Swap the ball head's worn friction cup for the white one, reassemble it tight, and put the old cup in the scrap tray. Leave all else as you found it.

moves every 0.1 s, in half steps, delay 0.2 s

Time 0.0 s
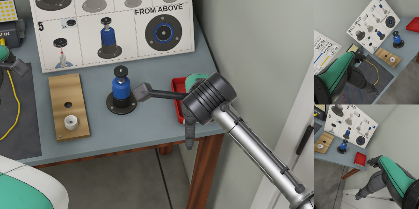C554 R526702391499600500512500599096t515488623i521606624m504606625r487607622l472604602e569660294 L433708412501600501488501401096t515512623i521394624m504394625r487393622l472396602e351690370

hold
B502501500
B508504500
R499500502 B515507500
B522510501
B529513501
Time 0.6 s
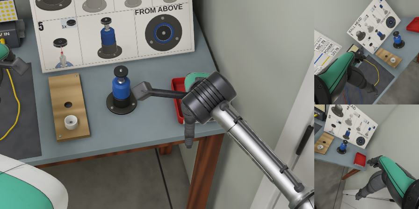C554 R525702392499600500512500599096t515488623i521606624m504606625r487607622l472604602e568660295 L433708414500600501488501401096t515512623i521394624m504394625r487393622l472396602e350690372

B534516501
B536518501
B538518501
B538518501
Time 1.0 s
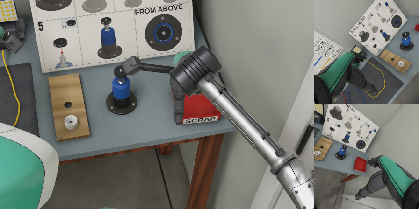C554 R520702406499600500511500599096t515488623i521606624m504606625r487607622l472604602e564660308 L428708428500600501488501401096t515512623i521394624m504394625r487393622l472396602e346690383

B536517501
B532515501
B527512501
B521510501
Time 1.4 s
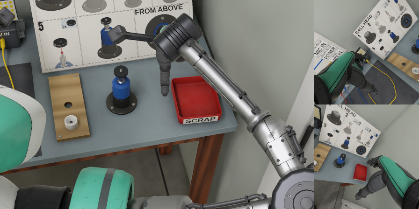C554 R514702423499600499511501599096t515488623i521606624m504606625r487607622l472604602e559660325 L422708444501600500489501401096t515512623i521394624m504394625r487393622l472396602e340690399

B514507500
hold
hold
hold
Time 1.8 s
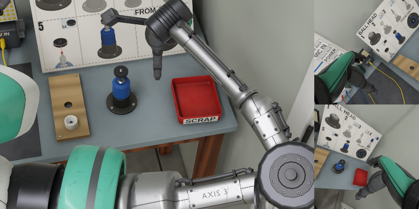C554 R511702432499600499511501599096t515488623i521606624m504606625r487607622l472604602e555660335 L419708453501600500489500401096t515512623i521394624m504394625r487393622l472396602e337690409

hold
hold
hold
hold
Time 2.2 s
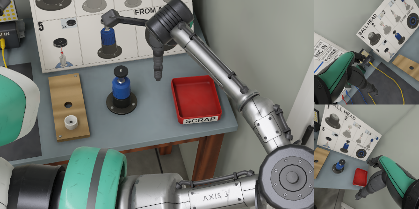C554 R511702431499600500511500599096t515488623i521606624m504606625r487607622l472604602e555660335 L419708452501600501489501401096t515512623i521394624m504394625r487393622l472396602e337690409

hold
hold
R503500499500502500500
R509500499499504502500
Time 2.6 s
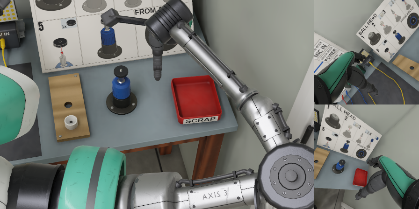C554 R511702431499600500511500599096t515488623i521606624m504606625r487607622l472604602e555660335 L419708452501600501489501401096t515512623i521394624m504394625r487393622l472396602e337690409

R516500498500508504500
R525502498501514509500
R532504496500520511500e510524487
R536508496499522513500e508526486
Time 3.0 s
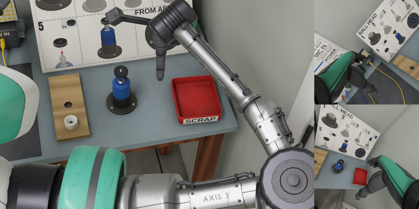C554 R514702431497600500515501599096t515488623i521606624m504606625r487607622l472604602e556662334 L419708452501600501489501401096t515512623i521394624m504394625r487393622l472396602e337690409

R536510496498524514500
R536516496497526518500
R534520497496528520500e513556499
R526526500493528521500e512556507
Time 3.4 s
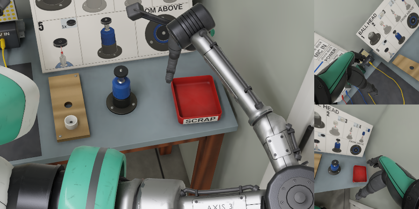C554 R521705430484599501534505594096t515488623i521606624m504606625r487607622l472604602e559672331 L419708452501600501489501401096t515512623i521394624m504394625r487393622l472396602e337690409

R514530504491526520500e512558514
R501534507491524520500e511560526
R488534512490522519500e506564537
R478532517489518517500e502556551
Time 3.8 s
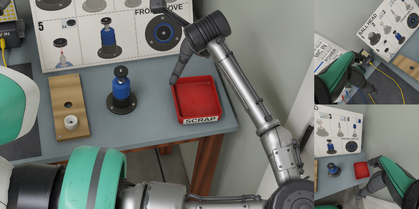C554 R524710430471596500548515586096t515488623i521606624m504606625r487607622l472604602e561681333 L419708452501600501489501401096t515512623i521394624m504394625r487393622l472396602e337690409

R465532520488514512500e497548559
R455526524489512506500e493540569
R445518527488510502500e488524575
R441512527488508497500e481512581
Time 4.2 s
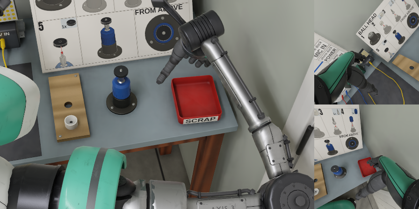C554 R517717435460591496557528577096t515488623i521606624m504606625r487607622l472604602e561694346 L419708452501600501489501401096t515512623i521394624m504394625r487393622l472396602e337690409

R442506525491508492500e477502581
R445502522493508486500e478490573
R450496520497508481500e475478570
R455490520499508478500e472470566
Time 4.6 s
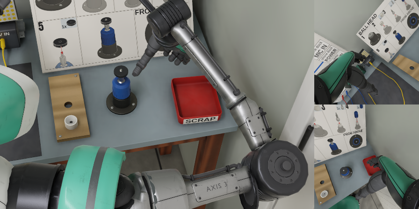C554 R505719440464593492563530571096t515488623i521606624m504606625r487607622l472604602e557695363 L419708452500600501489501401096t515512623i521394624m504394625r487393622l472396602e337690409

R461486516501508477500e468464560
R469484513503508477500e471460548
R476482510504508476500e471460542
R485482511506508476500e472460536
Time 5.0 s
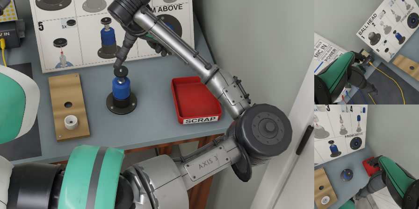C554 R498717444478597493570521568096t515488623i521606624m504606625r487607622l472604602e552690373 L419708452501600501489501401096t515512623i521394624m504394625r487393622l472396602e337690409

R487482510507508479500e476460527
R492484508505506483500e481470520
R496484505505506487500e486478513
R497490501504504491500e490484509
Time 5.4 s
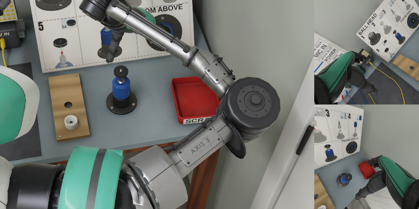C554 R495713446496600498577505564096t515488623i521606624m504606625r487607622l472604602e546680381 L419708452501600501489501401096t515512623i521394624m504394625r487393622l472396602e337690409

R500494500
hold
R500500500500500500500
hold
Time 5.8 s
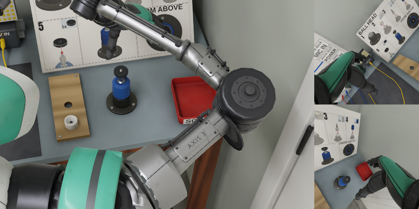C554 R495712447500600500578500562096t515488623i521606624m504606625r487607622l472604602e545678382 L419708452501600501489501401096t515512623i521394624m504394625r487393622l472396602e337690409

hold
R497508503500516500500t500504501i500497501m500496500r500496500l500497502e487482510
R494518504500536500500i500495501m500495500r500495500e474470521
R491526507500556500500t500504501m500495500r500495500l500497502e460462533
R487536510500570500500t500504500i500496500m500495500r500496500l500497502e446462540 Le500502500
R487540510500580500500t500510502i500496501m500498500r500497500e435458542
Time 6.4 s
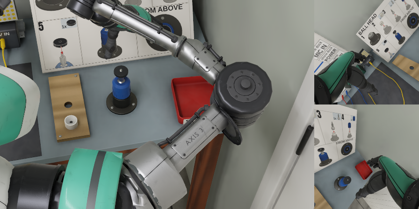C554 R494714447500600500585500552096t515491624i521602625m504603625r488603622l472602604e542675384 L419708452500600501489501401096t515512623i521394624m504394625r487393622l472396602e337690409

R487544510500586500500t500502500i500498500m500498500e429460540
R487540510500584500500e430462533
R490540509500576500500e436476529
R492526509500560500500e449478518
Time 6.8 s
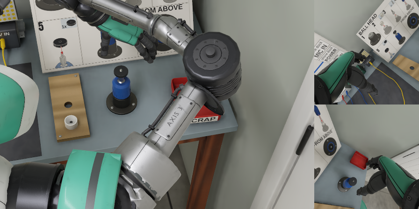C554 R492724449500600500600500490085t515498625i521597626m504599625r488599622l472598606e525665395 L419708452501600501489501401096t515512623i521394624m504394625r488393622l472396602e337690409

R494524504499544502500e462486512
R497510503500524500500e475490507
hold
hold
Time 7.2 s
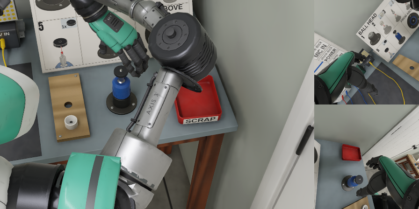C554 R490730451500600500589500454087t515496624i521598625m504598625r488599622l472598606e518662398 L419708452501600501489501401096t515512623i521394624m504394625r487393622l472396602e337690409

hold
R498518499t500503500i500497500m500497500r500497500l500497501
R496540498t500509500i500492500m500492500r500492500l500492503
R495560496t500512500i500488500m500488500r500488500l500488503
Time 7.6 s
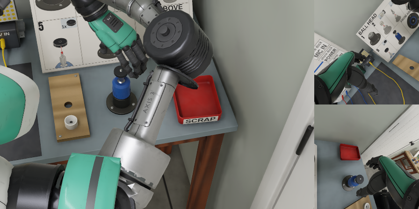C554 R490730451501600500587499451087t515496624i521598625m504598625r488599622l472598606e516661398 L419708452501600501489501401096t515512623i521394624m504394625r487393622l472396602e337690409

R494568498t500511500i500488500m500488500r500488500l500487501
R496566498t500511500i500488500m500488500r500488500
R498556499502500501500t500511500i500488500m500488500r500488500e497520507
R501544498t500510500i500488500m500488500r500488500l499494499
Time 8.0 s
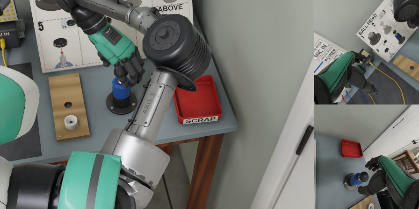C554 R489741451501600500587499451063t515507624i521585625m504586625r488587622l473582611e516667401 L419708452501600501489501401096t515512623i521394624m504394625r488393622l472396602e337690409

R501534498t500510500i500489500m500488500r500488500l500491500
R500520500t500510500i500499500m500495500r500495500l500496500
Rt500504499i500495499m500499499r500495500l500496500
Rt501519495i499487497m500496498l500497500
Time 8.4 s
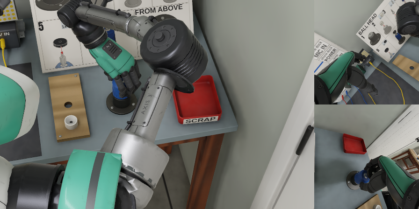C554 R489751450500600500587500451039t515519625i521573626m504571626r488571622l472573609e515671402 L419708452501600501489501401096t515512623i521394624m504394625r487393622l472396602e337690409

Rt503531490i499479495m500491497
Rt503535488i499477494m501490497
Rt503536487i499475493m501488497r500499500l500499500
Rr500498500l500498500
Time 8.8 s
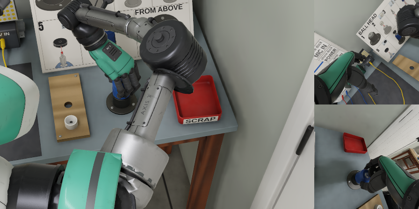C554 R489752451500600500587500451035t515522624i521573626m504571625r488566622l472568609e515671403 L419708452501600501489501401096t515512623i521394624m504394625r487393622l472396602e337690409

hold
R501500498499496502500
R501500498499494502500
R500500500500490500500
R500500500500486500500t502534488
R500500500500484500500
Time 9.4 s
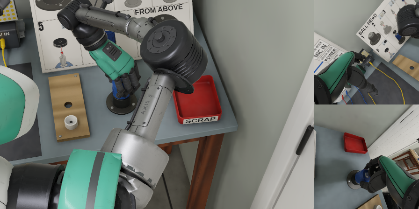C554 R489752451500600500588500453035t516522624i521573626m504571625r488564622l472567609e515671403 L419708452501600501489501401096t515512623i521394624m504394625r487393622l472396602e337690409

R502502501500482500500
R502502501500476500500t499532488i499476493
R502500501500472500500
R502500501502466501500t496532489m501490497e509484493
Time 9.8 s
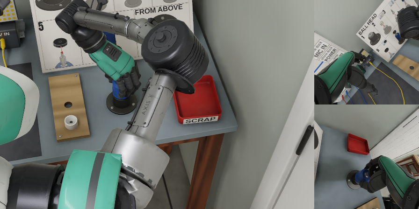C554 R489752450500600500593500464035t519522624i520573626m503570625r488564622l472566609e517670402 L419708452501600501489501401096t515512623i521394624m504394625r488393622l472396602e337690409

R501500503502462501500t494531490
R501500503500460500500m502491497
R501500503500462500500t493531490
R501502503500474500500
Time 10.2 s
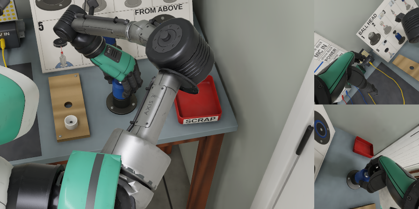C554 R489752450500600500599500484034t521522624i520573626m503569625r488564622l472566609e518668400 L419708452501600501489501401096t515512623i521394624m504394625r487393622l472396602e337690409

Rt495531490i500477494
hold
R499502497
R499502497500496500500t504531490i499479494
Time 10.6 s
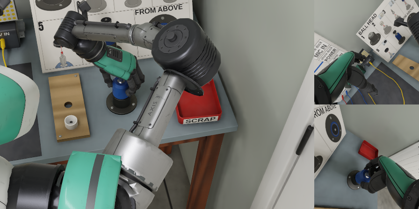C554 R489752451500600500600500502035t513521624i521572626m504571625r488564622l472566609e520667399 L419708452501600501489501401096t515512623i521394624m504394625r487393622l472396602e337690409

R499502497500478500500
R499502497500458500500
R501502498500434500500e546500474
R501502498500416500500t505531490m500488496e568512462
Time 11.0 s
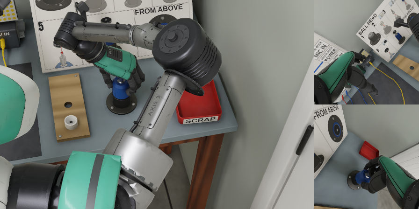C554 R489752451500600500600500508035t511522624i523572626m504571625r488564622l472566609e521666398 L419708452501600501489501401096t515512623i521394624m504394625r487393622l472396602e337690409

R503500499500402500500e580520449
R503502499500394500500e590532436
R503500499502390501500e595548423
R503500499502388501500t505531490m501489497
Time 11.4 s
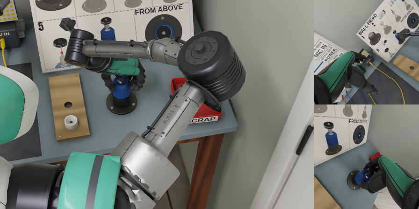C554 R489752451500600500579500561035t513521624i523572626m504571625r488564622l472566609e533668391 L419708452501600501489501401096t515512623i521394624m504394625r487393622l472396602e337690409

R502500501502390501500
R502500501500394500500
R502500501500406500500
R500500500502420501500e514502473 Le502500501
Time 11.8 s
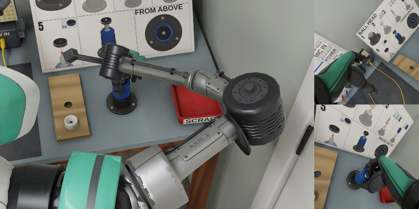C554 R489752451500600499511500599035t514521624i523572626m504571625r488564622l472566609e550675375 L419708452501600501489501401096t515512623i521394624m504394625r487393622l472396602e337690409

R502500501501428503500
R501500503501430503500e507524494
R501500503500432500500 Le498498499
R502500501500430500500e500536511
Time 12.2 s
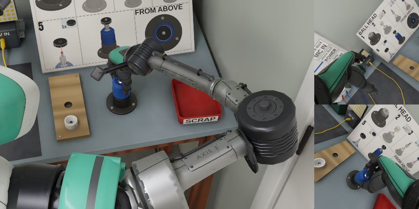C554 R489752451501600500451501587035t515521624i523572626m504571625r488564622l472566609e553676368 L419708452501600501489501401096t515512623i521394624m504394625r487393622l472396602e337690409

R502498501500424500500
R500498500501414503500
R499498502499404502500t502530490i497479494e468520556
R499498502500396500500m501490497
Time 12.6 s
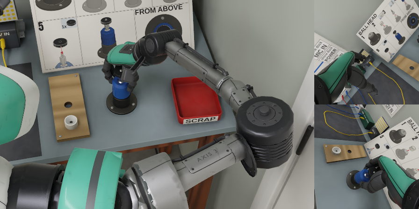C554 R489752451501600500411501545035t516521624i523572626m504570626r488564622l472566609e552685373 L419708452501600501489501401096t515512623i521394624m504394625r487393622l472396602e337690409

R499498502500390500500t502530491
R500498500500388500500e429512581
R500498500500388500500
R500498500499388497500e413498572
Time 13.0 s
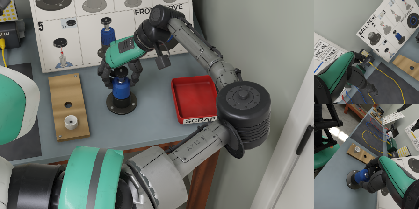C554 R489752451500600501404500470035t517521624i521573626m504570626r488564622l472566609e541688388 L419708452501600501489501401096t515512623i521394624m504394625r487393622l472396602e337690409

R500498500499388497500
R500498500499388497500
R500498500499402497500t499529491m501490496e441494532
R500498500499442497500
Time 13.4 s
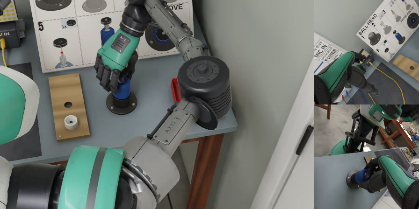C554 R489752451499600501456500410035t517522624i521573626m504570626r488564622l472566609e525688400 L419708452501600501489501401096t515512623i521394624m504394625r487393622l472396602e337690409

hold
R500498500501496498500t500531490
hold
hold
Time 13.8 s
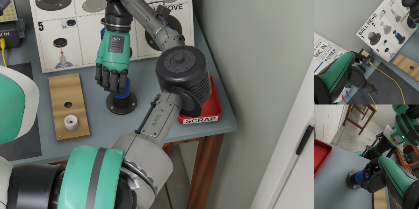C554 R489752451499600500490500400035t516522624i521573626m504571625r488564622l472566609e521687403 L419708452501600501489501401096t515512623i521394624m504394625r487393622l472396602e337690409

R500498500501498498500t500521495i500485497m501493498
R500498500500496500500t500505499i500496499m500498499
R500498500500498500500t500499500i500501500m500501500r500501500l500501500
R499498502500504500500t500499500i499501500m500501500r500502500l500502500
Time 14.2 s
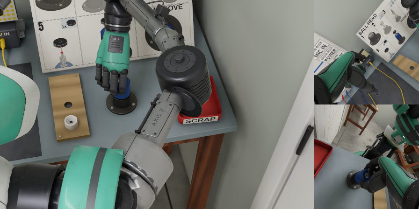C554 R489752451500600500491500400035t516521624i521573626m504571625r488564622l472566609e521687403 L419708452501600501489501401096t515512623i521394624m504394625r487393622l472396602e337690409

R500498500500510500500t500498500i499501500m500502500r500503500l500503500
R500498500500520500500t500498500i499502500m500502500r500503500l500503500
R500500500500540500500t500494500i500505500m500506500r500509500l500509500
R500500500500562500500t499494500i500506500m500506500r500511500l500513500e533502484
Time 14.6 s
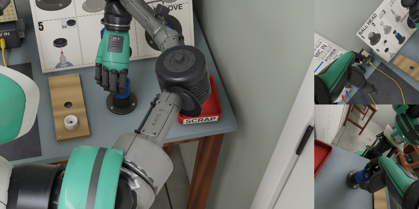C554 R489752451500600500489500401040t516519624i521576626m504573626r488566622l472568609e521687403 L419708452501600501489501401096t515512623i521394624m504394625r487393622l472396602e337690409

R501500498500584500500t499496500i500503500r500511500
R503498499499600502500i500500499e569498455
R503498499499608502500t499500500
R501498498501610503500
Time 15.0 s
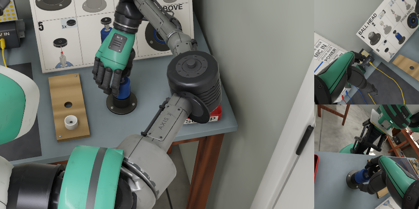C554 R489752451501600500449501414052t516513624i521581626m504579626r488578622l472581610e528688399 L419708452501600501489501401096t515512623i521394624m504394625r487393622l472396602e337690409

R499500497501610503500e578492424
R501500498501610503500
R500498500501610503500
R500498500501606503500e545478430
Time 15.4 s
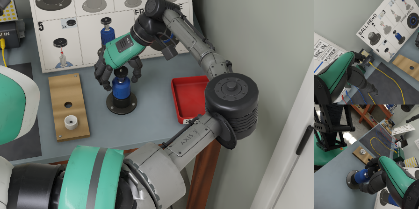C554 R489752451501600500403501476052t515513624i521580625m504580626r488580622l472582610e544687385 L419708452501600501489501401096t515512623i521394624m504394625r487393622l472396602e337690409

R499498497501596503500
R499498497502584501500
R499500497500576500500
R498500499500572500500
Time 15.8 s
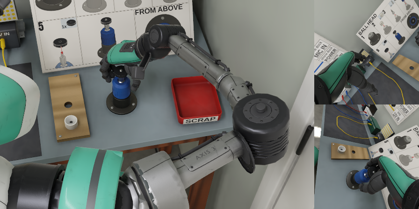C554 R489752451500600500413501550052t515513624i521580625m504580626r488580622l472582609e553683371 L419708452501600501489501401096t515512623i521394624m504394625r488393622l472396602e337690409

R498500499500572500500e503506493
R498500499500576500500e501522503
R500500500502584501500
R500500500502592501500
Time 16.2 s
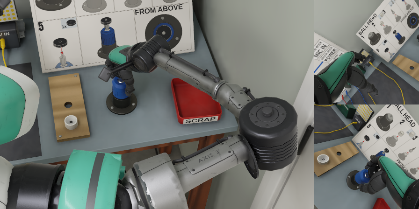C554 R489752451500600499458501591052t515513624i521580625m504580626r488580622l472582609e555682368 L419708452501600501489501401096t515512623i521394624m504394625r487393622l472396602e337690409

R499498502500600500500
R499500502498606499500
R500500500499610497500e442492582
R500500500499610497500
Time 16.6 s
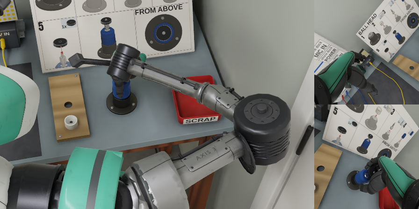C554 R489752451499600500515500599052t515513624i521580625m504580626r488580622l472582609e551683374 L419708452500600501489501401096t515512623i521394624m504394625r488393622l472396602e337690409

R501500498499610497500e426504577
R499500497498610499500
R499500497496610498500e425502559
R497500497496610500500e423472550
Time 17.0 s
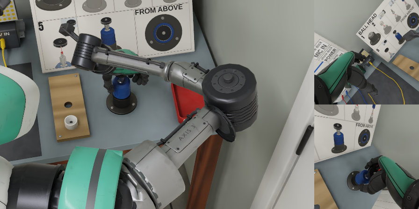C554 R489752451499600501587500550052t515513624i521580625m504580626r488580622l472582609e535684393 L419708452501600501489501401096t515512623i521394624m504394625r487393622l472396602e337690409

R497498497496610500500e423450539
R497498497497606501500e426452532
R498498499498574499500e446468521
R500496500498532499500
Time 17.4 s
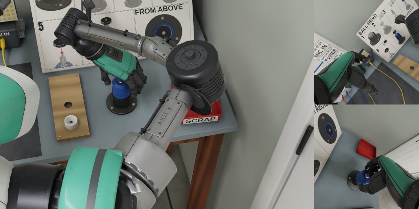C554 R489752451500600501596501472052t515513624i521580625m504580626r488580622l472582609e520677402 L419708452500600501489501401096t515512623i521394624m504394625r487393622l472396602e337690409

hold
hold
R498498499499496502500t500502500i500498501m500498500r500498500
R498498499500494500500t500505500i500493501m500494500r500495500l500494500
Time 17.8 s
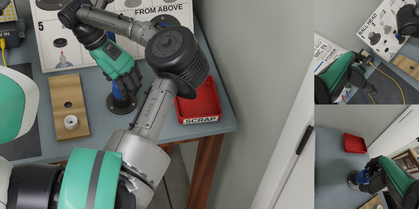C554 R489752451500600500587500451052t515513624i521580625m504580626r488580622l472582609e517675403 L419708452501600501489501401096t515512623i521394624m504394625r487393622l472396602e337690409

R499500497500492500500t500505500i500490500r500495500l500490500
R501500498500492500500t500505500i500494500m500494500r500495500l500496500
R500500500500486500500t500504500i500498500m500495500r500495500l500496500
R500500500500476500500t500501500i500497500m500499500r500494500l500496500
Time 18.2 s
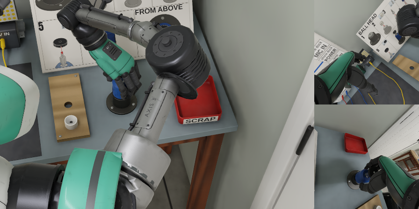C554 R489752451500600500589500454043t515517625i521574626m504575626r488576622l472576610e518675402 L419708452501600501489501401096t515512623i521394624m504394625r487393622l472396602e337690409

R498500499500456500500t500507499i500493499m501499499r500493500l500494500
R498498499500434500500t500512498i500491498m501498499e522478483
R500498500500414500500m500497499
R500498500503400499500t501512498i500490498e545470465 Le500496500
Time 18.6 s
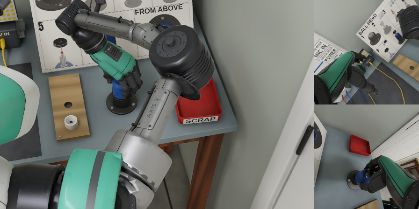C554 R489752451500600500598500478038t515520624i521573626m504572625r488568622l472570610e521672400 L419708452501600501489501401096t515512623i521394624m504394625r487393622l472396602e337690409

R500498500503394499500t501513497i500490498m500496499
R500498500500394500500t501515497i500489498
R500498500500394500500e580512438
R498498499502394501500e589534429
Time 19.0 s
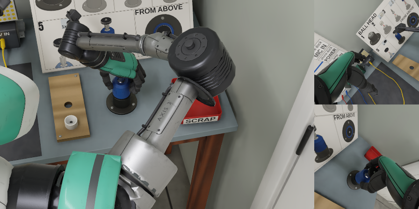C554 R489752451500600500592500540037t515520624i521573626m504572625r488567622l472569610e529668394 L419708452501600500489500401096t515512623i521394624m504394625r487393622l472396602e337689409

R500498500502394501500t502515497
R500498500500394500500e571540424
R498498499501400498500
R498498499502406501500
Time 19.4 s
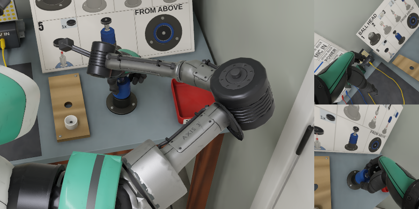C554 R489752450500600499537501593037t515520624i521572626m504571625r488566622l472569610e545673380 L419708452501600501489501401096t515512623i521394624m504394625r487393622l472396602e337689409

R498498499501414503500
R498498499502422501500
R498498499500426500500
R498498499500428500500
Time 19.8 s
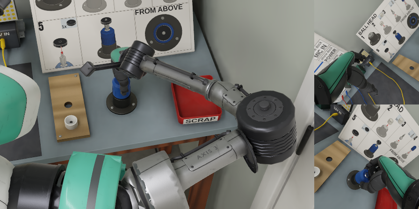C554 R489752450500600499469501595036t515521624i521573626m504572625r488566622l472569610e553678368 L419708452501600501489501401096t515512623i521394624m504394625r487393622l472396602e337690409

R498498499500426500500
R499496497502424501500
R499496497502414501500
R498498499500402500500
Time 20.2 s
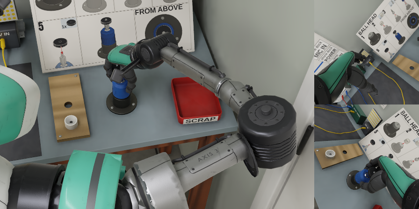C554 R489752451501600499421501561036t515521624i521573626m504571625r488566622l472569610e553682370 L419708452501600501489501401096t515512623i521394624m504394625r487393622l472396602e337690409

R498496499500394500500t501513497e456516568
R499496497500392500500
R499496497500392500500
R499498497500392500500e428508572
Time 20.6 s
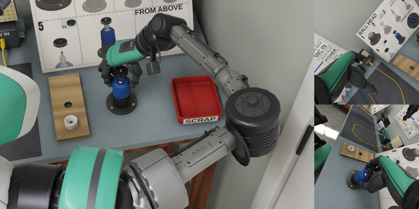C554 R489752451500600500400500505037t515521624i521573626m504571625r488566622l472569610e548686379 L419708452500600501489501401096t515512623i521394624m504394625r487393622l472396602e337689409

R499498497501392498500
R499496497501392498500e420496560
R501498498501392498500
R500498500502394496500e431490540
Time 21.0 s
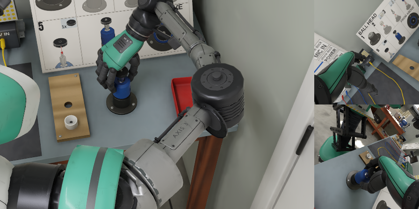C554 R489752450499600500433499426037t515520624i521572626m504571625r488566622l472569610e530688397 L419708452500600501489501401096t515512623i521394624m504394625r488393622l472396602e337689409

R500498500502424496500
R500496500502466496500t500515497m500498499
hold
R503498499
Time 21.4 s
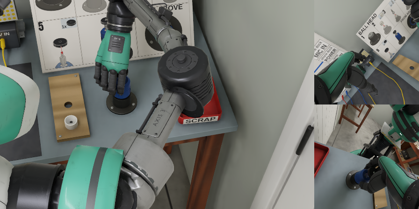C554 R489752450499600500490499401036t517520624i521572626m504570625r488566622l472569610e521687403 L419708452501600501489501401096t515512623i521394624m504394625r487393622l472396602e337689409

R503498499501500498500t499514498i499490498
R500498500501498498500t500506499i500496499m500499500
R500498500501496498500t501500500i501500500m500501500
R500498500500500500500t500499500i500501500r500501500l500501500
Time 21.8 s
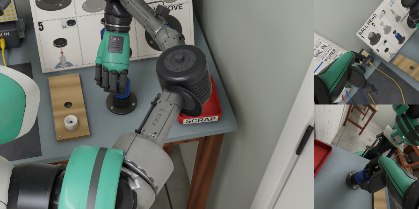C554 R489752450499600500491500400037t516520624i521572626m504571625r488566622l472569610e521687403 L419708452501600501489501401096t515512623i521394624m504394625r487393622l472396602e337689409

R501498498500508500500t500498500i500501500m500502500r500502500l500502500
R503498499500528500500t500498500i500502500m500502500r500503500l500503500
R502498501500550500500t500496500i500504500m500504500r500505500l500505500
R500500500500576500500t499494500i500507500m500507500r500511500l500511500e542502477
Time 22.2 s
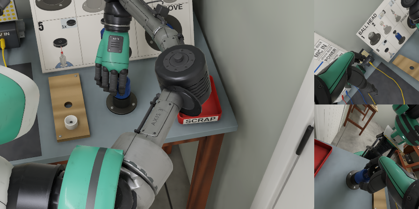C554 R489752450500600500487500401041t517517624i521574626m504572625r488568622l472570610e522687402 L419708452501600501489501401096t515512623i521394624m504394625r487393622l472396602e337689409

R501500498500596500500t499497500i500505499r500511500
R503498499500606500500i500502499r500507500l500507499e577500446
R501498498499610502500t499501500e582498435
R500498500501612503500
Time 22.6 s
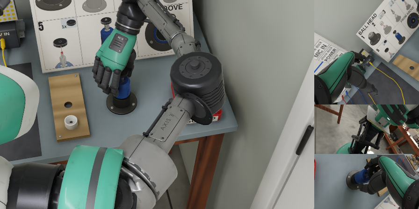C554 R489752450501600500434501425052t516513624i521580625m504579625r488579622l472581610e533688395 L419708452501600501489501401096t515512623i521394624m504394625r487393622l472396602e337689409

R500498500501612503500e575490419
R501498498501610503500
R499500497501610503500e552478424
R498498499501600503500l501499500
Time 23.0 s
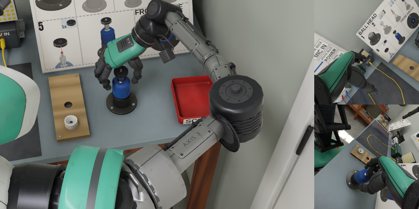C554 R489752451501600500401501486052t515513624i521580625m504580625r488580622l472583609e545687383 L419708452501600501489501401096t515512623i521394624m504394625r487393622l472396602e337689409

R498498499502586501500e521462457
R499502497500576500500 Le501508503
R498498499502572501500
R499502497500570500500e506494485 Le501508503
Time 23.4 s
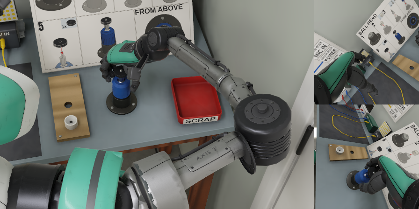C554 R489752451501600499417501555051t515514624i521580625m504580625r488580622l473582609e553681371 L419708452501600501489501401096t515512623i521394624m504394625r487393622l472396602e337689409

R498496499502570501500e506512492 Le500502500
R501500498500576500500e500526504
R500498500500586500500
R499498502500596500500
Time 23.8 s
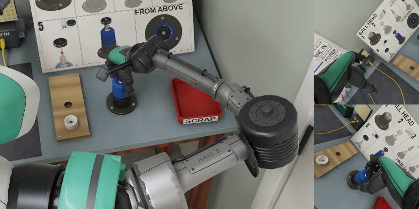C554 R489752450500600500461500592051t515514624i521580625m504580625r488580622l473582609e554681368 L419708452501600501489501401096t515512623i521394624m504394625r487393622l472396602e337690409

R499500502500604500500
R499500502500610500500e448494578
R500500500499612497500
R500500500499612497500e426494584
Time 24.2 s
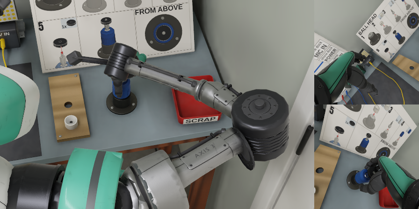C554 R489751450499600500530500595051t515514624i521580625m504580625r488580622l473582609e548681379 L419708452500600501489501401096t515512623i521394624m504394625r487393622l472396602e337690409

R498500499498610499500
R499500497498610499500
R499502497496612500500e426502556
R497502497496612500500e421470547
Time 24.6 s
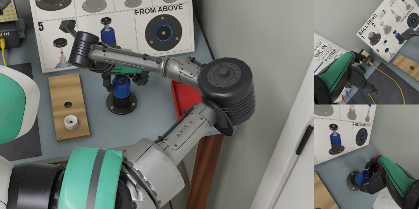C554 R489751451499600501585500553051t515514624i521580625m504580625r488580622l473582609e537681391 L419708452501600501489501401096t515512623i521394624m504394625r487393622l472396602e337690409

R497498497496610500500e418452539
R496496498496598500500e437468526
R498496499497558501500
hold
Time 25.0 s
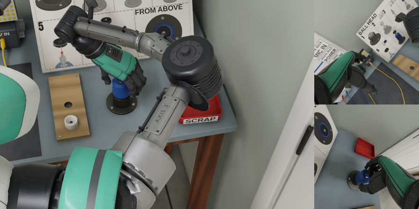C554 R489752451500600501597501475051t515514624i521580625m504580625r488580622l473582609e522677401 L419708452500600501489501401096t515512623i521394624m504394625r487393622l472396602e337690409

hold
hold
R498498499500498500500t500504500i500496500m500496500r500496500l500495500
R498498499500494500500t500505500i500491500m500491500r500495500l500494500
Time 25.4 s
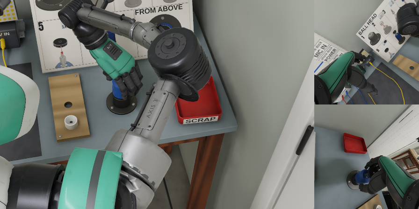C554 R489752451500600500587500451051t515514624i521580625m504580625r488580622l473582609e518676402 L419708452501600501489501401096t515512623i521394624m504394625r487393622l472396602e337690409

R500500500500492500500t500505500i500495500m500495500r500495500l500494500
R500500500500492500500t500504500i500495500m500495500r500494500l500495500
R500498500500486500500t500504500i500501500m500497500r500495500
R500498500500476500500t500504500
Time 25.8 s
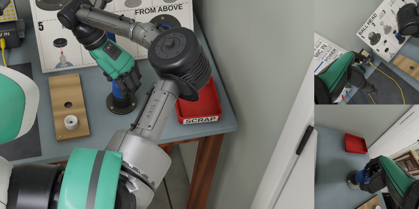C554 R489752451500600500589500455041t515518624i521575625m504573625r488575622l473575609e519676402 L419708452501600501489501401096t515512623i521394624m504394625r487393622l472396602e337690409

R500500500501456498500t500505499i499497500m500499500r500496500l500497500e511480489
R500500500501434498500t500511498i499493499m501498499
R501500498500414500500t500508498i500494499
R500500500500400500500t500510498m501497499e549474466
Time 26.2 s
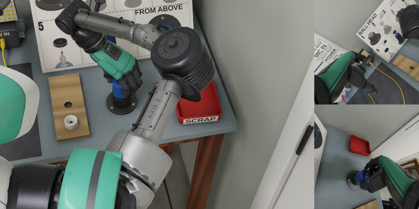C554 R489751451500600500596500472039t516520625i521575625m503572625r488570622l473572609e520674401 L419708452501600501489501401096t515512623i521394624m504394625r487393622l472396602e337690409

R500498500500394500500t499511498i500494499m500496499
R500498500502394501500t500513497i499493499e566482446
R500500500502394501500t500515497i499492499m500495499e578508438
R500500500500394500500
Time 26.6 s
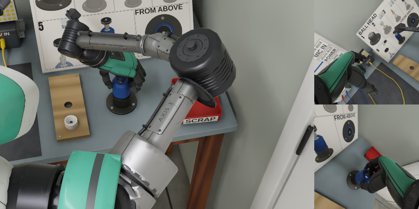C554 R489751451500600499592500540037t515521624i522574625m504572625r488568622l473571609e529669394 L419708452501600501489501401096t515512623i521394624m504394625r487393622l472396602e337690409

R500498500500394500500e582540424
R500498500502394501500t501515497
R500500500502398501500e556546428
R500500500500404500500
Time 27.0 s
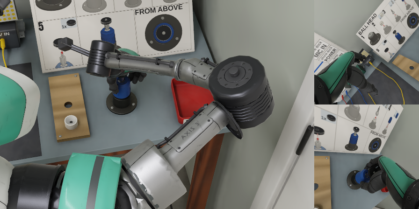C554 R489751450500600499537501593037t515521624i521574625m503572625r488568622l473571609e545672380 L419708452501600501489501401096t515512623i521394624m504394625r487393622l472396602e337691409

R500500500500414500500
R500500500502422501500
R500500500502426501500
R500500500500426500500
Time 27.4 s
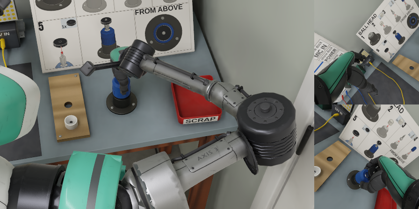C554 R489751450501600499462501592037t515521624i521574625m503572625r488568622l473571609e554679367 L419708452501600501489501401096t515512623i521394624m504394625r488393622l472396602e337690409

R500500500500426500500
R497498501500424500500
R498498499500414500500
R498498499500402500500
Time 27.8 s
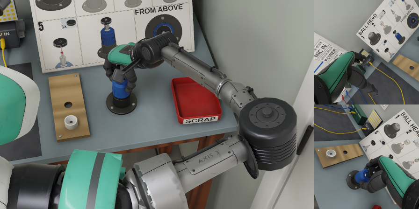C554 R489752450501600500420501560037t516521624i521574625m503572625r488568622l473571609e553683370 L419708452501600501489501401096t515512623i521394624m504394625r487393622l472396602e337690409

R498498499500394500500e455516570
R498498499500390500500
R498500499500390500500e432508578
R498498499500392500500t499515497m501495498
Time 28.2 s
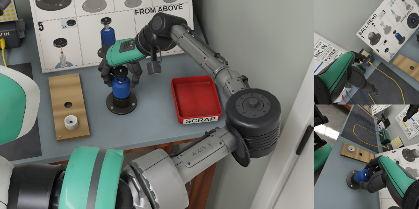C554 R489752450500600500400500503037t516521624i521574626m503572625r488568622l473571609e548686379 L419708452500600501489501401096t515512623i521394624m504394625r487393622l472396602e337690409

R498498499501392498500
R498500499500392496500e417500563
R499500497500392496500
R499500497500394496500e434492537
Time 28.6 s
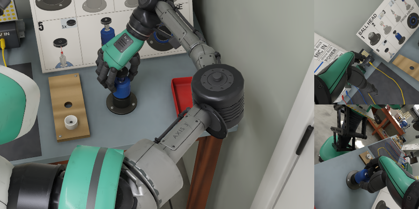C554 R489751451499600501427499432037t516521624i521574626m503572625r488568622l473571609e534689394 L419708452500600501489501401096t515512623i521394624m504394625r487393622l472396602e337690409

R499500497499426497500
R499498497499468497500
hold
Rt497515497m501496499
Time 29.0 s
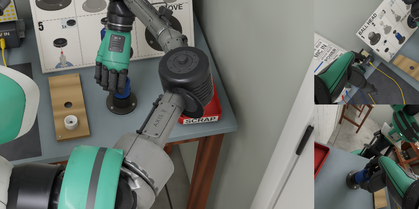C554 R489751451499600500487500401037t516521624i521573625m504572625r488568622l473571609e522688402 L419708452501600501489501401096t515512623i521394624m504394625r487393622l472396602e337690409

R498498499500500500500
hold
hold
hold
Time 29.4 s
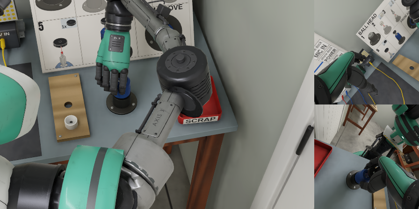C554 R489751451498600499490499400037t516521624i521573625m504572625r488568622l473571609e521688403 L419708452501600501489501401096t515512623i521394624m504394625r487393622l472396602e337690409

hold
R499500497502496496500t499507499i500496500m500498500
R499500497502494496500t500499500i500501500m500501500
R499500497500502496500r500501500l500501500
R500500500500514496500t499499500i500502500m500502500r500502500l500502500
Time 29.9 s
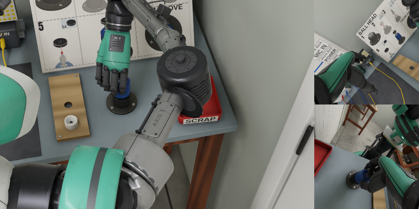C554 R489751451498600500492500400038t516520624i522574626m504572625r488568622l473571609e521687403 L419708452501600501489501401096t515512623i521394624m504394625r488393622l472396602e337690409

R502500501501534498500t499499500i500502500m500503500r500503500l500503500
R503500499500556500500t499497500i500504500m500504500r500504500l500504500
R503498499500582500500t500495500i500505500m500506500r500510500l500508500e548500473
R502498501500602500500t499496500i500503500r500509500
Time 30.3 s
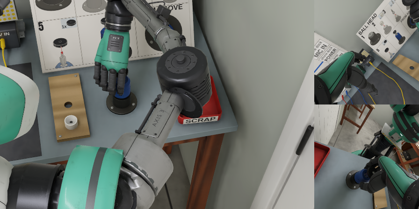C554 R488751451500600500481500402042t516518625i522576626m504574625r488570622l473572609e522688402 L419708452501600501489501401096t515512623i521394624m504394625r487393622l472396602e337690409

R503498499500610500500l500506500
R501498498499610502500e581494432
R501496498502610501500i499500500
R501498498502612501500
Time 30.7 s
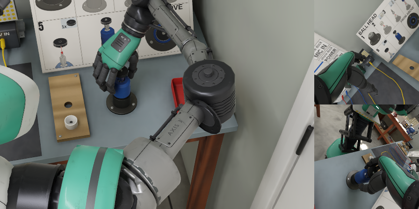C554 R489752451501600500423500436051t515514625i522580626m504580625r488580622l473581609e535689394 L419708452501600501489501401096t515512623i521394624m504394625r487393622l472396602e337690409

R501500498499612502500e562486420
R500498500501608503500
R498498499502596501500e533470442
R498498499502584501500
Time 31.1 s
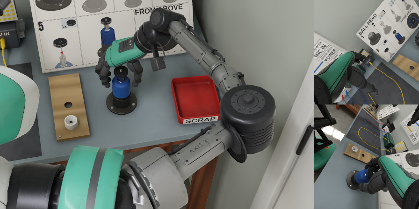C554 R489752451501600499402501522052t515513625i521580626m504580625r488580622l473582609e551685374 L419708452501600501489501401096t515512623i521394624m504394625r487393622l472396602e337690409

R498498499502578501500
R499500497500574500500
R499500497500572500500e505502489
R500500500500574500500e503524499
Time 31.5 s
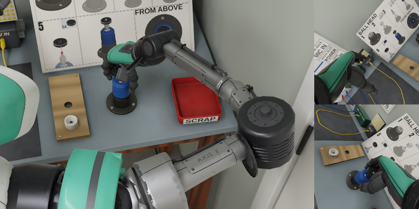C554 R489751451500600499428501570052t515513625i521580626m504580625r488580622l473582609e554681368 L419708452501600501489501401096t515512623i521394624m504394625r487393622l472396602e337690409

R502500501500584500500e497532512
R502498501502596501500
R500498500501604498500
R499496502501608498500
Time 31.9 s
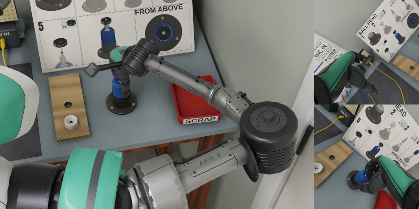C554 R489751450500600499476501597052t515513625i521580626m504580625r488580622l473582609e554684368 L419708452501600501489501401096t515512623i521394624m504394625r487393622l472396602e337690409

R499500502500610500500e438494585
R500500500498612499500e429488585
R498500499496612498500e422494582
R498498499497612497500
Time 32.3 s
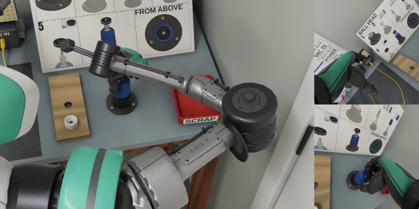C554 R489751451499600500550500586052t515513625i521580626m504580625r488580622l473582609e547684381 L419708452501600501489501401096t515512623i521394624m504394625r488393622l472396602e337690409

R499500497496610498500e422498562
R497500497496610498500e423470550
R497498497496610498500e419452542
R499498497498608499500e427450530
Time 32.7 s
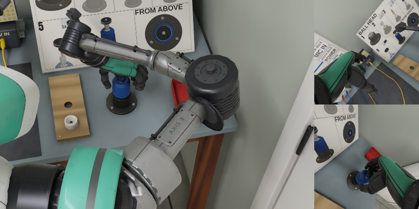C554 R489751451499600501597501523052t515513625i521580626m504580625r488580622l473582609e532684396 L419708452500600501489501401096t515512623i521394624m504394625r487393622l472396602e337690409

R498496499498576499500e449468518
R498496499497532501500
hold
hold
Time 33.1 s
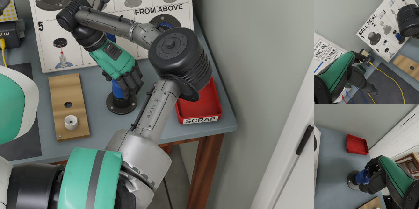C554 R489751451501600501589500454052t515513625i521580626m504580625r488580622l473582609e518675402 L419708452501600501489501401096t515512623i521394624m504394625r487393622l472396602e337690409

R500498500500498500500t500502500i500498500m500498500r500498500l500498500
R500498500500496500500t500505500i500495500m500493500r500495500l500494500
R500498500500494500500t500505500i500495500m500495500r500495500
R501500498500492500500t500505500i500494500m500495500r500495500l500494500
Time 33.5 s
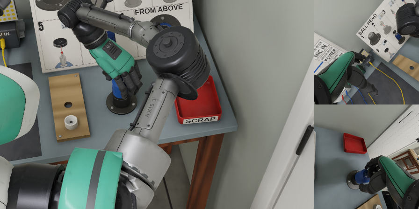C554 R489751451500600500588500452050t515514625i521579626m504579625r488579622l473581609e518675403 L419708452501600501489501401096t515512623i521394624m504394625r487393622l472396602e337690409

R501500498500486500500t500504500i500494500m500495500r500495500l500495500
R500500500500476500500t500504500i500499500l500497500
R500500500500454500500t500506499i500497499m500500499r500495500l500496500
R500500500500434500500t500512497i500493498m500499499e522476483
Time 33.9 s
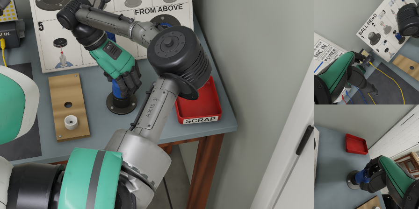C554 R489751451500600500592500460039t515518625i521573626m504572626r488572622l473573609e519674402 L419708452501600501489501401096t515512623i521394624m504394625r487393622l472396602e337690409

R500498500500414500500
R500498500503400499500t500512498i500492499m500497500e543470466
R500498500502394501500t500513497i500491498m500497499
R501498498500394500500t501515497i500490498m501496499
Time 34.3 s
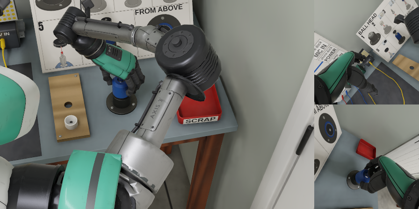C554 R489751451500600499600500502037t515521624i521573625m504572625r488568622l472570609e523671399 L419709452501600500489500401096t515512623i521394624m504394625r487393622l472396602e337691410

R500498500500394500500e580510438
R500498500502394501500t501517497i500489498m500495499r500498500l500498500e586534430
R500498500502394501500
R500498500502394501500e571542424
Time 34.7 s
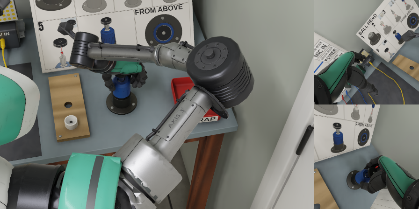C554 R489751451500600499570501572037t515521624i521573625m504572625r488568622l472570609e536668388 L419708452501600501489501401096t515512623i521394624m504394625r487393622l472396602e337690409

R500498500502398501500
R500500500500404500500
R500500500500412500500
R500498500502422501500
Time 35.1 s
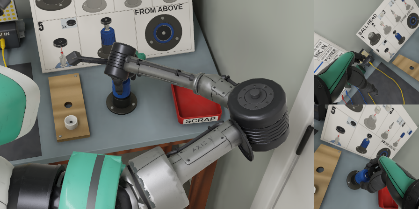C554 R489751450500600499500501600036t515521624i521573625m503572625r488566622l472568609e551676372 L419708452501600501489501401096t515512623i521394624m504394625r487393622l472396602e337690409

R500498500502428501500
R500498500500428500500
R500498500500426500500
R500498500502424501500
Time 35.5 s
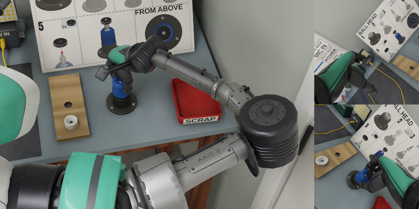C554 R489751450501600500439501580036t515521624i521573625m503572625r488566622l472568609e554679368 L419708452501600501489501401096t515512623i521394624m504394625r487393622l472396602e337690409

R500498500502414501500
R500498500500400500500
R498498499500392500500
R498498499500390500500e444516576
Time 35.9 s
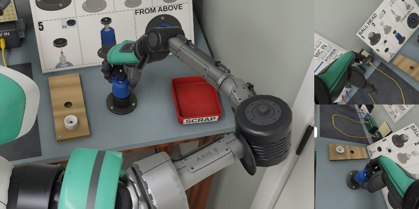C554 R489751451501600500409500541036t516521624i521573625m504572625r488566622l472568609e552683372 L419708452501600501489501401096t515512623i521394624m504394625r487393622l472396602e337690409

R498498499500392500500
R498498499498392499500e425506575
R498500499499390497500
R499500497500390496500e417496563
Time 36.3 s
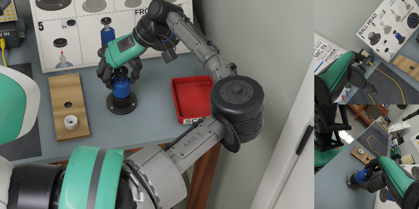C554 R489751451499600501406500465036t516521624i521573626m504572625r488566622l472568609e542688387 L419708452500600501489501401096t515512623i521394624m504394625r487393622l472396602e337690409

R499500497500392496500
R499498497500394496500
R501498498499426497500e458492523
R501494498499468497500
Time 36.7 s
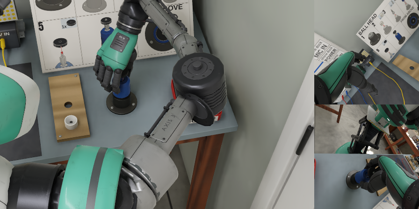C554 R489751451499600501459500409036t515521624i521573626m504572625r488566622l472568609e526688400 L419708452501600501489501401096t515512623i521394624m504394625r487393622l472396602e337690409

hold
hold
hold
hold
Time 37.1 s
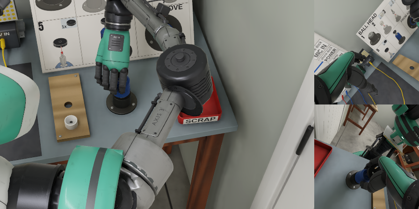C554 R489751451499600500491500400036t515521624i521573626m504572625r488566622l472568609e521686402 L419708452501600501489501401096t515512623i521394624m504394625r487393622l472396602e337691409

R500488500499518497500
R500476500500540500500
R503466499500560500500
R504460502500576500500e545484471
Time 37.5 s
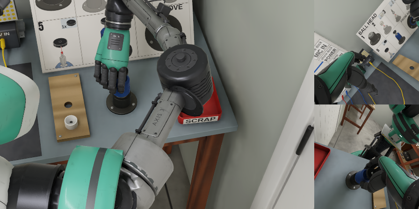C554 R489749451500600500482500402036t515521624i521573626m503572625r488566622l472568609e522686402 L419708452501600501489501401096t515512623i521394624m504394625r487393622l472396602e337691409

R510462513500588500500e549486466
R520470526499594502500e550492465
R529486538499596502500t501515497i499488498m501497499e547500466
R537494550501596503500e543498466
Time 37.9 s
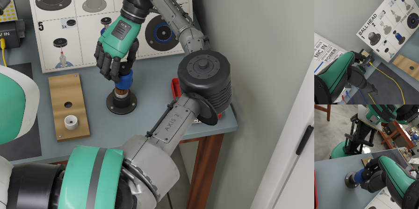C554 R490742452501600500431500427035t514522624i521573626m504570625r488566622l472568609e530684397 L419708452501600501489501401096t515512623i521394624m504394625r487393622l472396602e337690409

R540500554502596501500t502514497m501498500
R539502551502596501500t502513498i499489498m501499500
R532516542500596500500t502512498i499490498e542500457
R526530535502596501500i499491498e541494454
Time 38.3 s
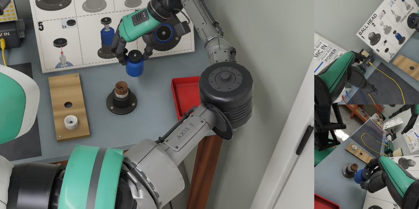C554 R499742464500600499400500498035t514522624i521574626m504570625r488566622l472568609e541684388 L419708452501600501489501401096t515512623i521394624m504394625r487393622l472396602e337690409

R516550524502596501500t502511497e538492451
R508562512502592501500t502510498
R501562503503578499500i499490498
R500552500503562499500t502514497i499488498m500498499
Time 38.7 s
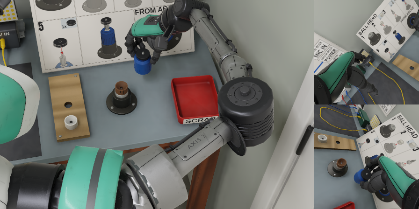C554 R503751469500600499422501562036t515521624i521574626m505570625r488566622l472568609e548683379 L419708452501600501489501401096t515512623i521394624m504394625r487393622l472396602e337690409

R498538499502540501500t502516496
R500528500502522501500t502518496i500486497m500496499r500499500l500499500e503506499
R500522500501510498500
R500518500t501517496
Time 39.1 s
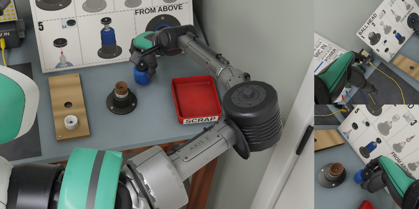C554 R503760469499600500445500583035t516522624i520574626m505570625r488566622l472568609e549681377 L419708452501600501489501401096t515512623i521394624m504394625r487393622l472396602e337690409

R498508499
hold
R501508498
hold
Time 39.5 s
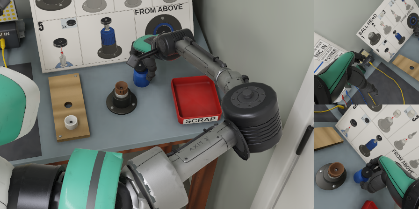C554 R503762469500600500447500585035t515521624i521573625m505570625r488565622l472567609e549682378 L419708452501600501489501401096t515512623i521394624m504394625r487393622l472396602e337691410

Rt502513498i499490499m500498500
Rt501504500i500497500m500499500
Rt500499500i500501500m500501500r500501500l500501500
R501506498t500499500r500502500l500502500
R501500498t500499500i500502500m500502500r500503500l500503500
R498484499t500498500i500502500m500503500r500503500l500503500
R498466499t500495500i500505500m500507500r500507500l500507500
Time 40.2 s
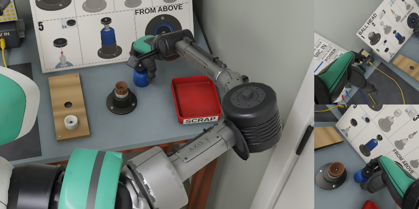C554 R503763469500600500447500585039t515519624i521575626m505571625r488567622l472569609e549683378 L419708452501600501489501401096t515512623i521394624m504394625r487393622l472396602e337691410

R499440497t500494500i500505500m500508500r500511500l500512500
R497426492i500503500r500511500l500511500
R476436468e511470474
R456456440e517478466
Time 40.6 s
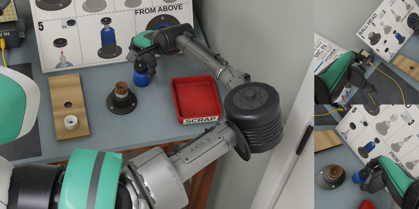C554 R503754469500600500447500585050t515514624i521580626m505579625r488576622l472579609e550680375 L419708452501600501489501401096t515512623i521394624m504394625r487393622l472396602e337691410

R445478425e519494465
R445498425e517506470
R458512445
R475524468
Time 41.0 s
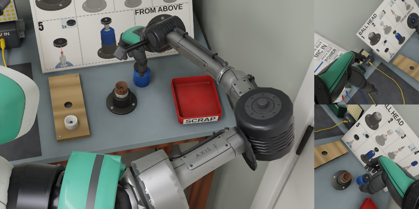C554 R495746459500600500447500585052t515513624i521580626m505580625r488581622l472583609e553677369 L419708452501600501489501401096t515512623i521394624m504394625r487393622l472396602e337690409

R489520485m499500500
hold
hold
hold
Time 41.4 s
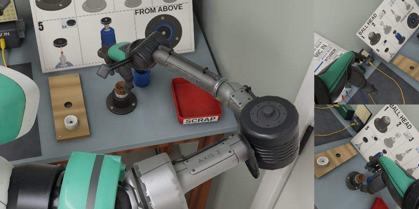C554 R489749450500600500447500585052t515513624i521580626m504580625r488581622l472583609e554678367 L419708452501600501489501401096t515512623i521394624m504394625r487393622l472396602e337690409

R500514500t500506500i500494500m500495500r500494500l500494500
R500528500t500512500i500488500m500489500r500489500l500488500
R500530500t500512500i500487499m500488500r500488500l500488500
R500522500t500511500i500488499m500488500r500488500l500488500
R500512500t500509500i500494500m500495500r500494500l500495500
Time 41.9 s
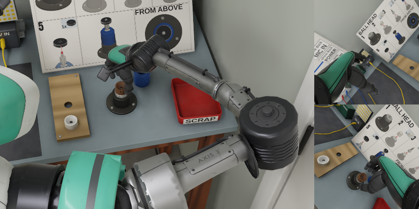C554 R489752450500600500447500585041t515518625i521574626m504575625r488575622l472576609e554679367 L419708452501600501489501401096t515512623i521394624m504394625r487393622l472396602e337690409

Rt500499500i500501500m500495500r500495500l500496500
Rt501504498i500498499m500500499r500496500l500497500
Rt502510497i500494498m501499499
hold
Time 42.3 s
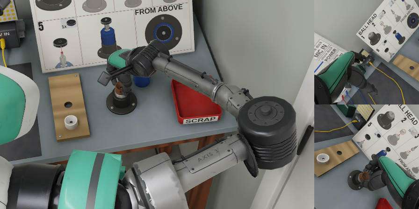C554 R489755450500600500447500585026t515525625i521567626m504565626r488563622l472566609e554680368 L419708452501600501489501401096t515512623i521394624m504394625r487393622l472396602e337690409

Rt501509498m500498500l501499500
hold
Ri499494499m500497499
R500498500
R500486500
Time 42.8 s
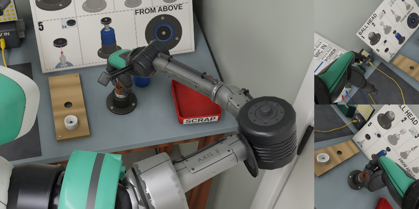C554 R489755450500600500447500585024t515527624i522566625m504565625r488561622l473563609e554680368 L419708452501600501489501401096t515512623i521394624m504394625r487393622l472396602e337690409

R503472499
R514456497
R534450497
R565464499
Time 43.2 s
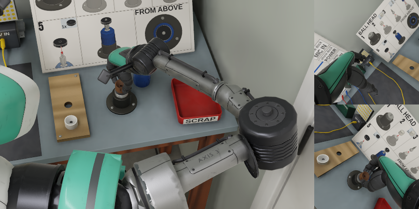C554 R489751450500600500447500585023t515527624i521566626m504565625r488561622l473563609e555679366 L419708452501600501489501401096t515512623i521394624m504394625r487393622l472396602e337690409

R591484500e521514450
R605498499e519516449
R607500499e515518454
R605502499e513518460
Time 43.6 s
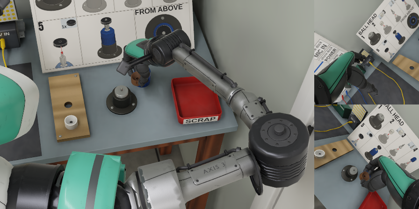C554 R504745450500600500447500585023t515527624i521566626m504565625r488561622l473563609e559682356 L419708452501600501489501401096t515512623i521394624m504394625r487393622l472396602e337690409

R602506500500500500500e509516469
R587528500
R567550500
R538556498t501510498i500492498
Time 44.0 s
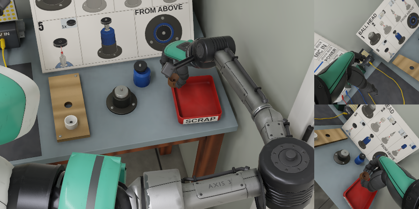C554 R524746450500600500447500585023t515527624i521566626m504565625r488561622l473563609e560685350 L419708452501600501489501401096t515512623i521394624m504394625r487393622l472396602e337690409

R513548499t501512497
R500528500t501510498
R498510499t501508498i499493498
hold
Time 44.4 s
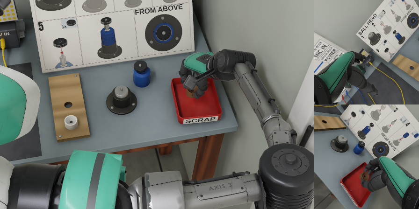C554 R533757449500600500447500585023t515527624i522566626m504565625r488561622l473563609e560687350 L419708452501600501489501401096t515512623i521394624m504394625r487393622l472396602e337691409

hold
R500514500i500494498
R499528502
R502534501
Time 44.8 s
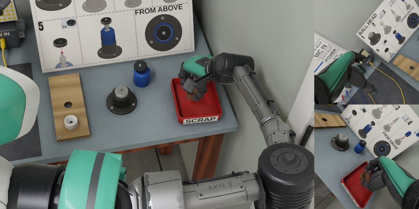C554 R533758449500600500447500585023t515527624i521566625m504565625r488561622l473563609e560687350 L419708452501600501489501401096t515512623i521394624m504394625r487393622l472396602e337691409

R502532501
R500526500
R498518499
R500508500
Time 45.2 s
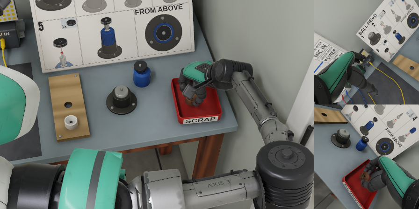C554 R533765450500600500447500585023t515527624i521566625m504565625r488561622l473563609e560689352 L419708452501600501489501401096t515512623i521394624m504394625r487393622l472396602e337691409

hold
hold
hold
Rt501504499i500497499m500499500
R500498500t500499500i500499500m500499500
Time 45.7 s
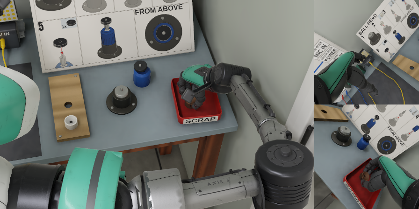C554 R533767450500600500447500585025t515526624i522566625m504565625r488561622l473563609e560689353 L419708452501600501489501401096t515512623i521394624m504394625r487393622l472396602e337691409

Ri500501500m500501500r500501500l500501500
R500494500t500499500i500502500m500502500r500502500l500502500
R501482498t500498500i500503500m500503500r500503500l500503500
R499468497t500497500i500503500m500503500r500504500l500504500
R498448499t500492500i500508500m500509500r500512500l500511500
R496430498t500490500i500511500m500512500r500513500l500513500
R479422493m500510500r500511500l500512500
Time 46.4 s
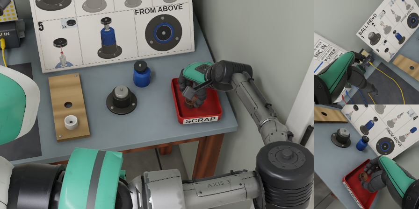C554 R533763449500600500447500585030t515524624i522569625m504568625r488564622l473566609e560688351 L419708452501600501489501401096t515512623i521394624m504394625r488393622l472396602e337691409

R457428488i499504500r500508499l500508500
R431454479
R411482475
R401498473r500501500
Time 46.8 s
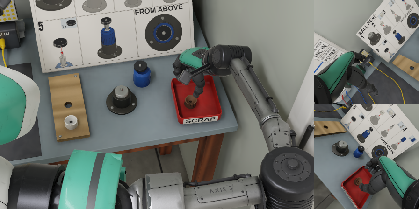C554 R529748448500600500447500585051t515514624i521580625m504580625r488578622l473581609e561687348 L419708452501600501489501401096t515512623i521394624m504394625r487393622l472396602e337691409

R401502473
R401500473e497484523
R401500473
R401498473
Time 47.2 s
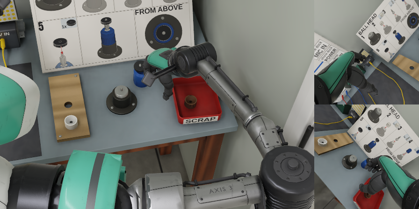C554 R509746443500600500447500585052t515513624i521580625m504580625r487581621l473583609e561687349 L419708452501600501489501401096t515512623i521394624m504394625r487393622l472396602e337691409

R401502471
R401500473500500500500
R401500473
R401502473
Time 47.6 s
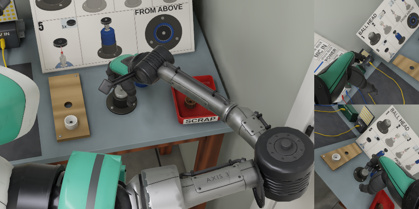C554 R488746438500600500447500585052t515513624i521580625m504580625r487581621l473583609e559683356 L419708452501600501489501401096t515512623i521394624m504394625r487393622l472396602e337690409

R404508475e461480572
R420528479
R442550484
R467556490
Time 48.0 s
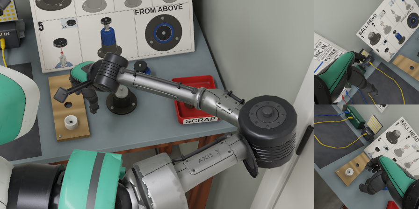C554 R465747432500600500447500585052t515513624i521580625m504580625r487581621l473583609e551679374 L419708452500600501489501401096t515512623i521394624m504394625r487393622l472396602e337690409

R488546497
R500528500
hold
hold
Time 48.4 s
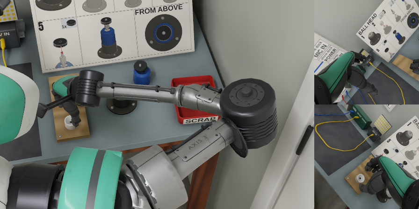C554 R458757430500600500447500585052t515513624i521580625m504580625r487581621l473583609e548683379 L419708452501600501489501401096t515512623i521394624m504394625r487393622l472396602e337690409

hold
hold
R501512498t500503500i500497500m500497500r500497500l500498500
R499524497t500509500i500492500m500492500r500492500l500493500
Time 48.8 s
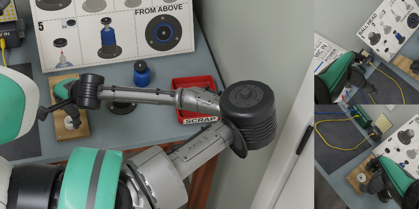C554 R459759430500600500447500585052t515513624i521580625m504580625r487581621l473583609e548683379 L419708452501600501489501401096t515512623i521394624m504394625r487393622l472396602e337690409

R499528497t500512500i500488500m500488500r500488500l500489500
R501522498t500511500i500488500m500488500r500488500l500490500
R500512500t500510500i500490500m500490500r500489500l500490500e496500505
Rt500502500i500495500m500495500r500495500l500495500
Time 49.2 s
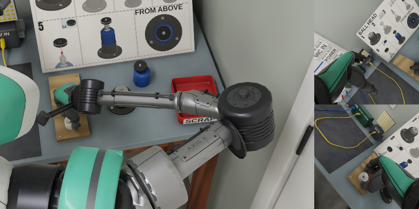C554 R458764430500600500447500585029t515525624i521568625m504568625r487569621l473572610e548686380 L419708452501600501489501401096t515512623i521394624m504394625r487393622l472396602e337690409

Ri500499499m500500499r500495500l500494500
Rt501507498i500497499m500500499
Rt502513496i500494498m500499499
Rt502513496i500493498m500498499
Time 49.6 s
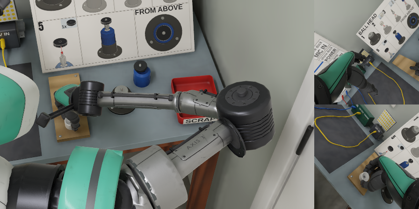C554 R458764430500600500447500585025t514525625i521566625m504565625r487562621l472565610e547685381 L419708452501600501489501401096t515512623i521394624m504394625r487393622l472396602e337690409

Rt501513497i500491498m500496499r500498500l500498500
Rt501512497
R500496500
R500486500
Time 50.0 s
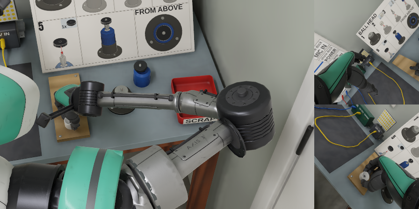C554 R458764430500600500447500585023t515528624i522566625m504565625r487560621l472562610e547686381 L419708452501600501489501401096t515512623i521394624m504394625r487393622l472396602e337690409

R500470500
R507448503
R518434510
R542442529
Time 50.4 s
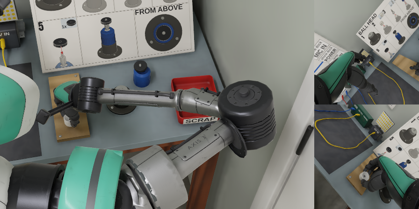C554 R459760430500600500447500585023t515528624i522566626m504565625r487559621l472562610e548684380 L419708452501600501489501401096t515512623i521394624m504394625r487393622l472396602e337690409

R567460546e525480456
R584480557
R587492561
R584500557
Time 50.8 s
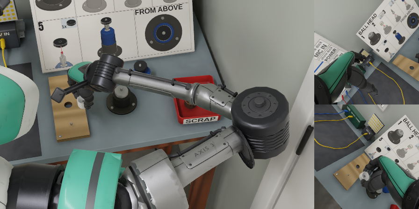C554 R472749439500600500447500585023t515528624i522566626m504565625r487559621l472562610e553679370 L419708452501600501489501401096t515512623i521394624m504394625r487393622l472396602e337690409

R574502551
R552510535t502512497i499490497
R531518520
R513514510
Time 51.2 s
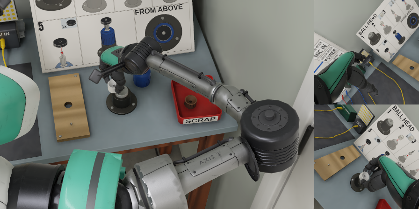C554 R486750449500600500447500585023t515528624i522566626m504565625r487559621l472562610e555681367 L419708452501600501489501401096t515512623i521394624m504394625r487393622l472396602e337690409

hold
hold
hold
hold
hold
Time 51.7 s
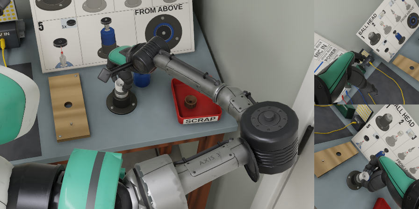C554 R489752450500600500447500585023t515528624i521566625m504565625r487559621l472562610e555682367 L419708452501600501489501401096t515512623i521394624m504394625r487393622l472396602e337690409

R499502497
R499504497
R499506497
R500508500
R500510500
R500512500
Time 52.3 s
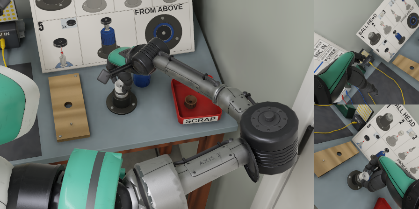C554 R489753450500600500447500585023t515528624i521566625m504565625r487559621l472562610e555682367 L419708452501600501489501401096t515512623i521394624m504394625r487393622l472396602e337690409

R500512500
R501510498
R500498500
R501498498
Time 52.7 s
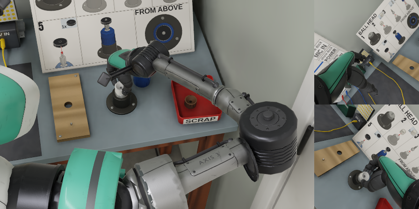C554 R489755450500600500447500585022t515527624i521565625m504564625r487559621l472562610e555683367 L419708452501600501489501401096t515512623i521394624m504394625r487393622l472396602e337690409

hold
hold
hold
hold
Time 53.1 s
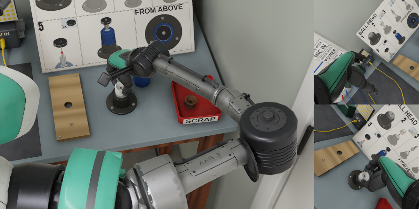C554 R489755450500600500447500585023t515527624i521565625m504564625r487559621l472562610e555683367 L419708452501600501489501401096t515512623i521394624m504394625r487393622l472396602e337690409

Rt502509498i499493498m501498499
R500498500t501503500i500498500m500499500
R500496500t500499500i500501500m500501500r500501500l500501500
R500494500t500499500i500501500m500501500r500502500l500502500
R501482498t500498500i500502500m500502500r500503500l500503500
R503468503t500498500i500502500m500503500r500503500l500503500
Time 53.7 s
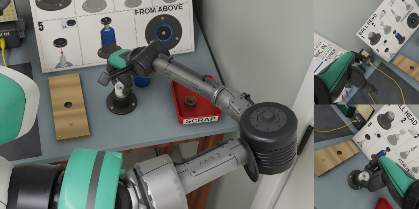C554 R489755450500600500447500585025t515526624i521567626m504565625r487560621l472562610e555683367 L419708452501600501489501401096t515512623i521394624m504394625r487393622l472396602e337690409

R517462522t500495500i500505500m500507500r500507500l500507500
R531466546t500489500i500510500m500512500r500513500l499515500
R544478564t500485500i500515500m500515500r500518500l499520500
R552492572t500483500i500517500m500517500r500521500l500520499
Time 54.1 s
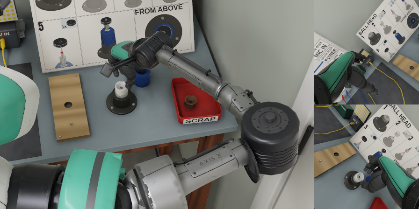C554 R492748455500600500447500585038t515520624i521573626m504573625r487569621l472572610e554681367 L419708452501600501489501401096t515512623i521394624m504394625r487393622l472396602e337690409

R547498563t500487500i500513500m500513500r500516500l501514498
R534500547r500510500e485496524
R518498525e493498510
R506498507r500502500e499500502
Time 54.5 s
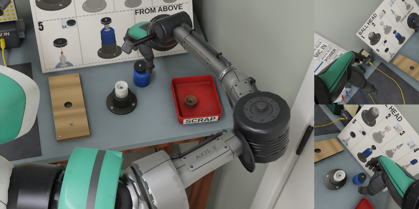C554 R502747468500600499447500585073t514503624i522591626m504591625r487590622l472593608e551682373 L419708452501600501489501401096t515512623i521394624m504394625r487393622l472396602e337690409

Re500498500
hold
hold
R496522498t501504500i499499499m500497500r500497500l500497501
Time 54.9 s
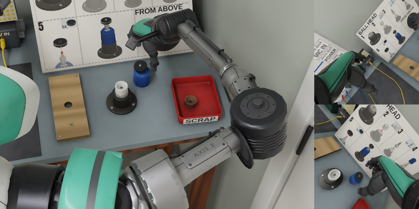C554 R502747469500600500447500585075t514502624i522591626m504592625r487592622l473592608e551681374 L419708452501600501489501401096t515512623i521394624m504394625r487393622l472396602e337690409

R494542500t501510500i499493499m500492500r500492500l500491501
R496558498t500513500i500489500m500488500r500488500l500488501
R498562499t500512500i500487500m500488500r500488500l500490499
R498554499t500511500i500488500m500488500r500488500l500491499
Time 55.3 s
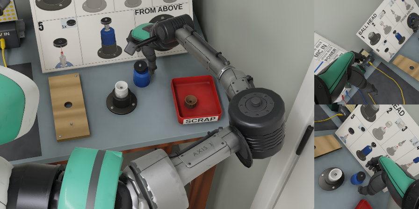C554 R502753469500600500447500585063t515508624i521587625m504586625r487587622l473584610e551683375 L419708452501600501489501401096t515512623i521394624m504394625r487393622l472396602e337690409

R498538499t500509500i500490500m500495500r500495500l500496500
R500518500t500502500i500495500m500495500r500495500l500496500
Ri500499500m500499500r500494500l500496500
Rt501507498i500497499m500498499
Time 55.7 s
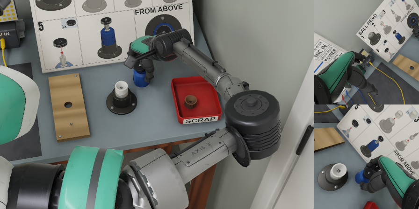C554 R501763468500600500447500585039t515519624i521574625m504574625r487574622l473575609e550687377 L419708452501600501489501401096t515512623i521394624m504394625r487393622l472396602e337690409

Rt501514498i500493499m500497499
Rt501516497i500492499
Rt501516497i500490498m500495499r500499500l500499500
Rt501516497i499489498m501494499r500498500l500497500
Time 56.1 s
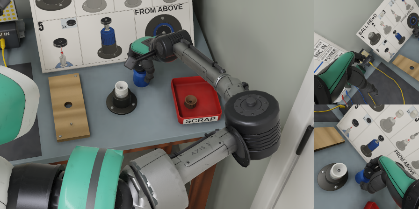C554 R502763469500600500447500585037t515521624i521573625m504572625r487569622l473571609e550687377 L419708452501600501489501401096t515512623i521394624m504394625r487393622l472396602e337690409

Rr500498500
hold
R498490499500490500500
R498480499500476500500
R500462500500458500500
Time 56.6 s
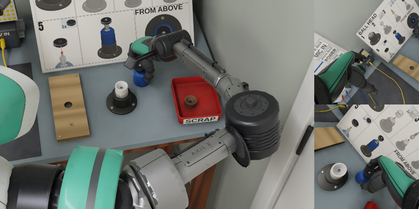C554 R502763469500600500447500585036t515521624i521573625m504572625r487567622l473568609e550687377 L419708452501600501489501401096t515512623i521394624m504394625r487393622l472396602e337690409

R501446498500442500500
R499430497500424500500e482502527
R495424496500410500500e467492542
R489434489500404500500
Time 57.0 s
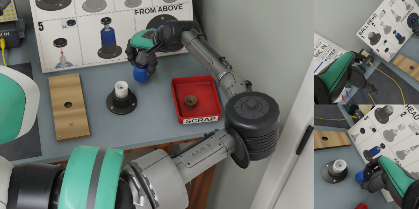C554 R502754468500600500421500561036t515521624i521573625m504572625r487566622l473568609e548689379 L419708452501600501489501401096t515512623i521394624m504394625r487393622l472396602e337690409

R483450480500404500500
R478472469498402499500
R476482464498402499500e444496550
R472492458498404499500e449494544
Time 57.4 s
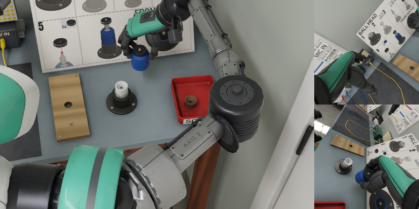C554 R500743466500600501400500506036t515521624i521573625m504572625r487566622l473568609e542688387 L419708452501600501489501401096t515512623i521394624m504394625r487393622l472396602e337690409

R470496457498404499500e450492535
R469498454499402497500e454494533
R470498457501404498500e460494527
R478506465499414497500e465498522
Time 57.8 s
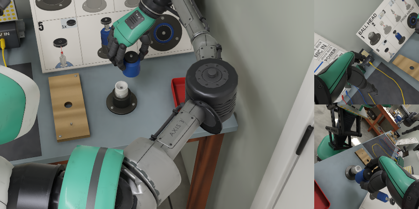C554 R494741458499600500420500440036t515521624i521573625m504572625r487566622l473568609e532687396 L419708452500600501489501401096t515512623i521394624m504394625r487393622l472396602e337690409

R486512477499424497500e469500517
R494516489499442497500t502516497e472500514
R498514495499460497500e480500511
R499506497499480497500
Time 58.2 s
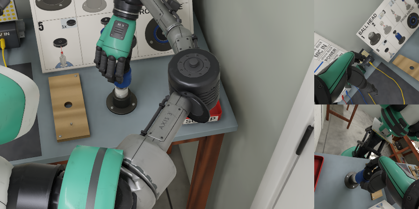C554 R489743451499600500477500403036t515521624i521573625m504572625r487566622l473568609e524687401 L419708452501600501489501401096t515512623i521394624m504394625r487393622l472396602e337690409

hold
R500498500500500500500
hold
hold
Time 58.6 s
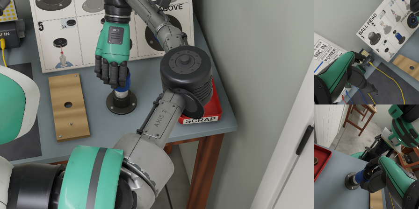C554 R489744450500600500490500400036t516521624i521573625m504572625r487566622l473568609e522687402 L419708452501600501489501401096t515512623i521394624m504394625r487393622l472396602e337690409

hold
R497502501499500497500
R495506502
R497508503499500497500
R499508502
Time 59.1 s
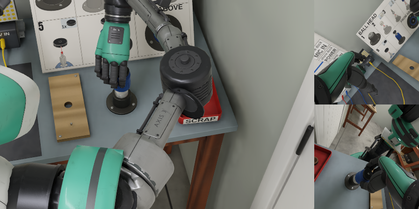C554 R489745451501600499490499400036t516521624i521573625m504572625r487566622l473568609e521687403 L419708452501600501489501401096t515512623i521394624m504394625r487393622l472396602e337690409

R501510498
R502510496501500503500
R503510499
R503508499501500503500
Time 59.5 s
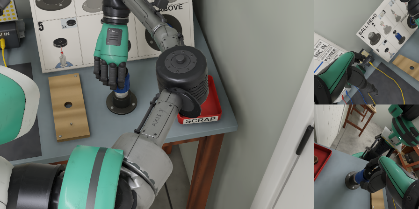C554 R488747451502600499490499401036t516521624i521573625m504572625r487566622l473568609e521688403 L419708452501600501489501401096t515512623i521394624m504394625r487393622l472396602e337690409

R501510498502500501500
R501510498
R500510500
R500510500
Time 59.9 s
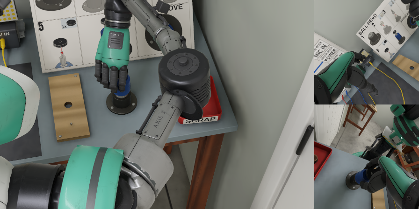C554 R489749451500600500490500401036t516521624i521573625m504572625r487566622l473568609e522689402 L419708452501600501489501401096t515512623i521394624m504394625r487393622l472396602e337690409

R500510500
R500510500
R500498500
hold
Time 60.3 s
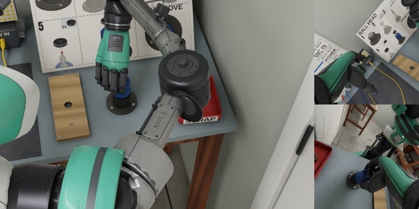C554 R489751451500600500490500401036t516521624i521573625m504571625r487566622l473568609e522690402 L419708452501600501489501401096t515512623i521394624m504394625r487393622l472396602e337690409

hold
hold
hold
hold
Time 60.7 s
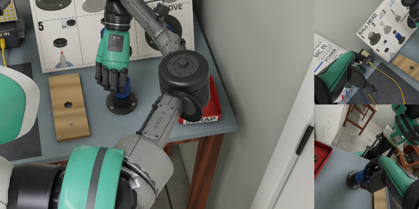C554 R489751451500600500490500401036t516521624i521573625m504572625r487566622l473568609e522690402 L419708452501600501489501401096t515512623i521394624m504394625r487393622l472396602e337690409

R501500498500512500500
R501500498500528500500
R501500498500550500500
R501500498501568503500
R501500498501586503500e559502462
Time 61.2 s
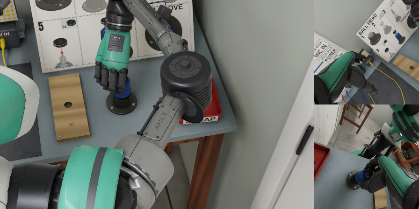C554 R489751451500600500476500403036t515521624i521573625m504571625r487566622l473568609e524691401 L419708452501600501489501401096t515512623i521394624m504394625r487393622l472396602e337690409

R501500498500600500500
R500500500500608500500
R500500500499608502500e575498430
R501500498501608503500
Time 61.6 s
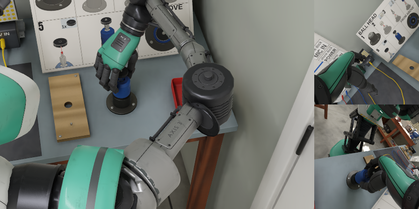C554 R489751450501600500429501430036t515521624i521573625m504572625r487566622l473568609e534692395 L419708452501600501489501401096t515512623i521394624m504394625r487393622l472396602e337690409

R501500498501608503500
R501500498501610503500e558484420
R500500500500608500500
R500500500502596501500
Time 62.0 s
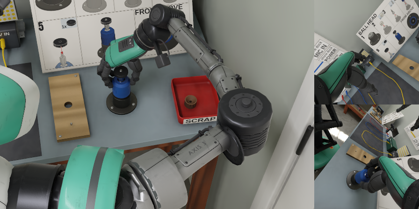C554 R489751450501600500400501501036t515521624i521573625m504572625r487566622l473568609e548691379 L419708452501600501489501401096t515512623i521394624m504394625r487393622l472396602e337690409

R500500500502586501500
R501500498501580503500
R501502498499580502500
R500502500500580500500
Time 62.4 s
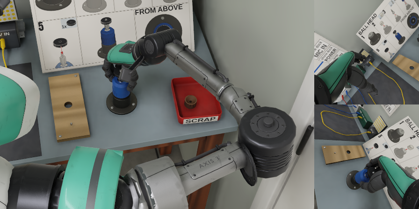C554 R489751450501600500430500572036t515521624i521573625m504572625r487566622l473568609e556687366 L419708452501600501489501401096t515512623i521394624m504394625r487393622l472396602e337691410

R500500500500586500500
R500500500500592500500
R500500500500600500500
R500500500498606499500e457494571
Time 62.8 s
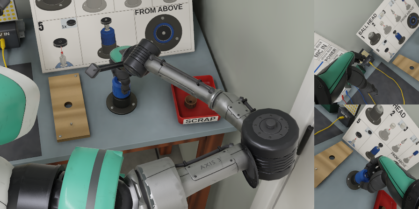C554 R489751450499600500483500599036t515521624i521573625m504572625r487566622l473568609e554687369 L419708452501600501489501401096t515512623i521394624m504394625r487393622l472396602e337691410

R502500501498608499500
R502500501498608499500e435496583
R500500500498608499500
R500500500498608499500e429508570
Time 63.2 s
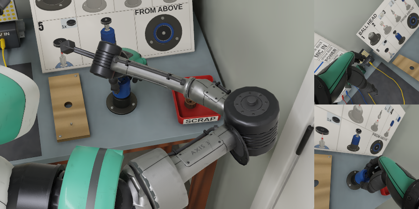C554 R489751450499600500556500583036t515521625i521573625m504571625r487566622l473568609e544686384 L419708452501600501489501401096t515512623i521394624m504394625r487393622l472396602e337690409

R500500500496608498500t502515497i500491498m499495499e426490562
R500500500496610498500t503515497e420462555
R498500499496610498500m500496499e420450546
R498500499497608501500e424448535
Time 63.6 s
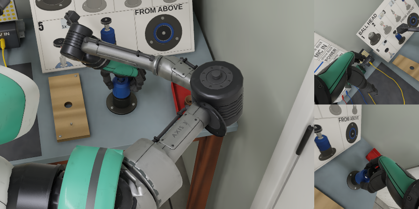C554 R489751451499600501598501520036t515520625i521572625m504571625r487566622l473568609e530684397 L419708452501600501489501401096t515512623i521394624m504394625r487393622l472396602e337690409

R498498499497588501500e443460522
R500498500497548501500t503516497
Rt503517496i499490498
hold
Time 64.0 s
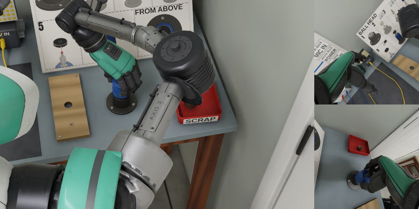C554 R489751451500600501590500457036t515520624i521573625m504571625r487566622l473568609e519676402 L419708452501600501489501401096t515512623i521394624m504394625r487393622l472396602e337690409

hold
R498498499500504500500t502509498i500494499m500497499
R498498499500506500500t500501500i500499500m500499500
R500500500499498502500t500499500i500501500m500501500r500501500l500501500
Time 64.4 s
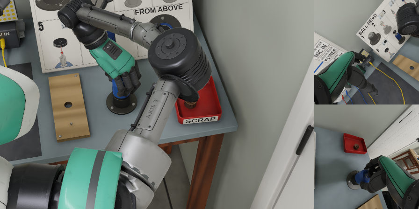C554 R489751451500600500587500451036t515521624i521573625m504571625r487566622l473568609e518676403 L419708452501600501489501401096t515512623i521394624m504394625r487393622l472396602e337690409

R500500500499486502500t500499500i500501500m500502500r500502500l500502500
R498500499500466500500t500498500i500502500m500502500r500503500l500503500e508484492
R500500500501444498500t500498500i500503500m500503500r500503500l500503500
R501498498500418500500t500494500i500507500m500506500r500510500l500510500
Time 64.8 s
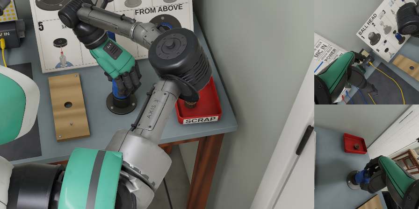C554 R489751451500600500588500453040t515519624i521574625m504573626r487567622l473569609e519676402 L419708452501600501489501401096t515512623i521394624m504394625r487393622l472396602e337690409

R501500498500400500500t500496500i500505500r500511500l500511500e544470469
R501498498501392498500i500502500
R501498498501390498500l500504500e562476450
R498500499500390500500
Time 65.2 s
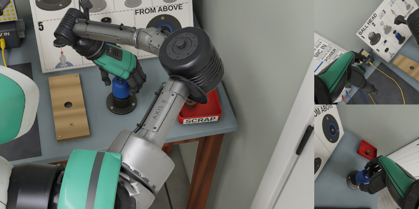C554 R489751451500600500600500507050t514514624i521580626m504579626r487577622l473579609e524671398 L419708452501600501489501401096t515512623i521394624m504394625r487393622l472396602e337690409

R498500499502390501500t501500500e583516433
R500500500502390501500e588540424
R503500499502392501500
R503500499502394501500
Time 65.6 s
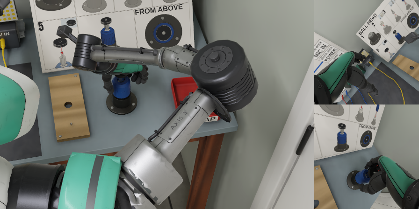C554 R489751451500600500563500578051t515514624i521580626m504580626r487580622l472583609e538669386 L419708452501600501489501401096t515512623i521394624m504394625r487393622l472396602e337690409

R502498501499398502500
R502498501499410502500
R502498501501424503500
R502500501501430503500
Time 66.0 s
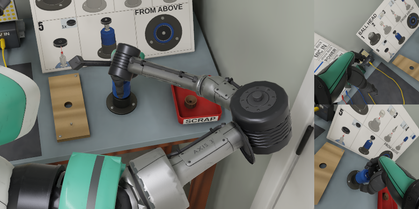C554 R489752450501600499490501599051t515514624i521580626m504580626r487580622l472583609e552676371 L419708452501600501489501401096t515512623i521394624m504394625r488393622l472396602e337690409

R503500503499432502500e507522494
R503498503499432502500
R502500501499430502500
R500498500502422501500
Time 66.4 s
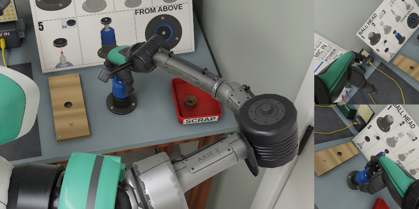C554 R489751450501600500440501580051t515514624i521580626m504580626r487580622l472583609e554679368 L419708452501600501489501401096t515512623i521394624m504394625r487393622l472396602e337691409

R500500500502410501500
R500500500500400500500
R499500502500394500500e453518571
R499498502500390500500
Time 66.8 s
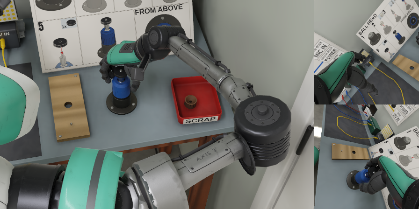C554 R489752450501600500406500535051t515514624i521580626m504580626r487580622l472583609e552685373 L419708452501600501489501401096t515512623i521394624m504394625r487393622l472396602e337691410

R500498500498388499500e427506580
R500500500499390497500
R500500500501390498500e420500566
R498502499499388497500
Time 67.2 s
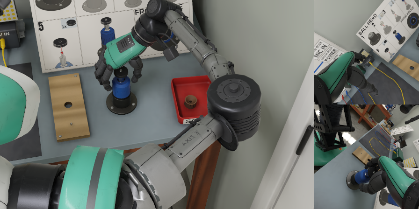C554 R489752450499600501409500458051t515514624i521580626m504580626r487580622l472583609e541688388 L419708452500600501489501401096t515512623i521394624m504394625r487393622l472396602e337691409

R500500500500388496500e423494548
R500500500500406496500
R502498501500448496500
hold
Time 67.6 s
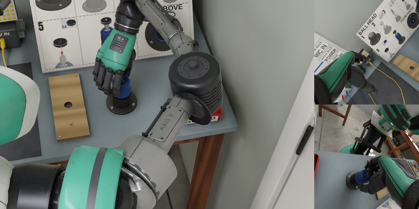C554 R489752450498600500468500405051t515514624i521580626m504580626r487580622l472583609e525688401 L419708452500600501489501401096t515512623i521394624m504394625r487393622l472396602e337691409

R503498499501498498500
hold
hold
R500500500501504498500t500505500i500495500m500495500r500495500l500496500
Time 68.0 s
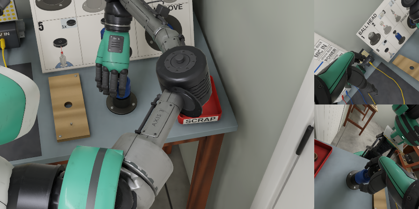C554 R489752450499600500491500400051t515514624i521580626m504580626r487580622l472583609e521687402 L419708452501600501489501401096t515512623i521394624m504394625r487393622l472396602e337691409

R500500500501506498500i500490500l500490500
R502500501500506500500t500505500i500495500m500494500r500495500l500495500
R502498501500508500500t500504500i500495500m500494500r500495500l500495500
R500498500500514500500t500501500i500498500m500499500r500493500l500496500
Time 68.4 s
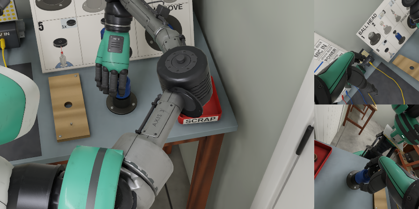C554 R489752450500600500489500401043t515517624i521575626m504576626r487576622l472578609e522688402 L419708452501600501489501401096t515512623i521394624m504394625r487393622l472396602e337691409

R500500500500524500500t501506499i500494499m501499499r500494500l500495500
R500500500500544500500t501513497i499491498m501498498e520498489
R500500500499566502500t501514498m500496499
R500498500499588502500t501509498i499493498m500497499
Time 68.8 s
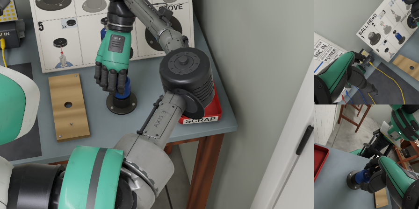C554 R489752450500600500474500403039t515519624i522573626m504573625r487569622l472571609e524688401 L419708452501600501489501401096t515512623i521394624m504394625r488393622l472396602e337690409

R500498500501600503500e573500451
R500498500502606501500
R500498500500608500500t501511498i499491498e575490430
R500498500499608502500t501512498m500496499
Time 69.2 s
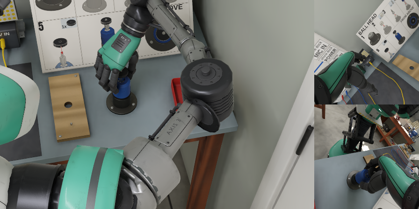C554 R489752450500600500427500432038t515520624i521573625m504573625r487568622l472570609e534688395 L419708452501600501489501401096t515512623i521394624m504394625r487393622l472396602e337690409

R500498500501606503500t502514497i499490498
R500498500502604501500e553484427
R500498500502602501500t502515497i500488498m500495499r500498500l500498500
R500498500501592503500
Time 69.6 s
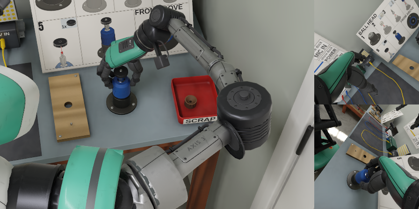C554 R489752450501600499400501503037t515521624i521573625m504573625r487568622l472570609e548687379 L419708452501600501489501401096t515512623i521394624m504394625r487393622l472396602e337690409

R500498500501582503500e513474469
R500500500500576500500
R500500500500574500500e505492489 Le500502500
R500500500500574500500e505516493
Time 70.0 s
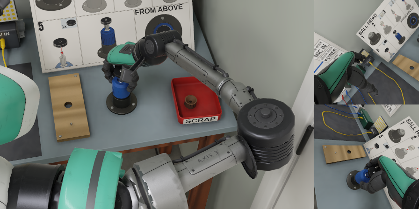C554 R489752450500600500429500570037t516521624i522572625m504572625r487566622l472568609e554680368 L419708452501600501489501401096t515512623i521394624m504394625r487393622l472396602e337690409

R502500501500578500500e500526506
R502500501500586500500
R502500501500594500500
R502500501500602500500e464492561
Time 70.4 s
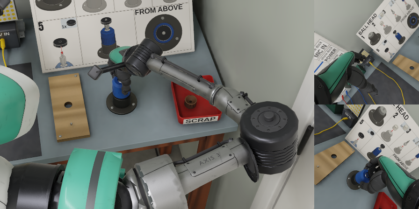C554 R489752450500600500468500595037t515521624i522572625m504572625r487566622l472568609e555683367 L419708452501600501489501401096t515512623i521394624m504394625r487393622l472396602e337691409

R502498501500606500500
R502498501500608500500e441492579
R502500501500608500500
R502498501498608499500e428506574
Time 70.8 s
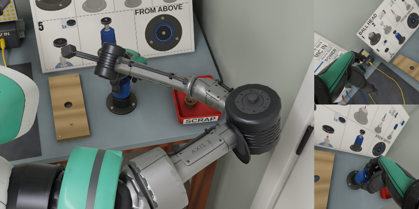C554 R489752451499600500548500588037t516520624i522572625m504572625r487566622l472568609e545683383 L419708452501600501489501401096t515512623i521394624m504394625r487393622l472396602e337691409

R500498500498608499500
R501500498498608499500e429496555
R499500497497608501500e427466545
R498498499497608501500e424450537
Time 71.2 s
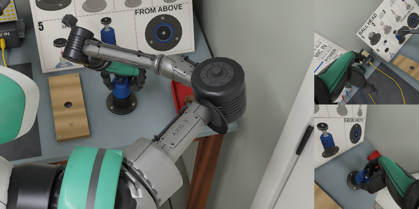C554 R489752451500600501596500528037t515520624i522571625m504572625r487566622l472568609e531684396 L419708452501600501489501401096t515512623i521394624m504394625r487393622l472396602e337691410

R498498499498602499500e429456529
R498498499500568500500e457472514
hold
Rt502514498i498491498m500497499
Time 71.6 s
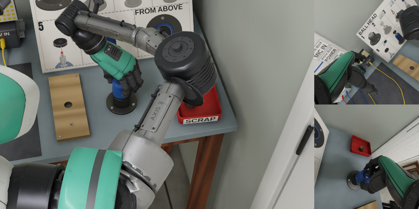C554 R489752451500600500592500462037t516520624i522571625m504572625r487566622l472568609e519676402 L419708452501600501489501401096t515512623i521394624m504394625r487393622l472396602e337690409

R500498500500500500500t502515497i498490498m500496499
Rt502514498i499491498
Rt501512498i499491498m500497499
hold
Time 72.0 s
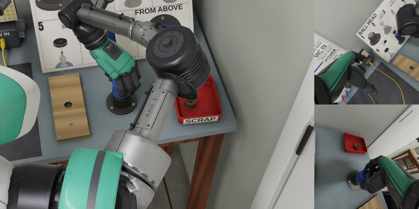C554 R489752451500600500587500451037t516520624i521572625m504572625r487566622l472568609e517675403 L419708452501600501489501401096t515512623i521394624m504394625r487393622l472396602e337691409

Rt501510498i499491498
Rt501506499i500495499m500498500
R498498499500504500500t500501500i500499500m500499500
Rt500499500i500501500m500501500r500501500l500501500
R498498499500496500500t500499500i500501500m500502500r500502500l500502500
R501498498500478500500t500498500i500502500m500502500r500503500l500503500
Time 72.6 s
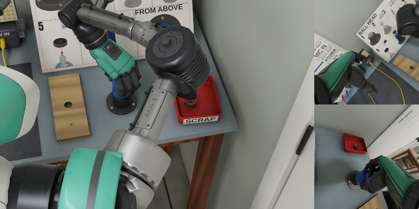C554 R489752451500600500587500450038t515520624i521573626m503573625r487566622l472568609e517675403 L419708452501600501489501401096t515512623i521394624m504394625r487393622l472396602e337691409

R501500498500456500500t500497500i500502500m500503500r500503500l500504500
R501500498500432500500t500495500i500506500m500505500r500509500l500510500e520474484
R500500500500410500500i500505500r500512500l500510500
R500498500502396501500t500498500i500503500r500509500l500508500
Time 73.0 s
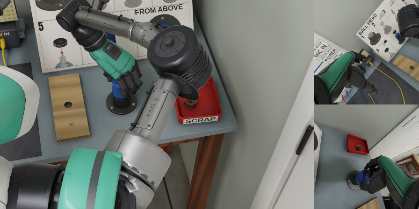C554 R489752451500600500595500470045t515517624i521576626m503576625r487570622l472572609e520672401 L419708452501600501489501401096t515512623i521394624m504394625r487393622l472396602e337691409

R501500498502390501500m501501500e558472455
R501498498501390498500
R499498497501390498500e577508441
R498500499502390501500e593538429
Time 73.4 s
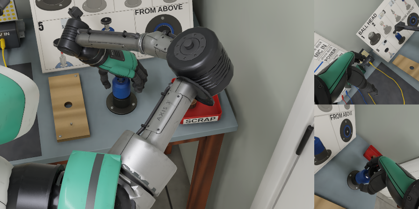C554 R489752451500600500594500535051t515514624i521580626m504580625r487580622l472582609e528668395 L419708452501600501489501401096t515512623i521394624m504394625r487393622l472396602e337691409

R502500501501390503500
R502498501502392501500e577546420
R503498499502394501500
R503500499500400500500
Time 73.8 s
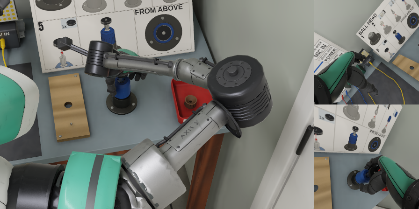C554 R489752451500600499539501592051t515514624i521580626m504580625r487580622l472583609e545672381 L419708452501600501489501401096t515512623i521394624m504394625r487393622l472396602e337691409

R502498501501412503500
R501500503501424503500
R503498503501430503500
R503498503499430502500
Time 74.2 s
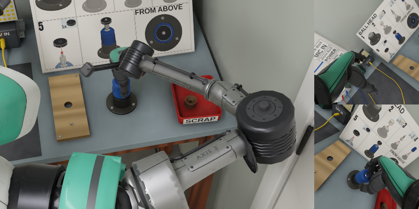C554 R489752450501600499467501595051t515514624i521580626m504580625r487580622l472583609e553678368 L419708452501600501489501401096t515512623i521394624m504394625r487393622l472396602e337691410

R502498501499430502500
R500500500500426500500
R502500501500416500500
R500500500499404502500
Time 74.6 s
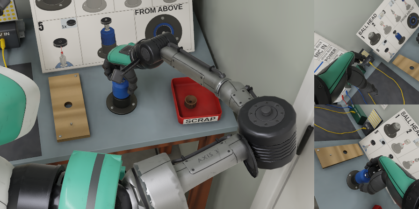C554 R489752450501600500425501566051t515514624i521580626m504580625r487580622l472583609e554681369 L419708452501600501489501401096t515512623i521394624m504394625r487393622l472396602e337691410

R499498502499396502500e457518566
R499500502500392500500
R500498500500390500500e432508580
R499502497500388500500
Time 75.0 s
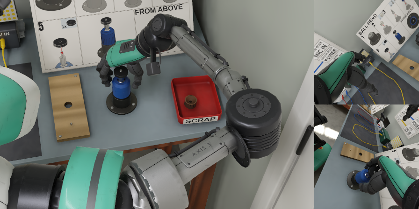C554 R489752451500600500400500495051t515514624i521580626m504580625r487580622l472583609e545687383 L419708452500600501489501401096t515512623i521394624m504394625r487393622l472396602e337690409

R500500500501388498500e420502571
R500502500500390496500
R500500500500390496500e422496552
R500498500500394496500
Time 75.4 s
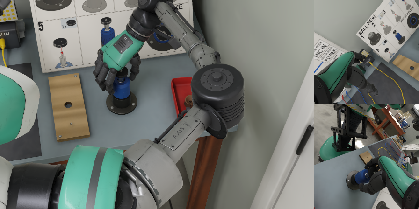C554 R489752450499600501435500424051t515514624i521580626m504580625r487580622l472583609e530688397 L419708452500600501489501401096t515512623i521394624m504394625r487393622l472396602e337691410

R502498501500428496500
hold
hold
R503500499501500498500
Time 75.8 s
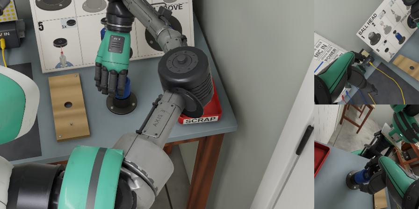C554 R489752450499600500490500400051t515514624i521580626m504580625r487580622l472583609e521688403 L419708452501600501489501401096t515512623i521394624m504394625r487393622l472396602e337691410

hold
hold
R500498500500504500500t500503500i500497500m500498500r500498500l500499500
R500498500500506500500t500506500i500495500m500495500r500495500l500493500
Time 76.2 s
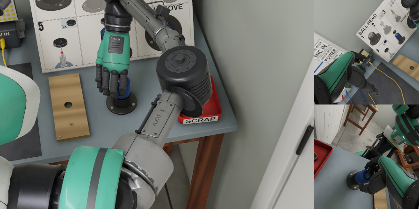C554 R489752450500600500491500400051t515514624i521580626m504580625r487580622l472583609e521687403 L419708452501600501489501401096t515512623i521394624m504394625r487393622l472396602e337691410

R502500501500506500500i500495500m500495500r500495500l500490500
R500500500500508500500t500504500i500494500m500495500r500495500l500496500
R500498500500514500500t500504500i500494500m500495500r500495500l500497500
R500498500500524500500t499500500i500498500m500499500r500494500l500497500e509496495
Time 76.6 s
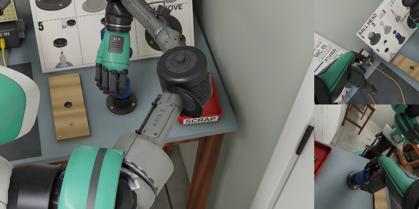C554 R489752450500600500487500401041t515519624i521575626m504575625r487575622l472574610e522688402 L419708452501600501489501401096t515512623i521394624m504394625r488393622l472396602e337691410

R500500500500544500500t501506499i499496499m500499499l500496500
R500500500500566500500t502513498i499493498m500498499
R500500500500586500500t502515497i499491498m500497499e559504462
R500500500502600501500t502516497i499491498m500497499
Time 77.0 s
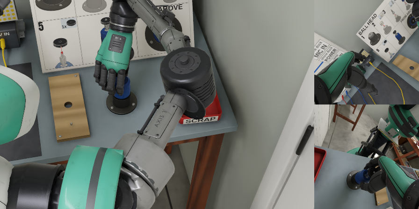C554 R489752451500600500469500405039t514519624i521574626m504573625r487569622l472572610e524687401 L419708452501600501489501401096t515512623i521394624m504394625r487393622l472396602e337690409

R501498498501606503500t502515497e578492439
R501498498501608503500t502516497i499488498m500495499r500498500l501498500
R500498500501608503500
R498498499501608503500i500488498r500498500e562486424
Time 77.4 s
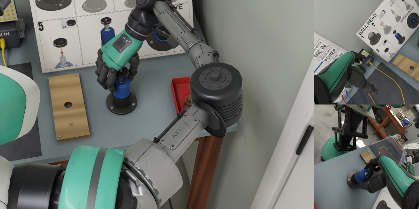C554 R489752451501600500415501447037t515521624i521573625m504573625r487569622l472571610e538688391 L419708452501600501489501401096t515512623i521394624m504394625r487393622l472396602e337691409

R500500500501606503500
R500500500501602503500
R500500500499590502500
R498500499500580500500e512468471
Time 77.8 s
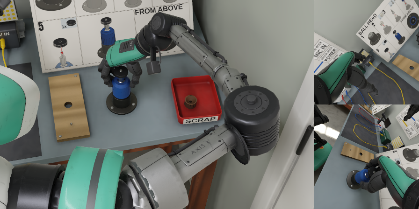C554 R489752451501600500403501522036t515521624i522573626m504572625r487567622l473569610e550685376 L419708452501600501489501401096t515512623i521394624m504394625r487393622l472396602e337691409

R498500499500574500500e506476481
R498500499499572502500e506500485
R500500500499574502500e505524493
R500500500500576500500t504517496e504534502
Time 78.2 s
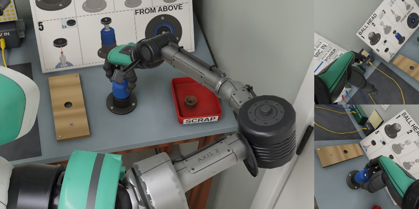C554 R489752450501600500433501574036t514521624i522573626m504572625r487566622l473569610e554680368 L419708452501600501489501401096t515512623i521394624m504394625r487393622l472396602e337691409

R502500501501588498500
R502500501501598498500
R501500503500604500500
R501500503500608500500
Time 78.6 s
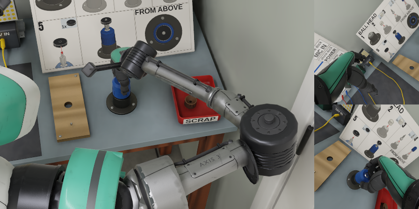C554 R489752450500600499483500599036t515522624i522573626m504572625r487566622l473569610e554685369 L419708452500600500489501401096t515512623i521394624m504394625r488393622l472396602e337691410

R501500503499610497500
R499500502499610497500e427496584
R499500502498610499500
R502500501498608499500e427504565
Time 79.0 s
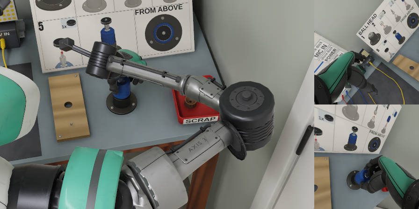C554 R489752450499600500564500577036t515521624i522572626m504571625r487566622l473569610e542685387 L419708452500600501489501401096t515512623i521394624m504394625r487393622l472396602e337691410

R500500500496608498500e426484556
R500500500496608498500e423460548
R500500500496610500500e423450539
R500498500497604501500e429452529
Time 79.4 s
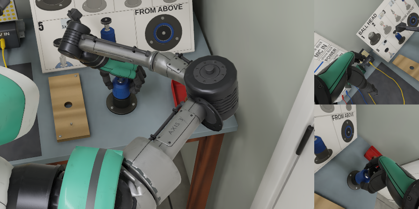C554 R489752451499600501600500510036t514521624i522572626m504571625r487566622l473569610e527682399 L419708452500600501489501401096t515512623i521394624m504394625r487393622l472396602e337691409

R500498500498570499500
Re480490507
R500498500497506501500t506518496
hold
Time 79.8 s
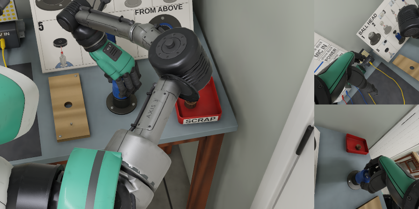C554 R489752451501600501588500453036t513521624i522572626m504572625r487566622l473569610e518676402 L419708452501600501489501401096t515512623i521394624m504394625r487393622l472396602e337691409

Rt505514497i499492498m500497499
R500498500497504501500t501505500i500497500m500499500
Rt499500500i501500500m500501500
R500498500499498502500t500499500i500501500m500501500r500502500l500502500
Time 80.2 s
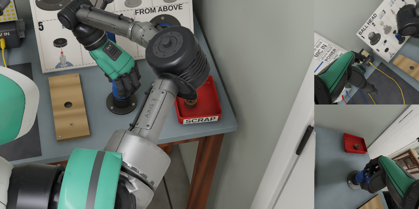C554 R489752451500600501587500451037t514521624i521573626m504572625r487566622l473569610e517675403 L419708452501600501489501401096t515512623i521394624m504394625r487393622l472396602e337691409

R498500499500490500500t500498500i500502500m500502500r500503500l500503500
R499500497498468499500t501498500i500502500m500502500r500503500l500503500
R499500497498444499500t501495500i500505500m500505500r500506500l500506500
R501498498500420500500i500505500m500505500r500512500l500510500e531474478
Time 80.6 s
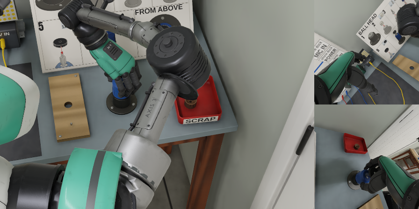C554 R489752451500600501589500455041t513518624i522575626m504574625r487569622l473571610e518675402 L419708452501600501489501401096t515512623i521394624m504394625r487393622l472396602e337691409

R501498498500402500500t501497500m500504500r500510500l500509500
R499500497500392500500e549470462
R498500499500390500500i499500499
R498500499500390500500
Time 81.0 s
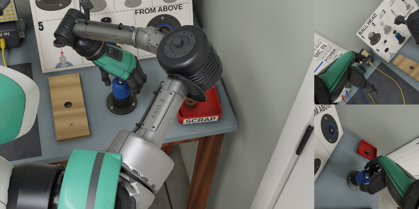C554 R489752451500600500600500505050t514514624i522580626m504579625r487579622l473580610e524671398 L419708452501600500489501401096t515512623i521394624m504394625r487393622l472396602e337691409

R501500498500390500500e584518434
R500498500502390501500e594540422
R503500499502392501500
R502498501502394501500e567544420
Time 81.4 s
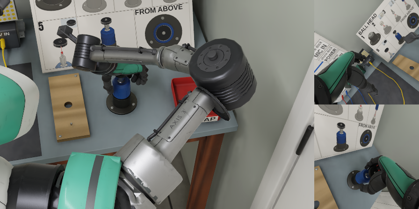C554 R489752451500600499565500576051t515514624i521579625m504580625r487581622l473582610e538669387 L419708452501600501489501401096t515512623i521394624m504394625r487393622l472396602e337691409

R503500499500396500500
R502500501500406500500
R501498503501420503500
R502500501501428503500e507502488
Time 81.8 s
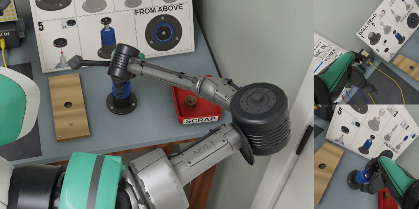C554 R489752450501600499482501598051t515514624i521580625m504580625r487581622l473582610e553678369 L419708452501600501489501401096t515512623i521394624m504394625r487393622l472396602e337691410

R504500502499430502500
R503498503499430502500
R501500503499430502500
R502498501499422502500
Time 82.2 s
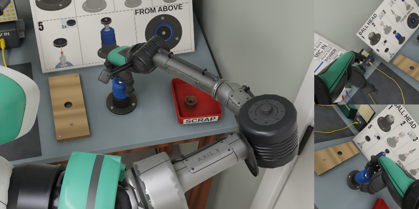C554 R489752450501600500434501575051t515514624i521580625m504580625r487581622l473582610e554680369 L419708452501600501489501401096t515512623i521394624m504394625r487393622l472396602e337691409

R500498500499410502500
R498498499500398500500
R499500502500392500500e450518572
R499500502500390500500
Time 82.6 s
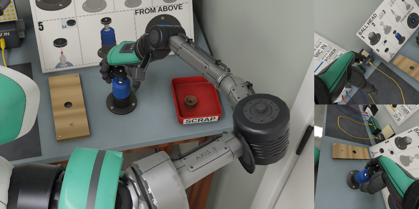C554 R489752450501600500403501525051t515514624i521580625m504580625r487581622l473582610e550686377 L419708452501600501489501401096t515512623i521394624m504394625r487393622l472396602e337691409

R500500500500390500500e427506580
R500502500499390497500
R500500500499388497500
R498500499499388497500e420502555
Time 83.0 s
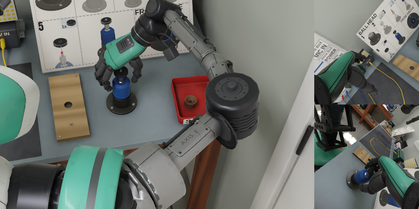C554 R489752451499600501415500448051t515514624i521580625m504580625r487581622l473582610e536688393 L419708452500600501489501401096t515512623i521394624m504394625r487393622l472396602e337690409

R500500500500390496500
R500498500500410496500e444488530
R500498500499452497500
hold
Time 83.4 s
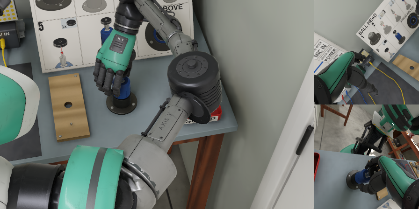C554 R489752451499600500470500405051t515514624i521580625m504580625r487581622l473582610e525688401 L419708452500600501489501401096t515512623i521394624m504394625r487393622l472396602e337691409

R503500499
R503500499501500498500
hold
hold
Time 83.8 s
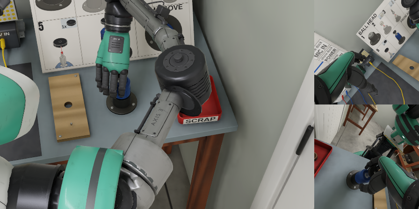C554 R489752450499600500490500400051t515514624i521580625m504580625r487581622l473582610e521687403 L419708452501600501489501401096t515512623i521394624m504394625r487393622l472396602e337691409

R500498500501504498500t500506500i500495500m500495500r500495500l500497500
R500498500500506500500t500511500i500490500m500489500r500489500l500492500
R500500500500506500500t500512500i500488500m500488500r500488500l500490500
R500500500500508500500t501503499i501500500m500500499r500496500l500495499
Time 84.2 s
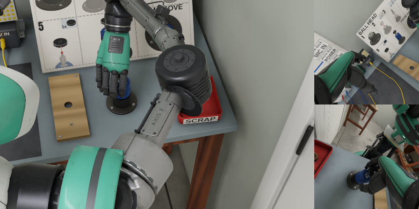C554 R489752450500600500490500401049t515515624i521578625m504578625r487579622l473581610e521687403 L419708452501600501489501401096t515512623i521394624m504394625r487393622l472396602e337691409

R500500500500514500500t502517496i500494498m501499498
R500500500500524500500t503531490i499487496m501495497
R501500498500544500500t504536488i499482496m500492498
R499498497500566500500i499482496m500491498e540502478
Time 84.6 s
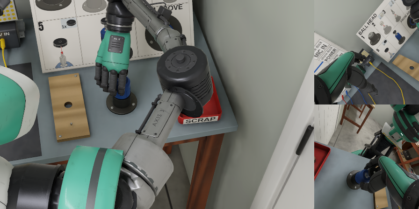C554 R489752451500600500481500402038t514521624i521574625m504573625r487571622l473573609e522688402 L419708452501600501489501401096t515512623i521394624m504394625r487393622l472396602e337691409

R499498497499586502500t505535487i499479495m500488497r500497500l500497500
R499500497501598503500t505535487e570498452
R499498497502602501500
R499498497500602500500
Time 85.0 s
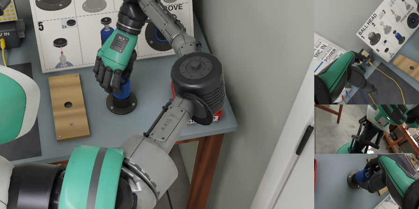C554 R489752451500600500435500424036t514523624i522574625m504573625r487570622l473572609e533688395 L419708452501600501489501401096t515512623i521394624m504394625r487393622l472396602e337691409

R498498499499602502500e570494427
R498498499501604503500
R498500499502604501500e556484424
R498500499502602501500
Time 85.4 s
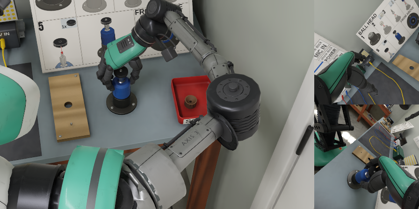C554 R489752451501600499401501489036t515523624i522574625m503573625r487568622l473570609e547687380 L419708452501600501489501401096t515512623i521394624m504394625r487393622l472396602e337691409

R497500501501592503500e529476447
R497500501501582503500
R497500501499576502500
R497500501500574500500
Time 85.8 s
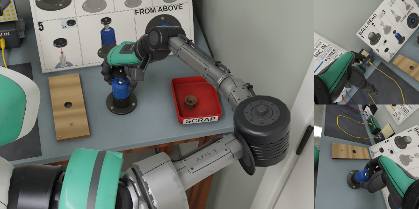C554 R489752450501600500413501550036t515523624i522573625m503573625r487568622l473570609e553683371 L419708452501600501489501401096t515512623i521394624m504394625r487393622l472396602e337691410

R497500501500572500500e503510493
R499500502500574500500
R501500503500582500500
R500500504501590498500
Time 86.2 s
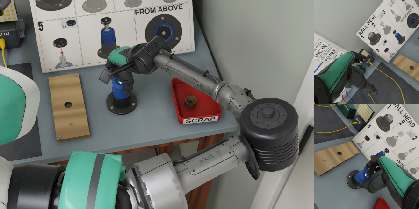C554 R489752450500600500451500587035t514523624i522573625m503573625r487568622l473570609e555681367 L419708452501600501489501401096t515512623i521394624m504394625r487393622l472396602e337691409

R500500504501598498500
R502500505499600497500
R503500503499590497500
R503500503499576497500
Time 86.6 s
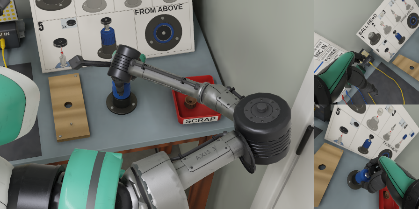C554 R489752450499600500521500598035t514523624i522573625m503573625r487568622l473570609e549682377 L419708452501600501489501401096t515512623i521394624m504394625r487393622l472396602e337691410

R503500503499558497500
R504500502499546497500t507535487i498479494e471496533
R504500502498540499500
R506500502498538499500t510535487
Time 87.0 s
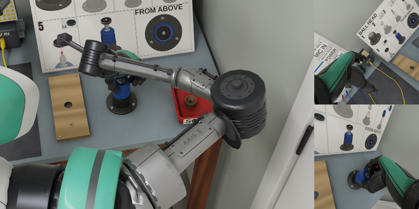C554 R488752450500600500562500578035t512523624i522573625m503573625r487568622l473570609e543682385 L419708452501600501489501401096t515512623i521394624m504394625r487393622l472396602e337691410

R506500500499538497500
R504500500499536497500
R504500500498528499500t512536487
R504498500498520499500
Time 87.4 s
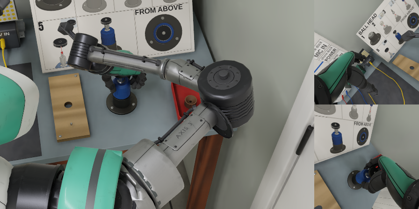C554 R488752451500600501581500559035t511523624i522573625m503573625r487568622l473570609e538682390 L419708452501600501489501401096t515512623i521394624m504394625r487393622l472396602e337691409

R504498500498516499500
R504500500498514499500t513536487
R504500500498516499500
R505498498498516499500t514536487i497479494
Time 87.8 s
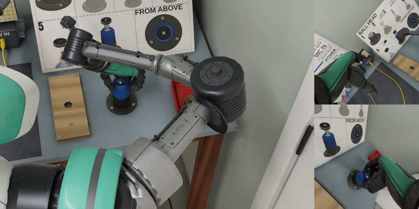C554 R488752451499600501589500546035t511523624i522573625m503573625r487568622l473570609e536683393 L419708452501600501489501401096t515512623i521394624m504394625r487393622l472396602e337691409

R505500498498516499500e491494507
R501500498500500500500
R501498498t515536486
hold
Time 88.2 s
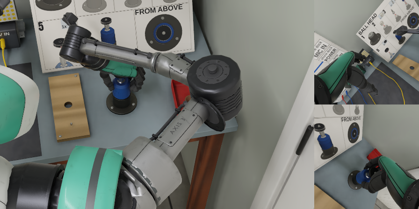C554 R488752451499600501592500540035t511523624i522572625m504573625r487568622l473570609e534683394 L419708452501600501489501401096t515512623i521394624m504394625r488393622l472396602e337691409

hold
hold
Rt514534488
Rt507517496i498490498m501494499
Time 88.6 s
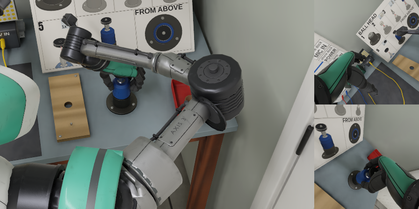C554 R488752451499600502590500543035t512523624i522572625m503573625r487568622l473570609e535683393 L419708452501600501489501401096t515512623i521394624m504394625r487393622l472396602e337691409

Rt499500500i500501500m500500501
R501496498t500499500m500501500r500501500l500501500
R501496498t500499500i500502500m500502500r500502500l500502500
R500496500t501499500i500501500r500503500l500503500
R500494500t500498500i500503500m500503500r500504500l500504500
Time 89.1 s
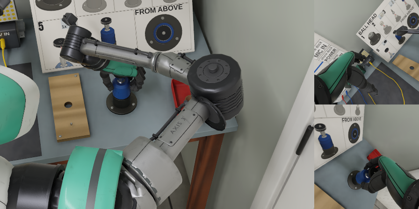C554 R488752451499600501591500542039t512521624i522575625m503575626r487569622l473571609e535683393 L419708452501600501489501401096t515512623i521394624m504394625r487393622l472396602e337691409

R500482500t502490500i499509500m500508500r500512500l501508500
R501468498t502486500i499513500m500513500r500516500l500515500
R501450498t502484500i499516500m501516500r500518500l500515500
R499434497t501487500i499512500m501513500r500514499l500511499
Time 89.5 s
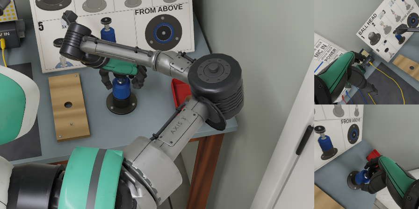C554 R488748451499600501591500541057t514511624i522584626m503584626r487581622l473582609e535681393 L419708452501600501489501401096t515512623i521394624m504394625r487393622l472396602e337691409

R500416496t501493500i500505500m500506500
R500408489m500501500l500505498e503442484
R506420470i500499500e509428469
R512438451e517436459
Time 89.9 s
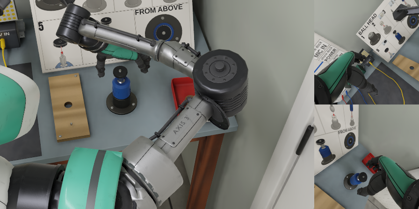C554 R488734450499600501591500541081t515499624i521595626m504595626r487595621l473593608e536678391 L419708452501600501489501401096t515512623i521394624m504394625r487393622l472396602e337691409

R514458447m500499499e519454460
R512474457e514464467
R507488477e506478481
R503496493
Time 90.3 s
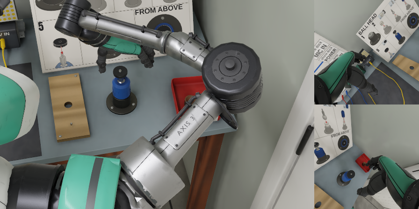C554 R491722441499600502591500541080t515499624i521594626m504594625r487595621l473596607e539665384 L419708452501600501489501401096t515512623i521394624m504394625r487393622l472396602e337691409

hold
hold
hold
hold
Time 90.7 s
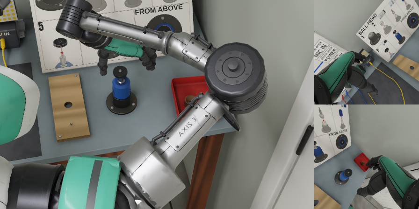C554 R491721439499600501591500541080t515499624i521594626m504594625r487595621l473596607e539662381 L419708452501600501489501401096t515512623i521394624m504394625r487393622l472396602e337691409

hold
hold
hold
hold
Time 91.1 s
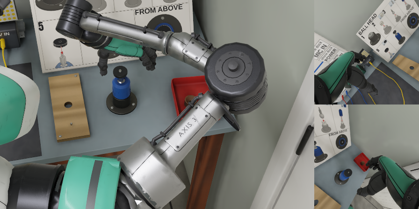C554 R491721439499600501591500541080t515499624i521594626m504594625r487595621l473596607e539662382 L419708452501600501489501401096t515512623i521394624m504394625r487393622l472396602e337691409

hold
hold
hold
hold
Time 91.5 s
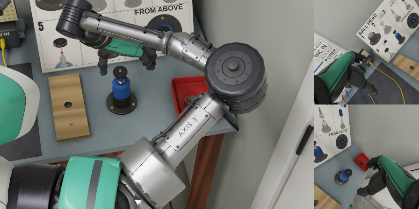C554 R491721439500600501591500541080t515499624i521594626m504594625r487595621l473596607e539662382 L419708452501600501489501401096t515512623i521394624m504394625r487393622l472396602e337691409

done
